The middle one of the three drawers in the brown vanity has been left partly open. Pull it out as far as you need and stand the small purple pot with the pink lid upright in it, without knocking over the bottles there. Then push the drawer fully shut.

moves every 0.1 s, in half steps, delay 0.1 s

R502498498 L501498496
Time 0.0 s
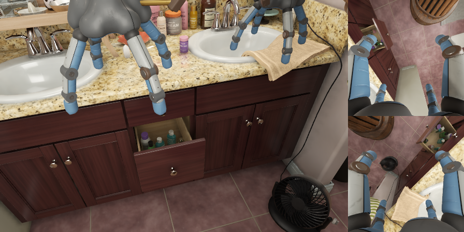C540 R570575426499600500486500599195t500390679i609500679m500609679r391500679e598533329 L473559350500600502567501426196t500610679i610500679m500390679r390500679e563497295

R493500495498502502500t500506500i494500500m500494500r506500500
R478504492497506507500t500512500i489500500m500489500r511500500 L499498494
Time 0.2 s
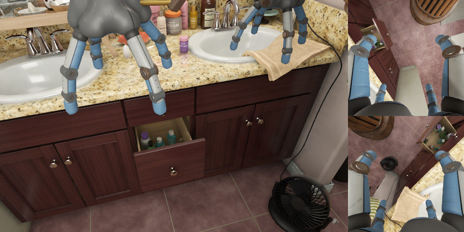C540 R570575426499600500487500599195t500391679i609500679m500609679r391500679e598533329 L473559350500600502567501426196t500610679i610500679m500390679r390500679e563497295

R457510489494512511500t500511500i489500500m500489500r511500500 L496498491
R441514486491516518500t500509500i489500500m500489500r511500500 L496498489
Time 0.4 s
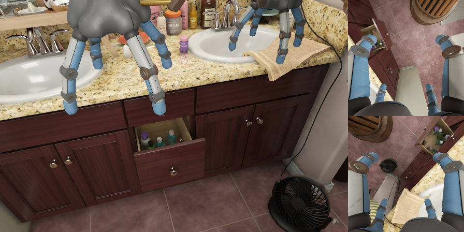C540 R566576425496600498490501599182t500399679i601500679m500601679r399500679e598533329 L473559349500600502567501426196t500610679i610500679m500390679r390500679e563497295

R428518484487520521500t500506500i489500500m500489500r511500500 L494500487
R420520484486522523500t500505500i489500500m500489500r511500500 L493500485
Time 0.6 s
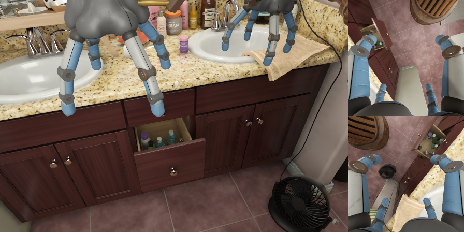C540 R559578424489599495497505600171t500404679i595500679m500595679r405500679e597533330 L472559348500600502567501426196t500610679i610500679m500390679r390500679e562498295

R418520482488522524500t500505500i489500500m500489500r511500500 L493498485
R418520482488522526500t500507500i489500500m500489500r511500500 L493498483
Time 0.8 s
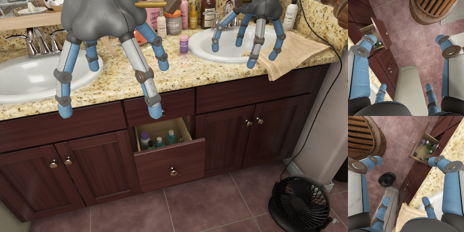C540 R547581422478597490507512599158t500408679i586500679m500586679r414500679e596533332 L471559346500600502567501426196t500610679i610500679m500390679r390500679e562498294

R418520482486522527500t500508500i489500500m500489500r511500500 L493498481
R417522480486522525500t500508500i489500500m500489500r511500500 L492498479
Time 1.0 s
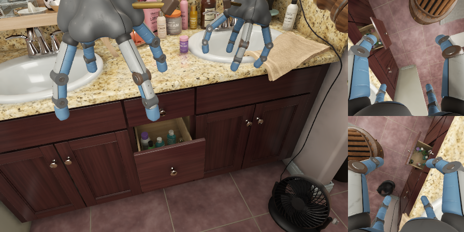C540 R540583421470595488512516598150t500412679i581500679m500581679r419500679e596533332 L470559345500600502567501426196t500610679i610500679m500390679r390500679e562499294

R417522480488522524500t500508500i489500500m500489500r511500500 L493498481
R417522480488524526500t500509500i489500500m500489500r511500500 L491500481
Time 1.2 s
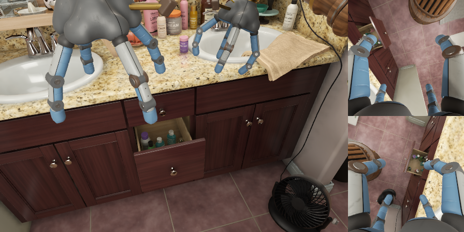C540 R528586418459590486520524595135t500418679i573500679m500573679r427500679e596533332 L469559343500600502567501426196t500610679i610500679m500390679r390500679e561500293

R417522480486524527500t500509500i488500500m500488500r512500500 L493500483
R417522480486522527500t500509500i488500500m500488500r512500500 L495498485
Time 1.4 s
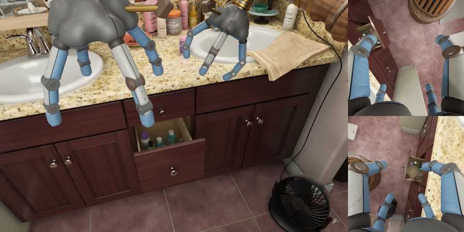C540 R520588417452586485525530592126t500423679i568500679m500568679r432500679e596533331 L468559342500600502567501426196t500610679i610500679m500390679r390500679e561500293

R422520483488522524500t500509500i488500500m500488500r512500500 L496498487
R428520484490522522500t500511500i487500500m500487500r513500500 L494498489
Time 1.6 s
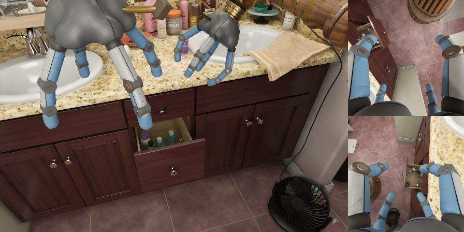C540 R511590415443581485529537588113t500428679i561500679m500561679r439500679e595533331 L468559340500600502567501426196t500610679i610500679m500390679r390500679e560500292

R442516484493516519500t500512500i487500500m500487500r513500500 L496498491
R459510487496512513500t500512500i488500500m500488500r512500500 L499498492
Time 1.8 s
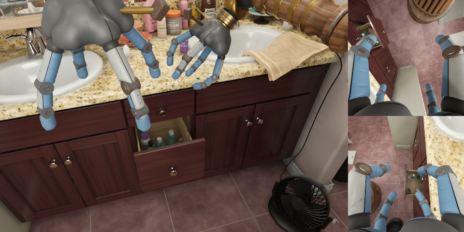C540 R503592413436576486533543584099t500435679i554500679m500554679r446500679e595533330 L467559339500600502567501426196t500610679i610500679m500390679r390500679e560501292

R479504494497508509500t500513500i494500500m500494500r506500500 L499498494
Rt500513499i496500499m500496499r504500499
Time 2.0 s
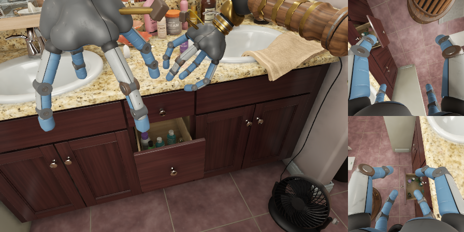C540 R499593413433573487534546582084t500443679i547500679m500547679r453500679e596533329 L467559339500600502567501426196t500610679i610500679m500390679r390500679e560501292

R500498498t500502499i497500499m500497499r503500499
Rt500507498i486500496m500486496r514500496
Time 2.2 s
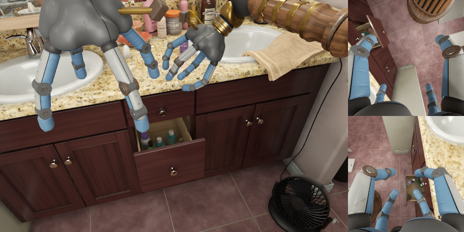C540 R498593413432572488534547581074t500451679i545500679m500545679r455500679e596533329 L467559339500600502567501426196t500610679i610500679m500390679r390500679e560501292

Rt500503500i499500500m500499500r501500500
hold
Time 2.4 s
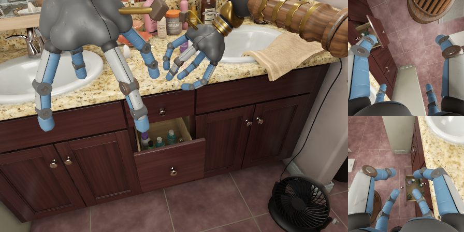C540 R498593413432572488534547582067t500452678i539500677m500539677r461500677e596533329 L467559339500600502567501426196t500610679i610500679m500390679r390500679e560501292

R501496496t500503501
Rt500505498i492500497m500492497r508500497 L501498494
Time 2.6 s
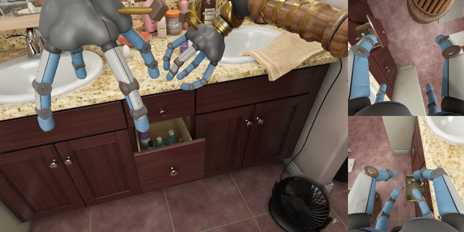C540 R498593413432572488534547582068t500454679i542500678m500542678r458500678e596533329 L467559339500600502567501426196t500610679i610500679m500390679r390500679e560501292

R501496496t500512496i481500493m500481493r519500493
Rt500500501i502500501m500502501r498500501
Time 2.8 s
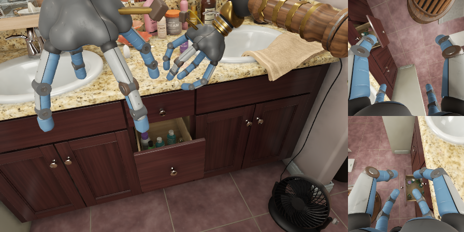C540 R498593412432572488534547582055t500460677i535500676m500534676r466500676e596533329 L467559339500600502567501426196t500610679i610500679m500390679r390500679e560501292

R501498496 L501498496
hold
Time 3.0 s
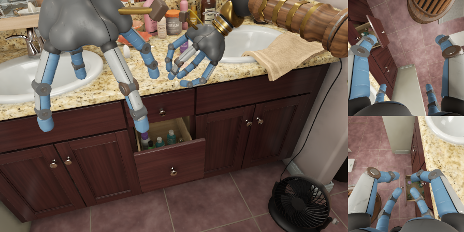C540 R498593412432572488534547582054t500460677i534500676m500534676r466500676e596533329 L467559339500600502567501426196t500610679i610500679m500390679r390500679e560501292

hold
R502502498t500499500 L502504498
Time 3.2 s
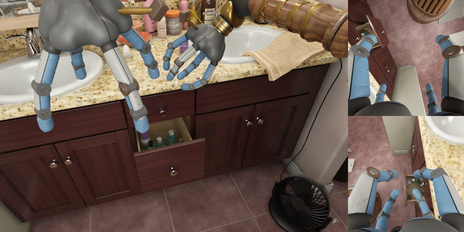C540 R498593412432572488534547582066t500457679i542500679m500542679r458500679e596533329 L467559338500600502567501426196t500610679i610500679m500390679r390500679e560501292

R502510498i501500500m500501500r499500500e497514505 L502512498e499508506
R500520498e497526505 L501522496e499520508
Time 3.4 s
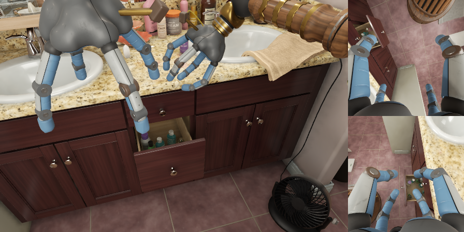C540 R499594412432572488534547582067t500456679i543500679m500543679r457500679e596533329 L467560338500600502567501426196t500610679i610500679m500390679r390500679e560501292

R500528498e497534505 L501530496e499530504
R500534498e497536505 L502536498e496536503
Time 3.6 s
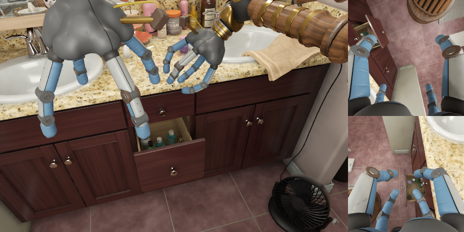C540 R498597412432572488534547582068t500456679i543500679m500543679r457500679e596536329 L467563338500600502567501426196t500610679i610500679m500390679r390500679e560504292

R501544496e497540505 L502542498e496540501
R501550496e497540505 L499550496e496542499
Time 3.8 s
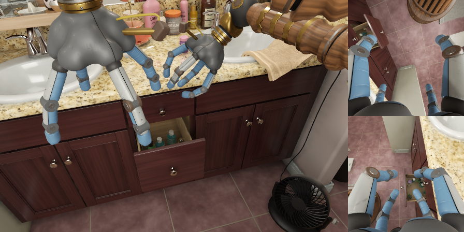C540 R498602412432572488534547582068t500456679i543500679m500543679r457500679e596540329 L467568338500600502567501426196t500610679i610500679m500390679r390500679e560508292

R502544498e497540505 L499546496e496540501
R502540498e497540505 L502540498e496540503
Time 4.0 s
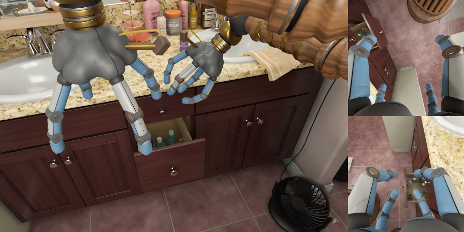C540 R498609412432572488534547582068t500456679i543500679m500543679r457500679e596546329 L467575338500600501567501426196t500610679i610500679m500390679r390500679e560515292

R500538498e497540505 L502538498e498540502
R500538498e497540505 L501540496e498540502
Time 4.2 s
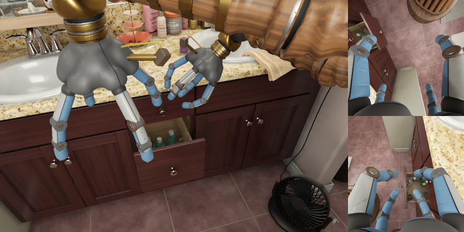C540 R498612412432572488534547582068t500456679i543500679m500543679r457500679e596549329 L467578339500600502567501426196t500610679i610500679m500390679r390500679e560517292

R502536498e497540505 L501536496e496538503
R501538496e499540504 L502536498e496538503
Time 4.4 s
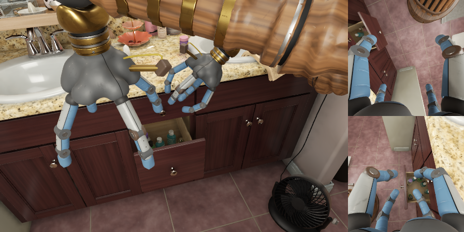C540 R498618412432572488534547582068t500456679i543500679m500543679r457500679e596556329 L467583338500600502567501426196t500610679i610500679m500390679r390500679e560524292

R501536496e497540505 L502538498e496538503
R502538498e497540505 L500540498e496538503
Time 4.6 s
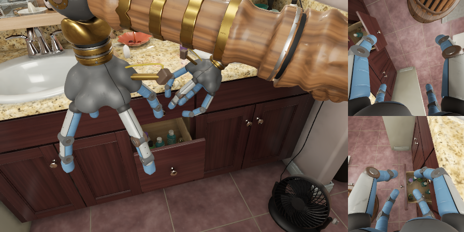C540 R498621412432572488534547582068t500456679i543500679m500543679r457500679e596558329 L467587338500600502567501426196t500610679i610500679m500390679r390500679e560526292

R499538496e497540505 L500538498e496538503
R500540500e497540505 L501540496e498540502
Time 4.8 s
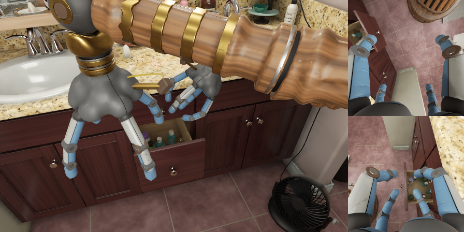C540 R498626412432572488534547582068t500456679i543500679m500543679r457500679e596562329 L467591339500600502567501426196t500610679i610500679m500390679r390500679e560531292

R502536500e497540505 L501538496e498540502
R502538498e497540505 L502538498e496540503
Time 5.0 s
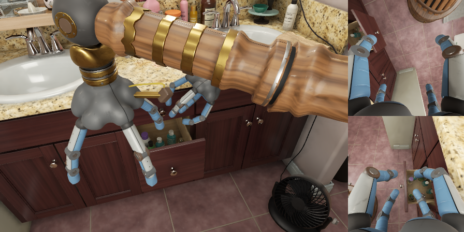C540 R498630412432572488534547582068t500456679i543500679m500543679r457500679e596567329 L467596338500600502567501426196t500610679i610500679m500390679r390500679e560535292

R499536496e498540502 L502536498e496538503
R500538498e497540505 L500538498e496538503
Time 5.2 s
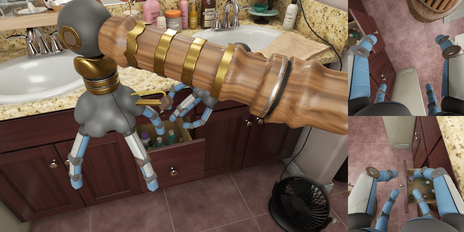C540 R499635412432572488534547582068t500456679i543500679m500543679r457500679e596571329 L467600338500600502567501426196t500610679i610500679m500390679r390500679e560540292

R502538498e497540505 L500540498e496538503
R502538498e498540502 L502540498e498540502
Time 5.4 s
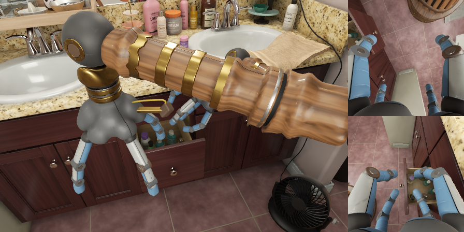C540 R499639412432572488534547582068t500456679i543500679m500543679r457500679e596576329 L467605338500600502567501426196t500610679i610500679m500390679r390500679e560544292

R500536498e498540502 L501538496e498540502
R500538498e497540505 L501538496e496540503
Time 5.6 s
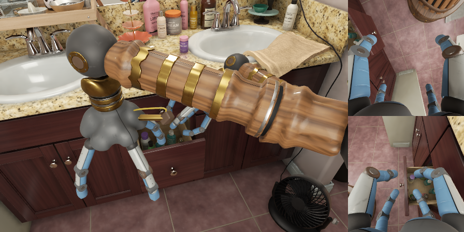C540 R499644412432572488534547582068t500456679i543500679m500543679r457500679e596580329 L467609338500600502567501426196t500610679i610500679m500390679r390500679e560549292

R502538498e497540505 L502538498e496540503
R502538498e498540502 L500540498e496540503
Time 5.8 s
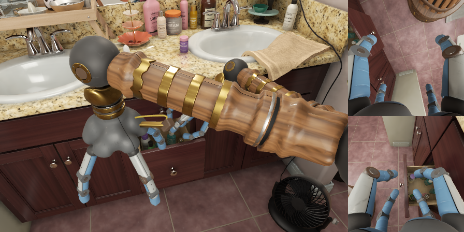C540 R498648412432572488534547582068t500456679i543500679m500543679r457500679e596585329 L467614338500600502567501426196t500610679i610500679m500390679r390500679e560553292

R500540498e498540502 L500540498e496540503
R500538498e497540505 L502538498e498540502
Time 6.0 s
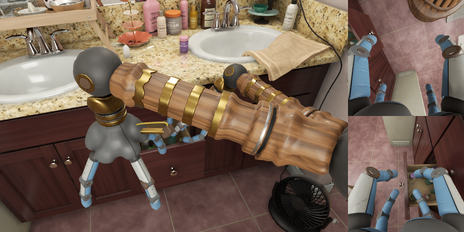C540 R499653412432572488534547582068t500456679i543500679m500543679r457500679e596590329 L467619338500600502567501426196t500610679i610500679m500390679r390500679e560558292

R502532498e498540502 L502534498e498538502
R502526498e498540502 L500526498e499534506
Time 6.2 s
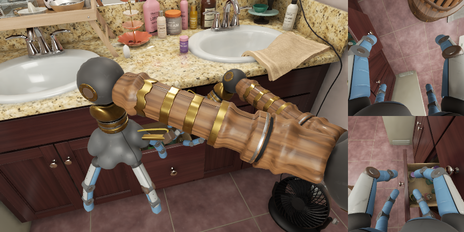C540 R498657412432572488534547582068t500456679i543500679m500543679r457500679e596594329 L467623338500600502567501426196t500610679i610500679m500390679r390500679e560562292

R500518498e498530502 L500518498e497524507
R500508498 L502508498
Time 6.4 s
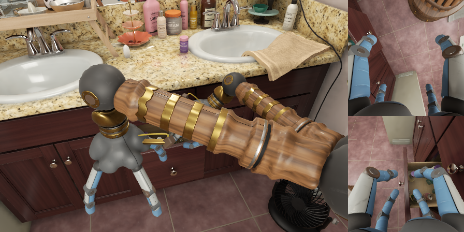C540 R499660412432572488534547582068t500456679i543500679m500543679r457500679e596599329 L467626338500600502567501426196t500610679i610500679m500390679r390500679e560566292

hold
hold
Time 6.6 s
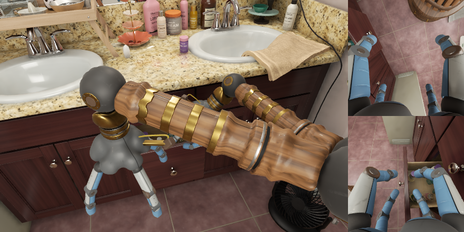C540 R498660412432572488534547582068t500456679i543500679m500543679r457500679e596600329 L467626338500600502567501426196t500610679i610500679m500390679r390500679e560568293

hold
hold
R500512498
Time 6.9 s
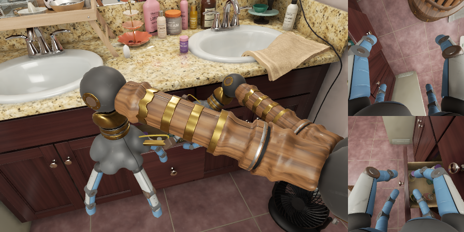C540 R499661412432572488534547582068t500456679i543500679m500543679r457500679e596600329 L467626338500600502567501426196t500610679i610500679m500390679r390500679e560568292

R502526498
R502536500
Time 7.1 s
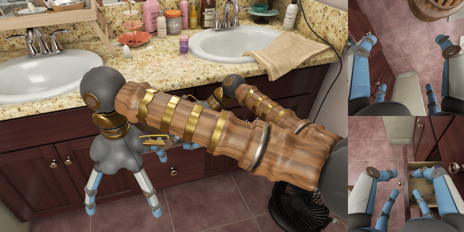C540 R498663412432572488534547582068t500456679i543500679m500543679r457500679e596600329 L467626338500600502567501426196t500610679i610500679m500390679r390500679e560568292

R502544500
R502546500
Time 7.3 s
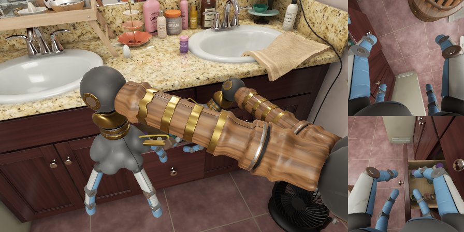C540 R499666412432572487534547582068t500456679i543500679m500543679r457500679e595600330 L467626338500600502567501426196t500610679i610500679m500390679r390500679e560568292

R502544500
R502538500
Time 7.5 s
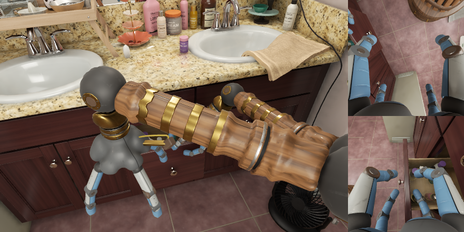C540 R499671412431572487534547582068t500456679i543500679m500543679r457500679e595600331 L467626338500600502567501426196t500610679i610500679m500390679r390500679e560568292

R503528495
R504512487
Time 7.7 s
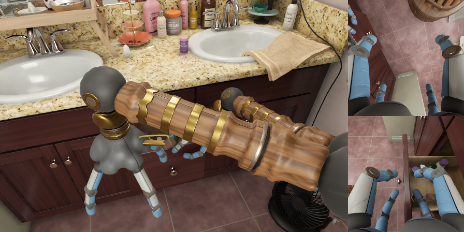C540 R499676413431572487534547582068t500456679i543500679m500543679r457500679e594600332 L467626338500600502567501426196t500610679i610500679m500390679r390500679e560568292

R506502477
R509498470
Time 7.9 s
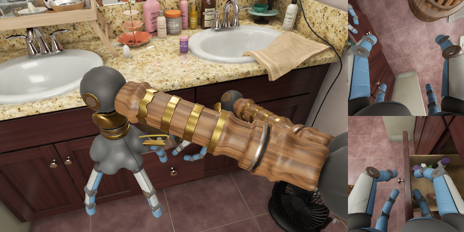C540 R499678412431572487534547582068t500456679i543500679m500543679r457500679e594600331 L467626338500600502567501426196t500610679i610500679m500390679r390500679e560568292

R508498464
R512500451
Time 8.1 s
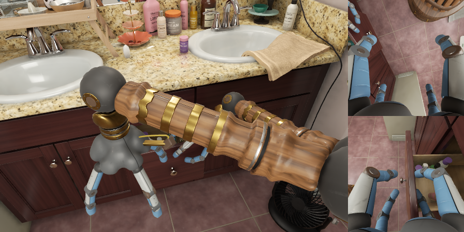C540 R500678409432572488534546582070t500456679i545502679m502546679r457500679e596600328 L467626338500600502567501426196t500610679i610500679m500390679r390500679e560568292

R514498441i497497499m497497499
R515498436m496496499
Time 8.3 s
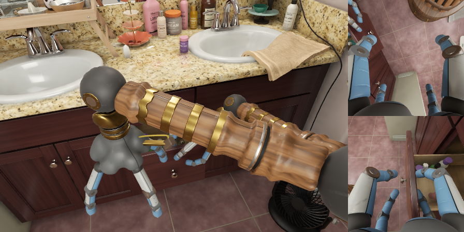C540 R501678405432572488535546582071t500456679i546502679m503546680r457500679e599600325 L467626339500600501567501426196t500610679i610500679m500390679r390500679e560568292

R517500434i497496499
R517500436i497496499m496495499
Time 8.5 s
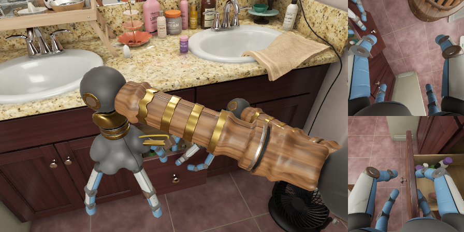C540 R503678397432572488535546582070t500456679i545502679m502546680r457500679e604601317 L467626338500600502567501426196t500610679i610500679m500390679r390500679e560568292

R515500436i497496499
R514498439i497497499m496496499
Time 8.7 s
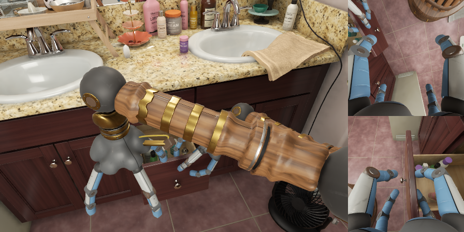C540 R504678392432572488535546582069t500456679i545501679m501545679r457500679e606600314 L467626338500600502567501426196t500610679i610500679m500390679r390500679e560568292

R513498445i497497499m496496498
R511498457
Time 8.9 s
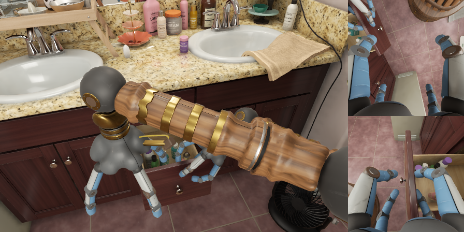C540 R506678385432572488535546582069t500456679i544500679m500544679r457500679e610600309 L467626338500600502567501426196t500610679i610500679m500390679r390500679e560568292

R509500468
hold
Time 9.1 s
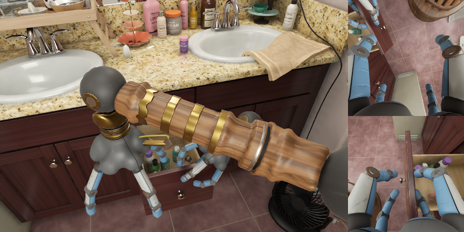C540 R507678380432572488534546582068t500456679i543499678m499543678r457500679e613599305 L467626338500600502567501426196t500610679i610500679m500390679r390500679e560568293

R503498491i498499500
Rm499498500
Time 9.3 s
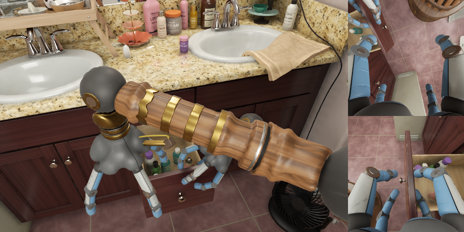C540 R507678379432572488534546582067t500456679i543498678m499543678r457500679e613599305 L467626338500600502567501426196t500610679i610500679m500390679r390500679e560568293

hold
R499496496t500503500i500501500m500500501r503500500
R498484498t500503499i496501499m501497499r504500499
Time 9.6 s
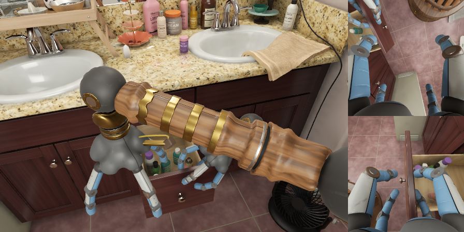C540 R507678379431572488534546582067t500456679i543499679m499543679r457500679e613599305 L467626338500600502567501426196t500610679i610500679m500390679r390500679e560568293

R498468500t500511496i484501494m501484494r516500494
R499442504t500519491i471500487m501471487r528500487
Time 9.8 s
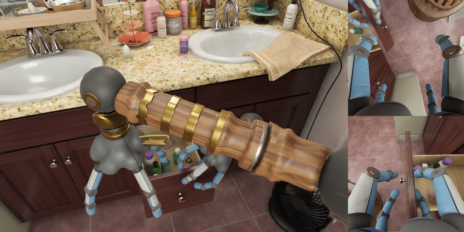C540 R507677379432572488534547582066t500458679i543500679m499544679r458500679e613599305 L467626338500600502567501426196t500610679i610500679m500390679r390500679e560568293

R498420511t500524488i466500482m500464481r534500482
R502408520501502496500t500515493i479500489m498473486r521500489
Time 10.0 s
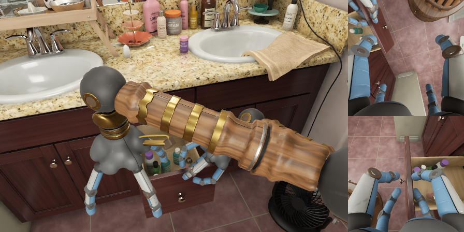C540 R507671380432572488534546582048t500467675i529500673m502535676r471500674e614599304 L467626338500600502567501426196t500610679i610500679m500390679r390500679e560568293

R505404530505504491500t500486508i521500511m498517509r479500511
R507402537505504491500r473500515
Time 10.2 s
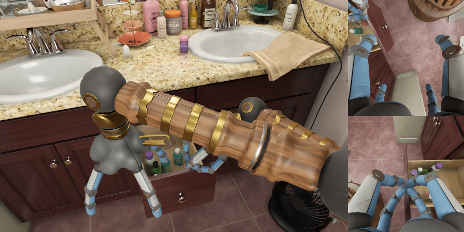C540 R507658383433574490536545582011t500482668i510499664m500512664r490499664e613599305 L467626338500600502567501426196t500610679i610500679m500390679r390500679e560568293

R507402541505504491500m500523512r475501512
R510404543506506489500
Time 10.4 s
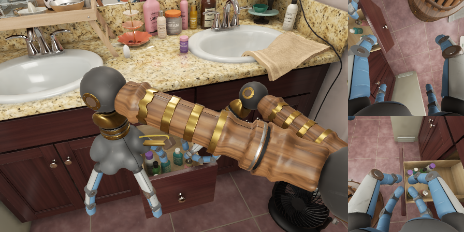C540 R508650386435576491539542582042t500467677i528500675m500529675r472500675e613599306 L467626338500600502567501426196t500610679i610500679m500390679r390500679e560568292

R509404541506506489500r496500501
R509402541506506489500
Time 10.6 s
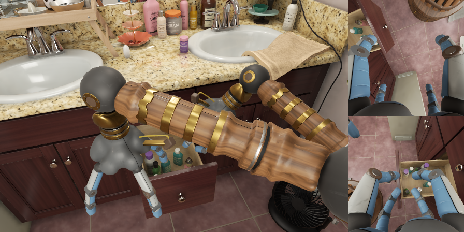C540 R509640391438578495542539582055t500462679i537500678m500537679r463500678e610600309 L467626338500600502567501426196t500610679i610500679m500390679r390500679e560568293

R509402541506506489500m500501500
R507404541505504491500
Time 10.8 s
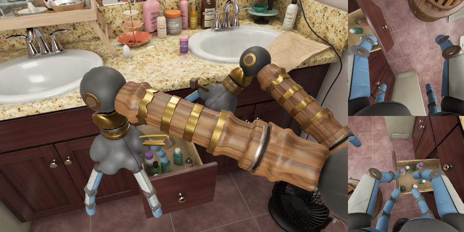C540 R510629396441581498546535582056t500462679i538500679m500538679r462500678e607600313 L467626338500600502567501426196t500610679i610500679m500390679r390500679e560568293

R508406543505504491500
R507408552506506489500
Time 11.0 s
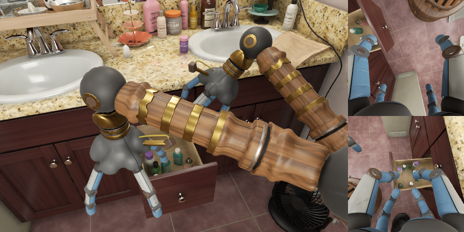C540 R512616402445583501549531581057t500462679i538500679m500538679r462500678e600601322 L467626338500600502567501426196t500610679i610500679m500390679r390500679e560568292

R506412558506506487500
R504420566506506487500
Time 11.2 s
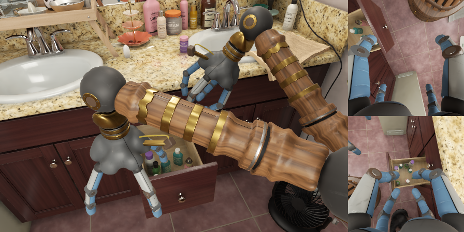C540 R513609406448585504551528581057t500462679i538500679m500538679r462500679e597600326 L467626338500600502567501426196t500610679i610500679m500390679r390500679e560568292

R502430571506506489500
R501450561505504491500
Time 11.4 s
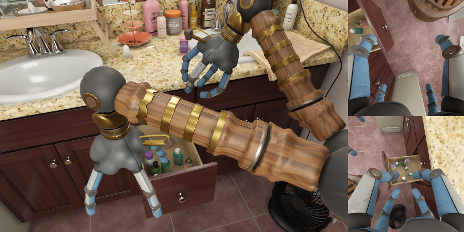C540 R513599416453588508555523580057t500462679i538500679m500538679r462500679e587598340 L467626338500600502567501426196t500610679i610500679m500390679r390500679e560568292

R500470547503504493500
R499478539503502495500e486488545
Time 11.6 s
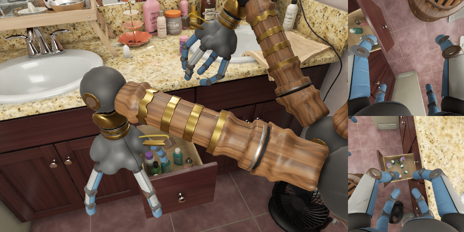C540 R513594422456589509557520580057t500462679i538500679m500538679r462500679e583596345 L467626339500600502567501426196t500610679i610500679m500390679r390500679e560568292

R499478539504502497500e503488550
R499480553504502497500e502482559
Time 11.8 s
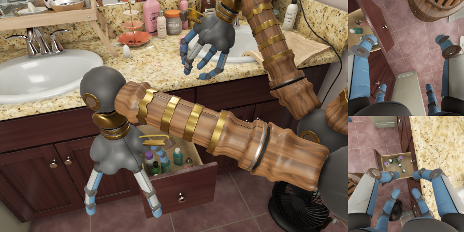C540 R513593426457590510558519580057t500462679i538500679m500538679r462500679e583596348 L467626338500600502567501426196t500610679i610500679m500390679r390500679e560568292

R497482578503504495500e488474569
R494486594505504493500 L500500498
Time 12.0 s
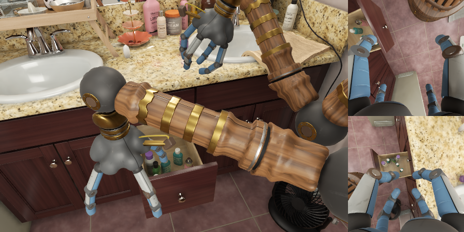C540 R513590434459590512559517579057t500462679i538500679m500538679r462500679e582592358 L467626338500600502567501426196t500610679i610500679m500390679r390500679e560568292

R493492599505504493500
R493496599505504495500
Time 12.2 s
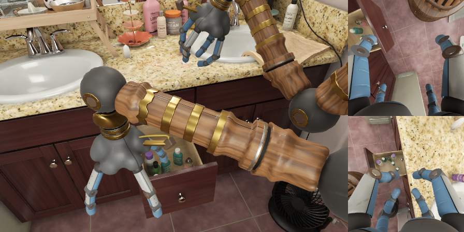C540 R512589445462591513561514578057t500462679i538500679m500538679r462500679e579588366 L467626338500600502567501426196t500610679i610500679m500390679r390500679e560568292

R493498599505504495500
R493500599505504495500
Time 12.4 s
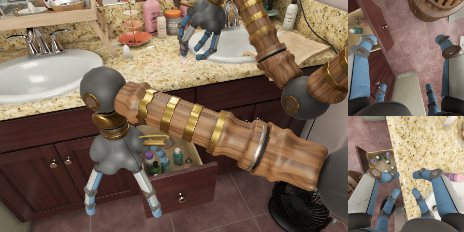C540 R512589454463592514562512578057t500462679i538500679m500538679r462500679e578586370 L467627339500600502567501426196t500610679i610500679m500390679r390500679e560568292

R491502599505504495500
R491502599505504495500
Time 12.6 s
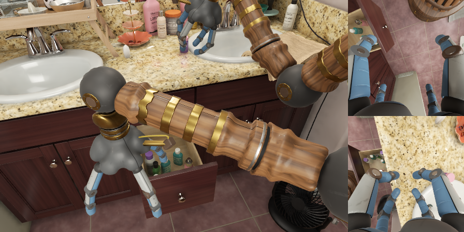C540 R511590465466593516563510577057t500462679i538500679m500538679r462500679e576582377 L467626338500600502567501426196t500610679i610500679m500390679r390500679e560568292

R491500599507502495500
R491500599507502495500
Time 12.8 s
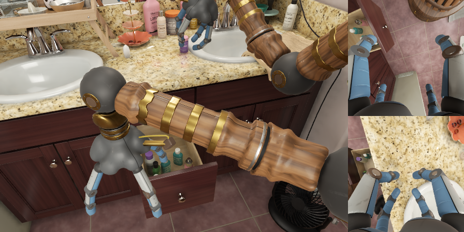C540 R510590477468593517564508576057t500462679i538500679m500538679r462500679e574576384 L467626338500600502567501426196t500610679i610500679m500390679r390500679e560568292

R491500597505504495500e486442561
R490500593506504497500e488440559
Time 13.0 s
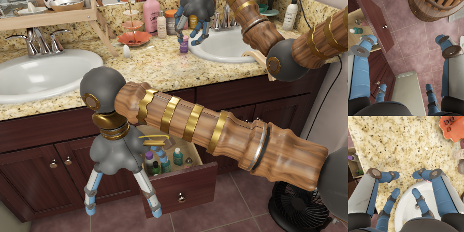C540 R509591489470594519565505576057t500462679i538500679m500538679r462500679e572570391 L467626338500600502567501426196t500610679i610500679m500390679r390500679e560568292

R493500585508504497500e487440551
R493498566
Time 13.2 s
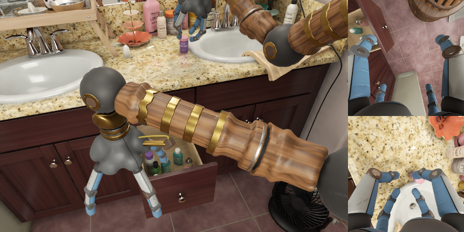C540 R508591500472594520566503575057t500462679i538500679m500538679r462500679e571563398 L467627338500600502567501426196t500610679i610500679m500390679r390500679e560568292

R496498543504502499500
R496498523504502499500
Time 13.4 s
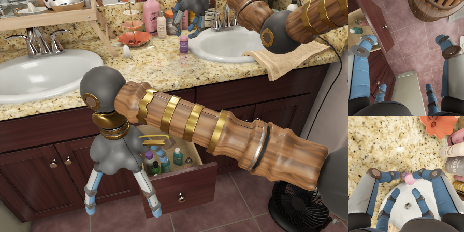C540 R508592509474594521567501575057t500462679i538500679m500538679r462500679e569555404 L467626338500600502567501426196t500610679i610500679m500390679r390500679e560568292

hold
hold
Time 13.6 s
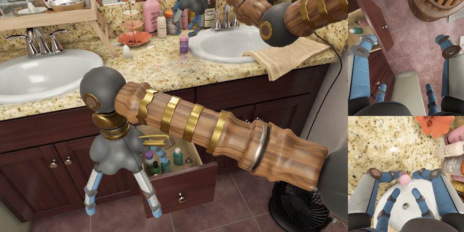C540 R508592511475594522567500574057t500462679i538500679m500538679r462500679e568554404 L467626338500600502567501426196t500610679i610500679m500390679r390500679e560568292

hold
hold
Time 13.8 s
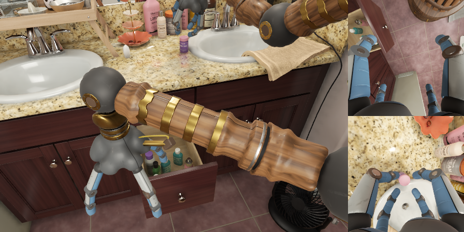C540 R507591511475594523567500574057t500462679i538500679m500538679r462500679e568554404 L467626338500600502567501426196t500610679i610500679m500390679r390500679e560568292

R502510498
R502520498
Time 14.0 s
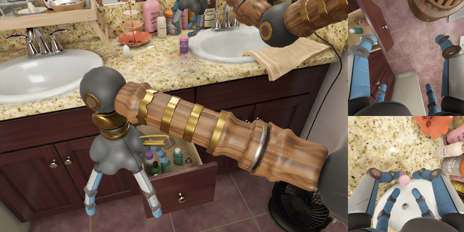C540 R507592511475594523567500574057t500462679i538500679m500538679r462500679e568555404 L467626338500600502567501426196t500610679i610500679m500390679r390500679e560568292

R502526498
R502526498
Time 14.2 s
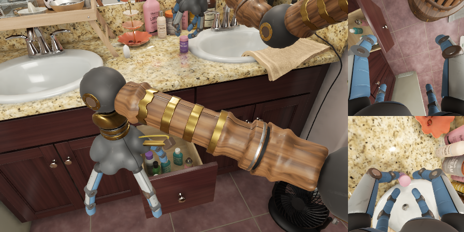C540 R508594511475594523567500574057t500462679i538500679m500538679r462500679e569555404 L467626338500600502567501426196t500610679i610500679m500390679r390500679e560568292

R502528498
R502528498
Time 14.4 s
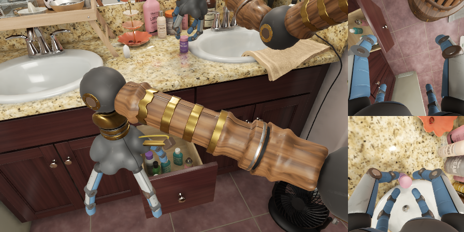C540 R508598512474594523567500574057t500462679i538500679m500538679r462500679e569556403 L467626338500600502567501426196t500610679i610500679m500390679r390500679e560568292

R502524500
R502518500
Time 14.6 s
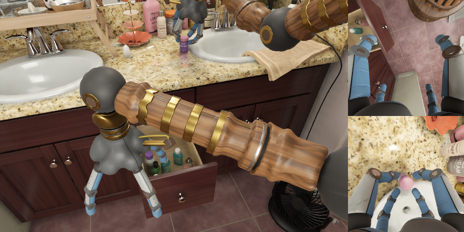C540 R508602512474594523567500574057t500462679i538500679m500538679r462500679e569557402 L467626338500600502567501426196t500610679i610500679m500390679r390500679e560568292

R502510498
R501502496
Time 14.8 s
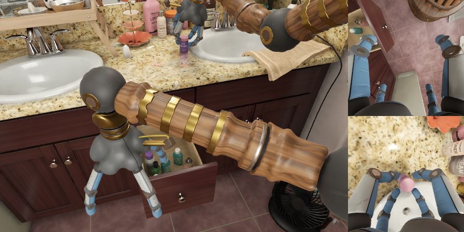C540 R508604512474594523567500574057t500462679i538500679m500538679r462500679e569557402 L467626338500600502567501426196t500610679i610500679m500390679r390500679e560568292

hold
hold
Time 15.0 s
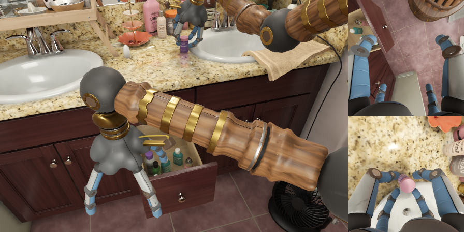C540 R508604512474594523567500574057t500462679i538500679m500538679r462500679e569557402 L467626338500600502567501426196t500610679i610500679m500390679r390500679e560568292

Rt500503500i498500500m500497500r502500500
R502498498t500508500i492500500m500492500r508500500
R502500498t500506500i495500500m500495500r505500500
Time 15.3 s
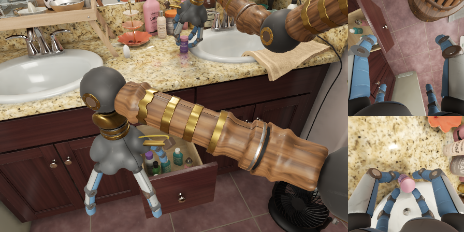C540 R508604512474594523567500574056t500462679i538500679m500538679r462500679e569557402 L467626338500600502567501426196t500610679i610500679m500390679r390500679e560568292

Rt500507497i490500496m500489496r510500496
R501500496t500502500i498500500m500498500r501500500
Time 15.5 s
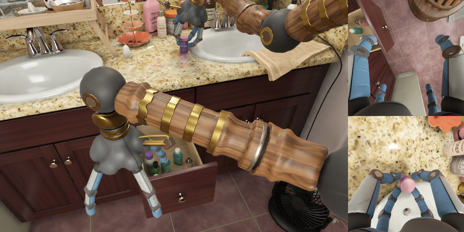C540 R508605512474594523567500574046t500468679i533500679m500533679r467500679e569557402 L467626338500600502567501426196t500610679i610500679m500390679r390500679e560568292

Rt500503501i497500501m500496501r503500501
Ri503501502m500503502r496500502
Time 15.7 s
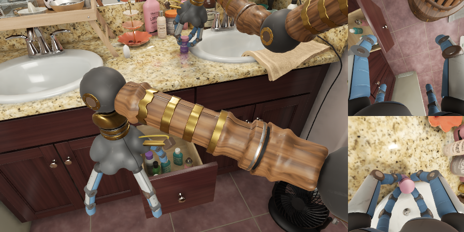C540 R508605512474594523567500574039t500471677i531499677m500530677r470500677e569558402 L467626338500600502567501426196t500610679i610500679m500390679r390500679e560568292

R502500498t500502499i496500498m500495498r504500498
R502498498t500511493i481500490m500482490r518500491
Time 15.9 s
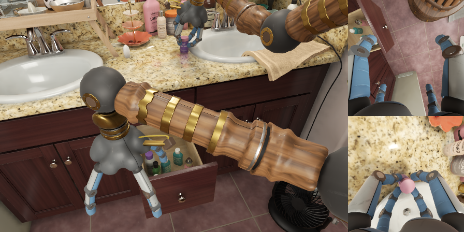C540 R508605512474594523567500574039t500472679i532500679m500530679r468500679e569558402 L467626338500600502567501426196t500610679i610500679m500390679r390500679e560568292

R501492496t500514492i477500488m500477488r522500489
R499478496t500517491i475501487m500475486r525501487
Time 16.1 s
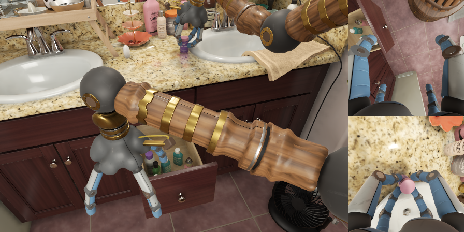C540 R508605512475594523567500574036t500473678i529500677m500528678r471499677e569558402 L467626338500600502567501426196t500610679i610500679m500390679r390500679e560568292

R499464492t500519489i472500484m500471483r529501483
R497452472500494500500t500522487i469500481m501467479r533501479
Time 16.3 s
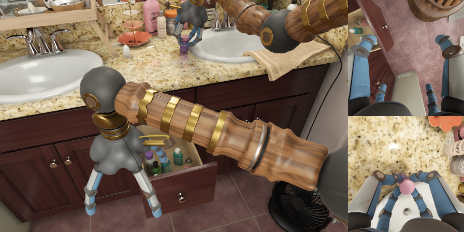C540 R508603512474594523567500574034t500474677i527500677m499527677r471499677e569557402 L467626338500600502567501426196t500610679i610500679m500390679r390500679e560568292

R495450448500490498500
R491466424500486498500
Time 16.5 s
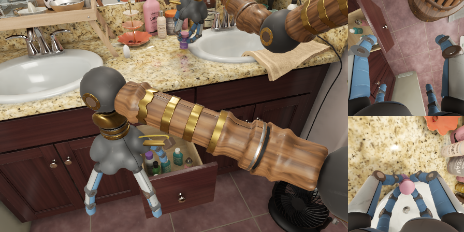C540 R507599510474594523566500575034t500474677i527500676m499527677r472499677e569558401 L467626338500600502567501426196t500610679i610500679m500390679r390500679e560568292

R488486409500482498500i470500482
R487498401498480498500e511546459
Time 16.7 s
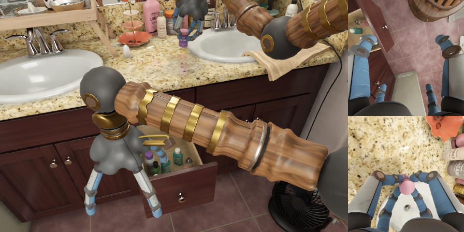C540 R506595499473594521561499580034t500474677i527500676m499527677r472499677e570566395 L467626338500600502567501426196t500610679i610500679m500390679r390500679e560568292

R486498399498480498500e511540461
R486498399497480496500e507538460
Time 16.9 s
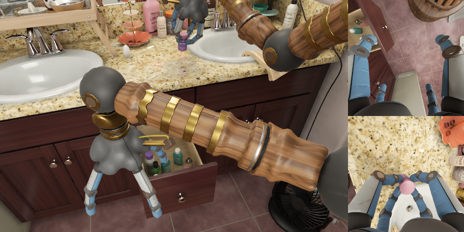C540 R505595491473594520556499583034t500474677i527500676m499527677r472499677e571568392 L467626338500600502567501426196t500610679i610500679m500390679r390500679e560568292

R484498399497480496500e503534459
R486498399498480498500e505532459
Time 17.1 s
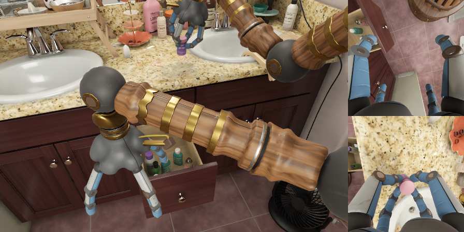C540 R504595480472594518550498587034t500474677i527500676m499527677r472499677e572573387 L467626338500600502567501426196t500610679i610500679m500390679r390500679e560568292

R487498401498480498500
R488498409496482499500
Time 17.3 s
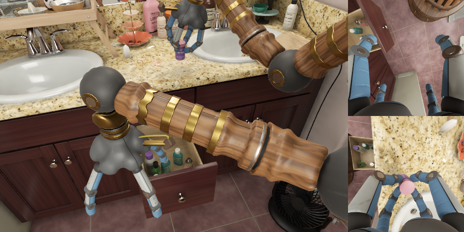C540 R502595469472595515543498590034t500474677i527500676m499527677r472499677e573577382 L467626338500600502567501426196t500610679i610500679m500390679r390500679e560568292

R488498419496484499500
R491498439498488498500
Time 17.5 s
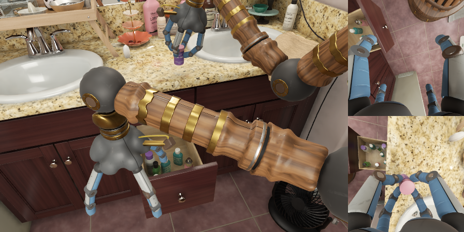C540 R501595459471595513537499593034t500474677i527500676m499527677r472499677e574581377 L467626338500600502567501426196t500610679i610500679m500390679r390500679e560568292

R495500458498492498500
R496498478
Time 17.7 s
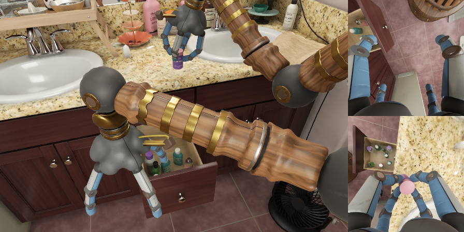C540 R500595452471595511533499594034t500474677i527500676m499527677r472499677e574583374 L467626338500600502567501426196t500610679i610500679m500390679r390500679e560568292

hold
hold
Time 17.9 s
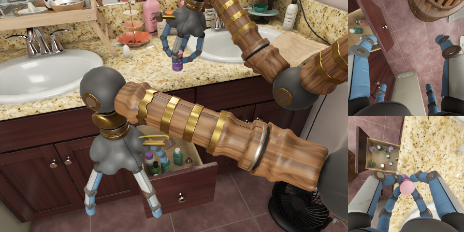C540 R499595450471595510531499595034t500474677i527500676m499527677r472499677e574583373 L467626338500600502567501426196t500610679i610500679m500390679r390500679e560568292

Rt500521488i470499483r534502479
R501496494
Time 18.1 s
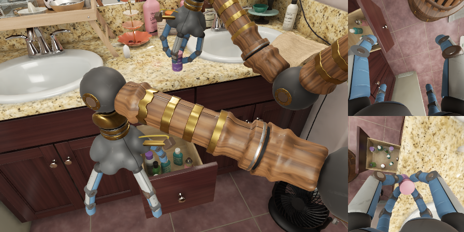C540 R499595450471595510531500595034t500474677i527500676m499527677r472499677e574583373 L467626338500600502567501426196t500610679i610500679m500390679r390500679e560568292

R500498480500496500500
R498502464500492500500
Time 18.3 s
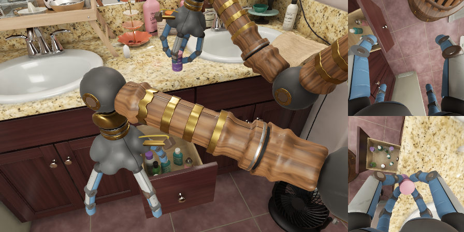C540 R499595450471595510531500595034t500474677i527500676m500527677r472499677e574583373 L467626338500600502567501426196t500610679i610500679m500390679r390500679e560568292

R494504442500490498500
R490506422500486498500
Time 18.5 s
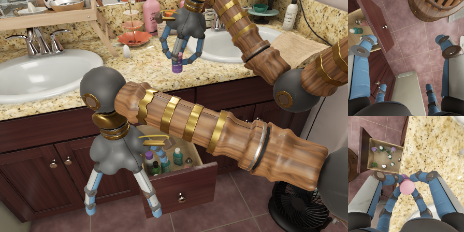C540 R499595446471595509528500596034t500474677i527500676m500527677r472499677e574584371 L467626338500600502567501426196t500610679i610500679m500390679r390500679e560568292

R488512409500482498500e523522468
R489518402500480498500e536520475
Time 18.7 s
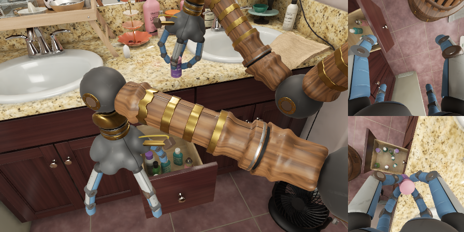C540 R497597435471596507522500598034t500474677i527500676m500527677r472499677e577588365 L467626338500600502567501426196t500610679i610500679m500390679r390500679e560568292

R491532406500478498500e531522468
R491548414498476498500
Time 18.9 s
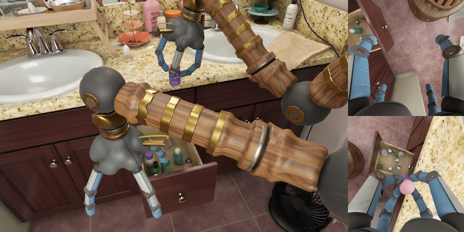C540 R496599427472596506516499599034t500474677i527500676m500527677r472499677e579589364 L467626338500600502567501426196t500610679i610500679m500390679r390500679e560568292

R491566426498482498500
R494578442
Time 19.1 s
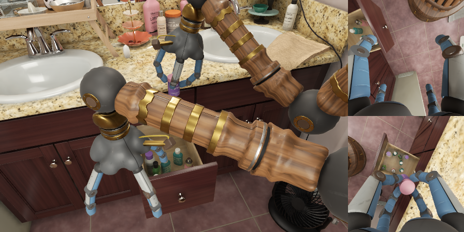C540 R495604418472596503507499600034t500474677i527499676m500527677r472499677e582592358 L467626338500600502567501426196t500610679i610500679m500390679r390500679e560568292

R495588460498498500500
R498594476
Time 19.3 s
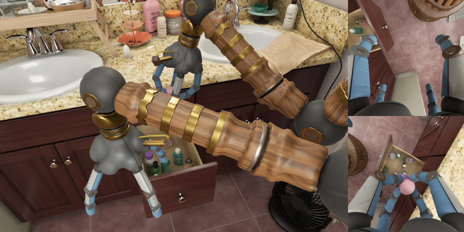C540 R494613411473596501504500600034t500474677i527499676m500527677r472499677e584595351 L467626338500600502567501426196t500610679i610500679m500390679r390500679e560568292

R502598487i470500483r534501478
R501600494
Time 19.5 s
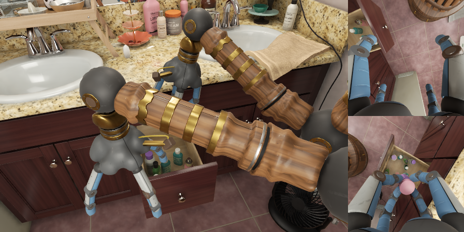C540 R494627408472596500503501600034t500474677i527499676m500527677r472499677e587598343 L467626338500600502567501426196t500610679i610500679m500390679r390500679e560568292

R502598498
R502598498
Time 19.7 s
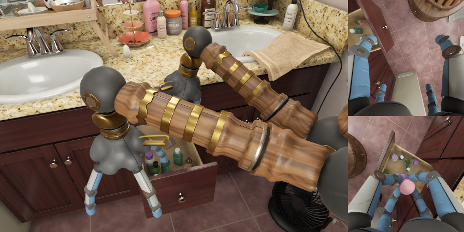C540 R494638408473596500503501600034t500474677i527500676m500527677r472499677e588598340 L467626338500600502567501426196t500610679i610500679m500390679r390500679e560568292

R502598500
R502598500
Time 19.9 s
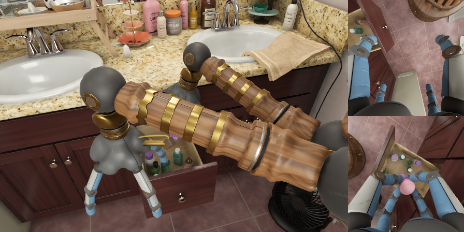C540 R494647408473596500503501600034t500474677i527500676m500527677r472499677e589599338 L467626338500600502567501426196t500610679i610500679m500390679r390500679e560568292

R502596500
R502598500
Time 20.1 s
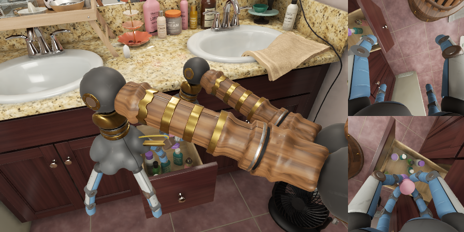C540 R494658408473596500503501600034t500474677i527500676m500527677r472499677e589599337 L467626338500600502567501426196t500610679i610500679m500390679r390500679e560568292

R502598500
R502596500
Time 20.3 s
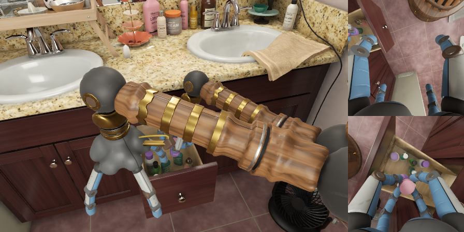C540 R494669408473596500503501600034t500474677i527500676m500527677r472499677e589599336 L467626338500600502567501426196t500610679i610500679m500390679r390500679e560568292

R502596500
R500596500
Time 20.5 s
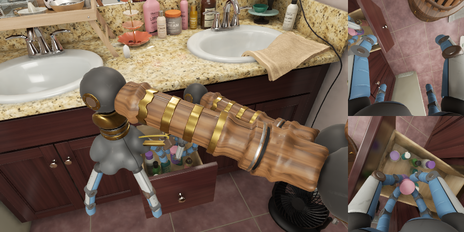C540 R494681408473596500503501600034t500474677i527500676m500527677r472499677e589599337 L467626338500600502567501426196t500610679i610500679m500390679r390500679e560568292

R500594502
R500586502e486490535
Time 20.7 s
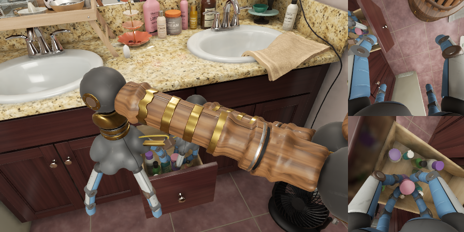C540 R494692407473596500503501600034t500474677i527500676m500527677r472499677e588598339 L467626338500600502567501426196t500610679i610500679m500390679r390500679e560568292

R500568500
R503550504
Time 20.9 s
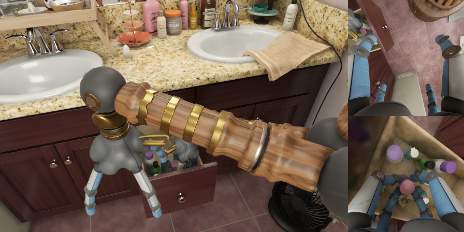C540 R494702407473596500503501600034t500474677i527500676m500527677r472499677e586598342 L467626338500600502567501426196t500610679i610500679m500390679r390500679e560568292

R500538500t499520488i471500483m500468480r535501477
R502530500
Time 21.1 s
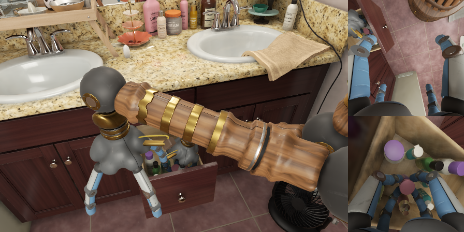C540 R494710408472596500503501600034t500474677i527500676m500527677r472499677e584596346 L467626338500600502567501426196t500610679i610500679m500390679r390500679e560568292

R500526500
R500520500
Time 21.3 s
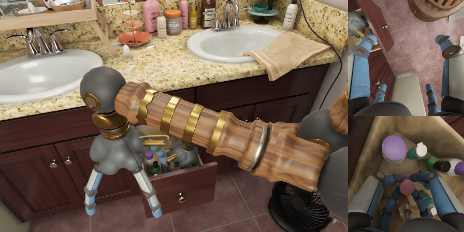C540 R494713408472596500503501600034t500474677i527500676m500527677r472499677e583596348 L467626338500600502567501426196t500610679i610500679m500390679r390500679e560568292

R502510498
hold
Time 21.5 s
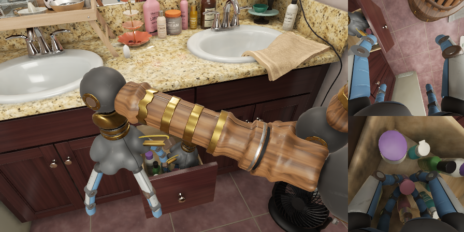C540 R494716408472596500503501600034t500474677i527500676m500527677r472499677e582595348 L467626338500600502567501426196t500610679i610500679m500390679r390500679e560568292

R500496500
hold
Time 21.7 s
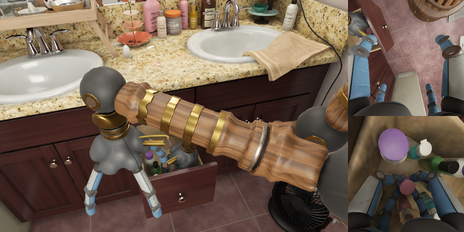C540 R494716408472596500503500600034t500474677i527500676m500527677r472499677e582595348 L467626338500600502567501426196t500610679i610500679m500390679r390500679e560568292

hold
hold
Re491500495
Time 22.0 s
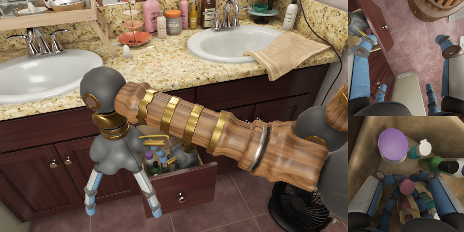C540 R494716408472596500503500600034t500474677i527500676m500527677r472499677e582595348 L467626338500600502567501426196t500610679i610500679m500390679r390500679e560568292

R502498498502500500500
Re488498492
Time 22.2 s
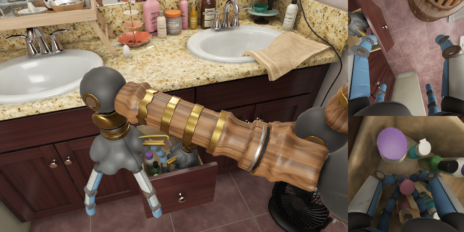C540 R494716408472596501503500600034t500474677i527500676m500527677r472499677e581595348 L467626338500600502567501426196t500610679i610500679m500390679r390500679e560568292

hold
Re485498495
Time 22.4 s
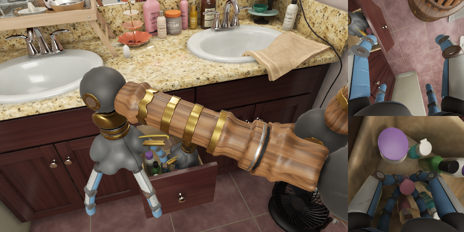C540 R494716408472596501503500600034t500474677i527500676m500527677r472499677e581596346 L467626338500600502567501426196t500610679i610500679m500390679r390500679e560568292

hold
Re487500494
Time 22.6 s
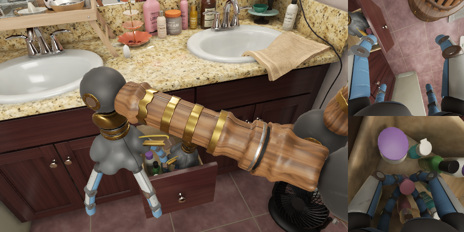C540 R494716408472596501503500600034t500474677i527500676m500527677r472499677e580595345 L467626338500600502567501426196t500610679i610500679m500390679r390500679e560568292

hold
Rt499520489i471499484r535501476e487500494
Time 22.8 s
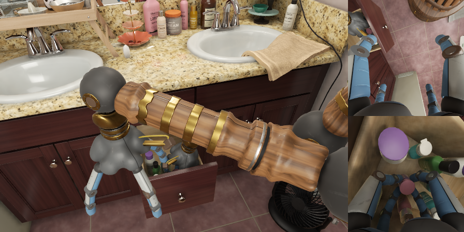C540 R494716408472596501503500600034t500474677i527500676m500527677r472499677e579596344 L467626338500600502567501426196t500610679i610500679m500390679r390500679e560568292

hold
Rt500511494i483500492m500481490r521501488e487498496
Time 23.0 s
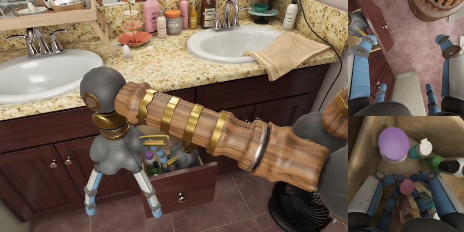C540 R494716408472596501503500600034t500474677i527499676m500527677r472499677e578596343 L467626338500600502567501426196t500610679i610500679m500390679r390500679e560568292

Rt500501499i498500499m500498499r502500499
R500496498t500499500i501500500m500501500r499500500
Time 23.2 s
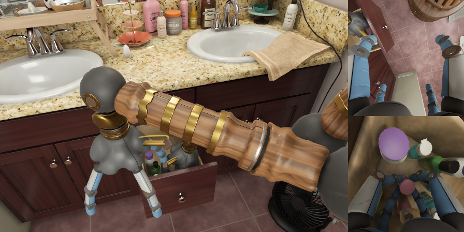C540 R494716408472596501503500600035t500473677i528499677m500528677r471499677e577596342 L467626338500600502567501426196t500610679i610500679m500390679r390500679e560568292

R500494500t500499500i501500500m500501500r499500500
Rt500499500i501500500m500501500r499500500
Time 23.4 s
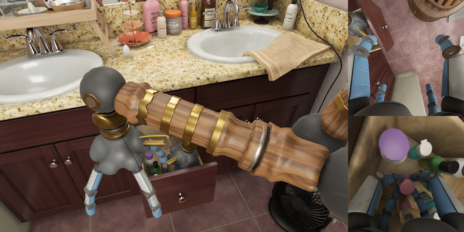C540 R494716408472596501503500600038t500472677i530499677m500530678r470499677e577596342 L467626338500600502567501426196t500610679i610500679m500390679r390500679e560568292

R500494500t500498500i502500500m500502500r498500500
Rt500493500i507500500m500507500r494500500
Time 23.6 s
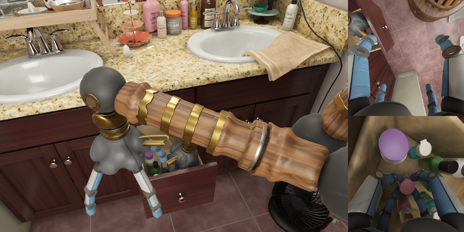C540 R494716408472596501503500600039t500471677i530499677m500530678r469499677e577596342 L467626338500600502567501426196t500610679i610500679m500390679r390500679e560568292

R502494498t500492501i507500501m500507501r493501501
R502488498t500493501m500506501
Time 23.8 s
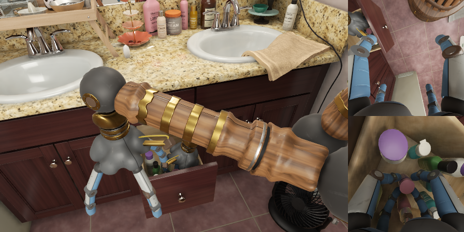C540 R494715408472596501503500600046t500467677i533499677m500533678r466499677e577596342 L467626338500600502567501426196t500610679i610500679m500390679r390500679e560568292

R500474498
R500454498t500498501i502501501
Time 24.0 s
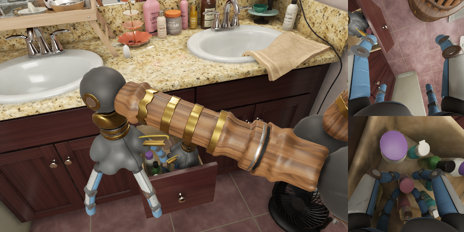C540 R494714408472596501503500600054t500463678i537499678m500537678r463500678e578596342 L467626338500600502567501426196t500610679i610500679m500390679r390500679e560568292

R502432498
R502414500
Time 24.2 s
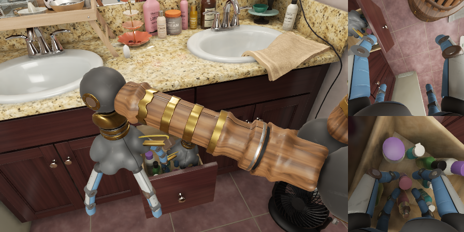C540 R494708408472596501503500600056t500462679i537500678m500537678r462500678e580597340 L467626338500600502567501426196t500610679i610500679m500390679r390500679e560568292

R500402500m500501500
R500398498
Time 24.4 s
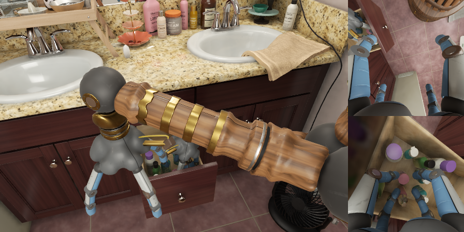C540 R494697408472596502503499600056t500462679i538500679m500537678r462500678e583598336 L467626338500600502567501426196t500610679i610500679m500390679r390500679e560568292

R500396498
R501396496
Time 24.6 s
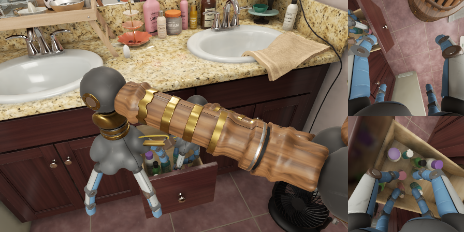C540 R494686408472596502503499600057t500462679i538500679m500538679r462500678e586599334 L467626338500600502567501426196t500610679i610500679m500390679r390500679e560568292

R504398489
R512408476496502503500
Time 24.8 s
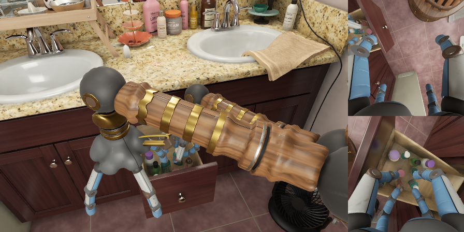C540 R495672407472596502504499600057t500462679i538500679m500538679r462500678e588599332 L467626338500600501567501426196t500610679i610500679m500390679r390500679e560568292

R525430457490506510500
R536456441485510517500
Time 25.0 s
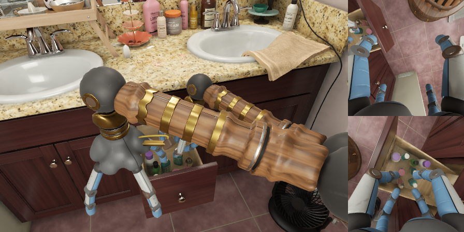C540 R497664403469595499506502600057t500462679i538500679m500538679r462500678e592600328 L467627338500600502567501426196t500610679i610500679m500390679r390500679e560568292

R546478427481512522500
R552492416480512524500
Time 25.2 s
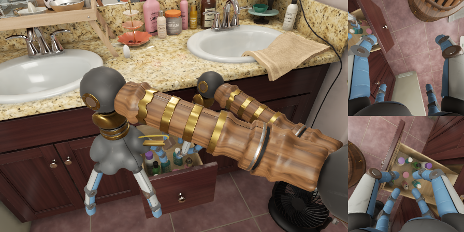C540 R502661395461592495510510599057t500462679i538500679m500538679r462500678e600601322 L467626338500600502567501426196t500610679i610500679m500390679r390500679e560568292

R555500411478514526500
R557502411478514526500
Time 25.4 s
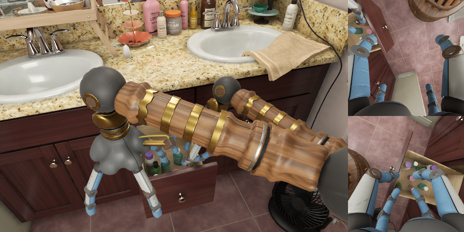C540 R506661388455589491513516598057t500462679i538500679m500538679r462500678e605601317 L467626338500600502567501426196t500610679i610500679m500390679r390500679e560568292

R557502411480512526500
R554506413480514526500e576478424
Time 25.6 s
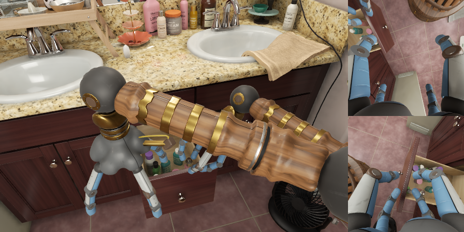C540 R512661378446583487516525596057t500462679i538500679m500538679r462500678e614599308 L467626338500600502567501426196t500610679i610500679m500390679r390500679e560568292

R551516420478514524500e579474439
R546536437478514526500e575474466
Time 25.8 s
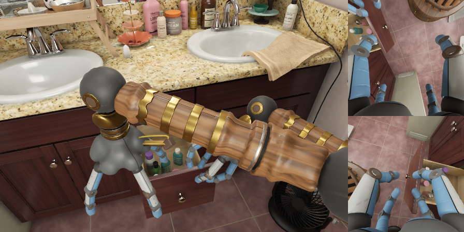C540 R518662366436575484519536591057t500462679i538500679m500538679r462500678e627595296 L467626338500600502567501426196t500610679i610500679m500390679r390500679e560568293

R540564460480514526500e548482485
R531586482482512524500
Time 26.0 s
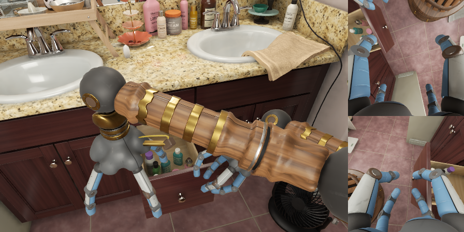C540 R521666362430569482519543588057t500462679i538500679m500538679r462500678e631594295 L467626338500600502567501426196t500610679i610500679m500390679r390500679e560568293

R522598500481512522500
R516598507483512521500
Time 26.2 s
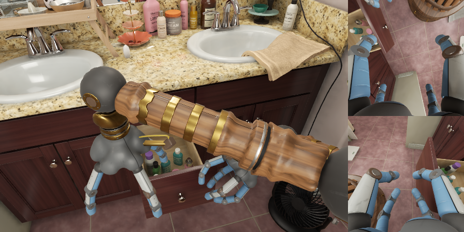C540 R524679361422559480519553583057t500462679i538500679m500538679r462500678e631594296 L467626338500600502567501426196t500610679i610500679m500390679r390500679e560568293

R514590508487512517500
R511572506490508512500
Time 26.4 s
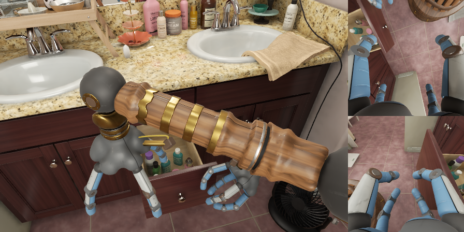C540 R525687362418553480518557580057t500462679i538500679m500538679r462500678e628595297 L467626338500600502567501426196t500610679i610500679m500390679r390500679e560568293

R509550505494506509500
R504528501497504505500
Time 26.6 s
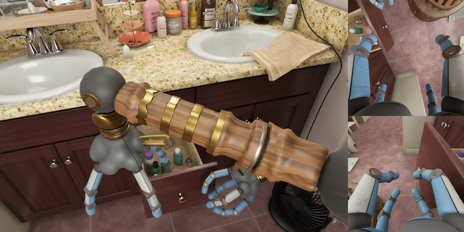C540 R526695363414547481517562577057t500462679i538500679m500538679r462500678e622597302 L467626338500600502567501426196t500610679i610500679m500390679r390500679e560568293

R504512499498502500500
hold
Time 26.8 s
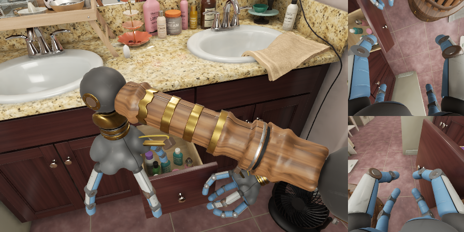C540 R527696364413546481517563576057t500462679i538500679m500538679r462500678e622598303 L467626338500600502567501426196t500610679i610500679m500390679r390500679e560568293

hold
hold
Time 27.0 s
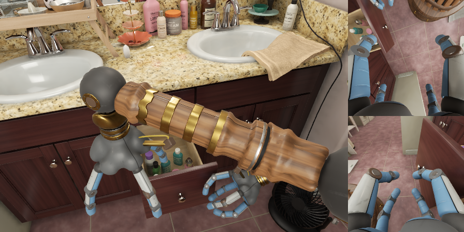C540 R527697364413547482518563576057t500462679i538500679m500538679r462500678e621598303 L467626338500600502567501426196t500610679i610500679m500390679r390500679e560568292

R497498509
R494498521
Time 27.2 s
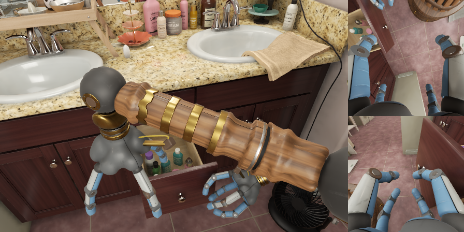C540 R527697364414547481518563576057t500462679i538500679m500538679r462500678e621598303 L467626338500600502567501426196t500610679i610500679m500390679r390500679e560568293

R491498528502500500500
R491498530504502497500
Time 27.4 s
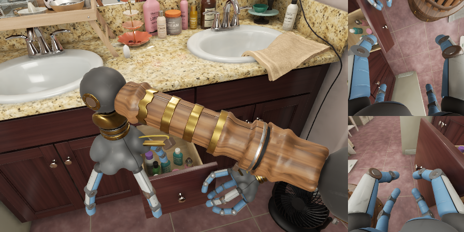C540 R526697368414547482518562576057t500462679i538500679m500538679r462500678e619598306 L467626338500600502567501426196t500610679i610500679m500390679r390500679e560568293

R489498541505506495500
R485496555507508495500
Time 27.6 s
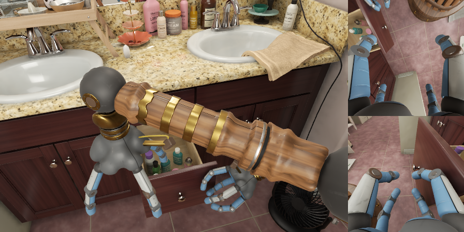C540 R525697372414549484520560577057t500462679i536499678m500538679r462500678e618599307 L467626338500600502567501426196t500610679i610500679m500390679r390500679e560568293

R482496568511510492500i503502501
R479496577513512492500i504502501
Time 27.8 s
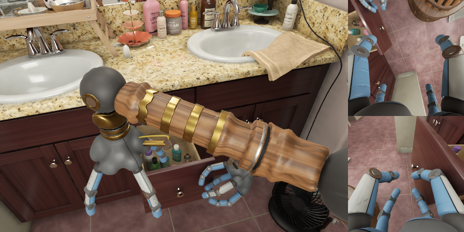C540 R523697379415551489524557579057t500462679i536499678m500538679r462500678e616599309 L467626338500600502567501426196t500610679i610500679m500390679r390500679e560568293

R480494581511512492500
R480494581510514490500i505502501
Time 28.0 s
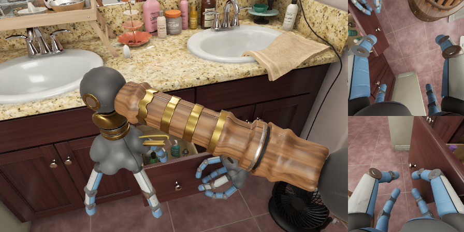C540 R521697385416553494528554580057t500462679i536499679m500538679r462500678e615599310 L467626338500600502567501426196t500610679i610500679m500390679r390500679e560568293

R478494581512514490500
R478494581515512491500
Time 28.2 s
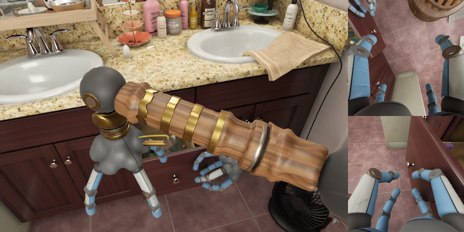C540 R518697397418557502535548581057t500462679i537499679m500538679r462500678e611600314 L467626338500600502567501426196t500610679i610500679m500390679r390500679e560568293

R480496581513512492500i505502500
R480496581512514490500
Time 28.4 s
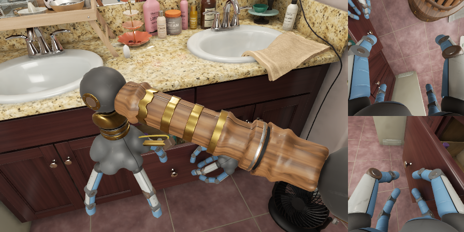C540 R517697404419558507539544581057t500462679i538500679m499538678r462500678e609600316 L467626338500600502567501426196t500610679i610500679m500390679r390500679e560568293

R479496579512514490500
R479494575513514492500m501501501
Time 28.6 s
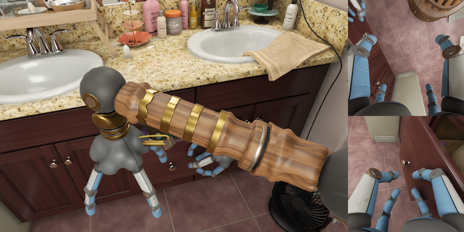C540 R514697413422561514544538581056t500462679i538500678m499538678r462500678e606601319 L467626338500600502567501426196t500610679i610500679m500390679r390500679e560568293

R479494575513514492500i504503501
R481496575512512490500
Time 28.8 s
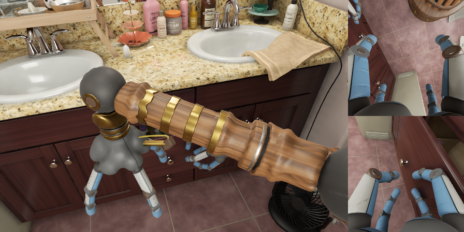C540 R512697423425562522550532580057t500462679i538500678m499538679r462500678e601601325 L467626338500600502567501426196t500610679i610500679m500390679r390500679e560568292

R484496568511512492500i505503502
R486496557509510492500m502501500
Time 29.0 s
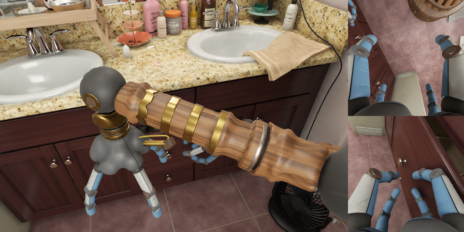C540 R510697430427563527554528580057t500462679i538500678m500538679r462500678e599600327 L467626338500600502567501426196t500610679i610500679m500390679r390500679e560568292

R487496543507508495500m500501500
R490496534506506497500
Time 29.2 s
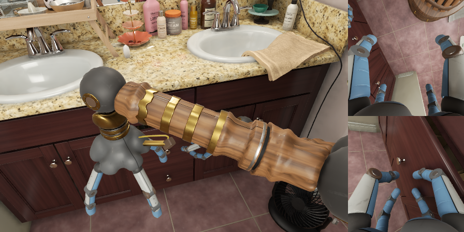C540 R509697436430564531557524579057t500462679i539500679m501538679r462500678e596600330 L467626338500600502567501426196t500610679i610500679m500390679r390500679e560568292

R494498525m499500500
R496498521
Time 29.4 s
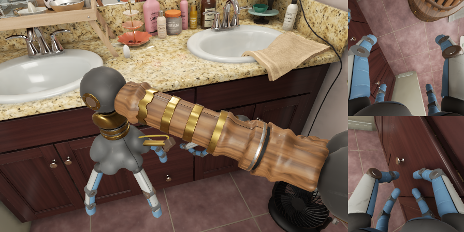C540 R508696440431564534558522578058t500462679i540501679m500539679r462500678e594600332 L467626338500600502567501426196t500610679i610500679m500390679r390500679e560568292

R495498517i499499500
R496498511i497498499
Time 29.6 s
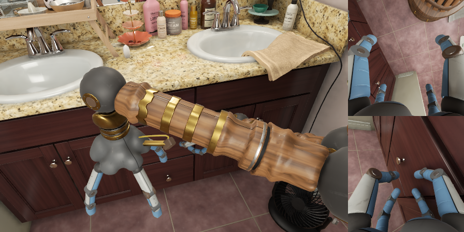C540 R507697442431564534558522578058t500462679i540500679m500539679r462500678e591599335 L467626338500600502567501426196t500610679i610500679m500390679r390500679e560568292

R501494496i498500500
R505492473i500501500
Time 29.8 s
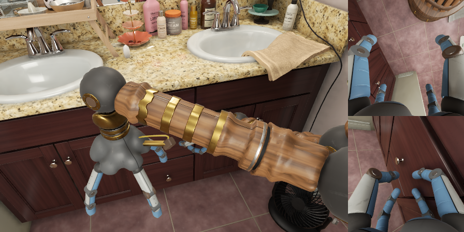C540 R507696443431564534558522578058t500462679i538499679m500539679r462500678e591599336 L467626338500600502567501426196t500610679i610500679m500390679r390500679e560568292

R513488445
R520484427
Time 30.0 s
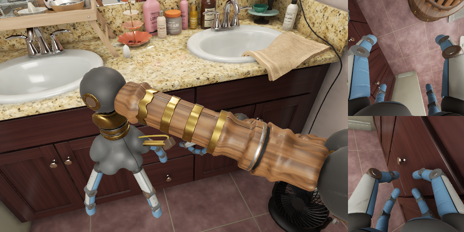C540 R508696439431564534559522578058t500462679i538500679m500539679r462500678e593600333 L467627338500600501567501426196t500610679i610500679m500390679r390500679e560568292

R521482423
R517482426
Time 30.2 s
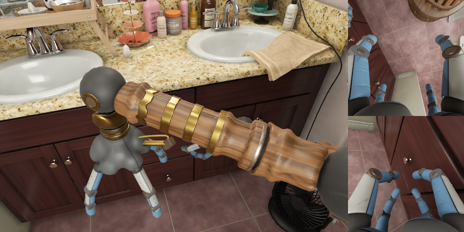C540 R510694431431565534559522578058t500462679i538500679m500539679r462500678e599601326 L467626338500600502567501426196t500610679i610500679m500390679r390500679e560568292

R514488441
R509492460
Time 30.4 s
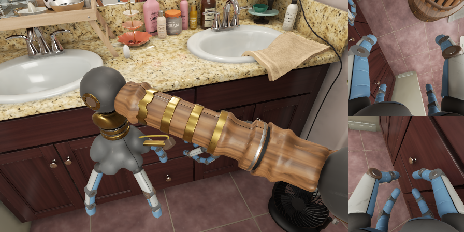C540 R512692422431565534559522578058t500462679i538500679m500539679r462500678e607601317 L467626338500600502567501426196t500610679i610500679m500390679r390500679e560568292

R504494479
hold
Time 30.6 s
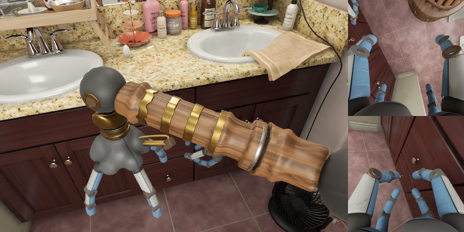C540 R512691420431564534559522578058t500462679i538500679m500539679r462500678e609600316 L467626338500600502567501426196t500610679i610500679m500390679r390500679e560568292

hold
hold
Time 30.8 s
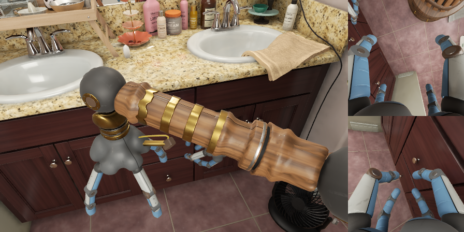C540 R513692420431564534559522578058t500462679i538500679m500539679r462500678e609600315 L467626338500600502567501426196t500610679i610500679m500390679r390500679e560568292

hold
hold
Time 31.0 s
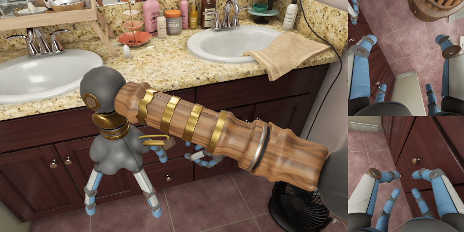C540 R513692420431564534559522578058t500462679i538500679m500539679r462500678e609600315 L467626338500600502567501426196t500610679i610500679m500390679r390500679e560568293

hold
hold
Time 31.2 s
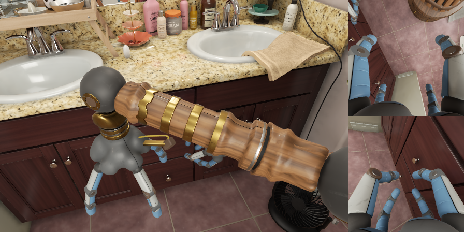C540 R513692420431564533559522578058t500462679i538500679m500539679r462500678e609600315 L467626338500600502567501426196t500610679i610500679m500390679r390500679e560568292

hold
hold
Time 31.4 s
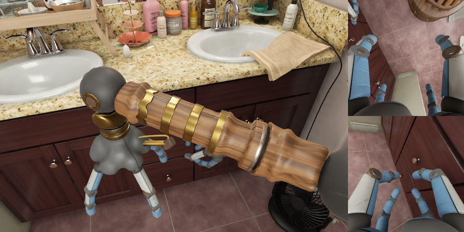C540 R513692420431564533559522578058t500462679i538500679m500539679r462500678e609600315 L467626338500600502567501426196t500610679i610500679m500390679r390500679e560568292

done
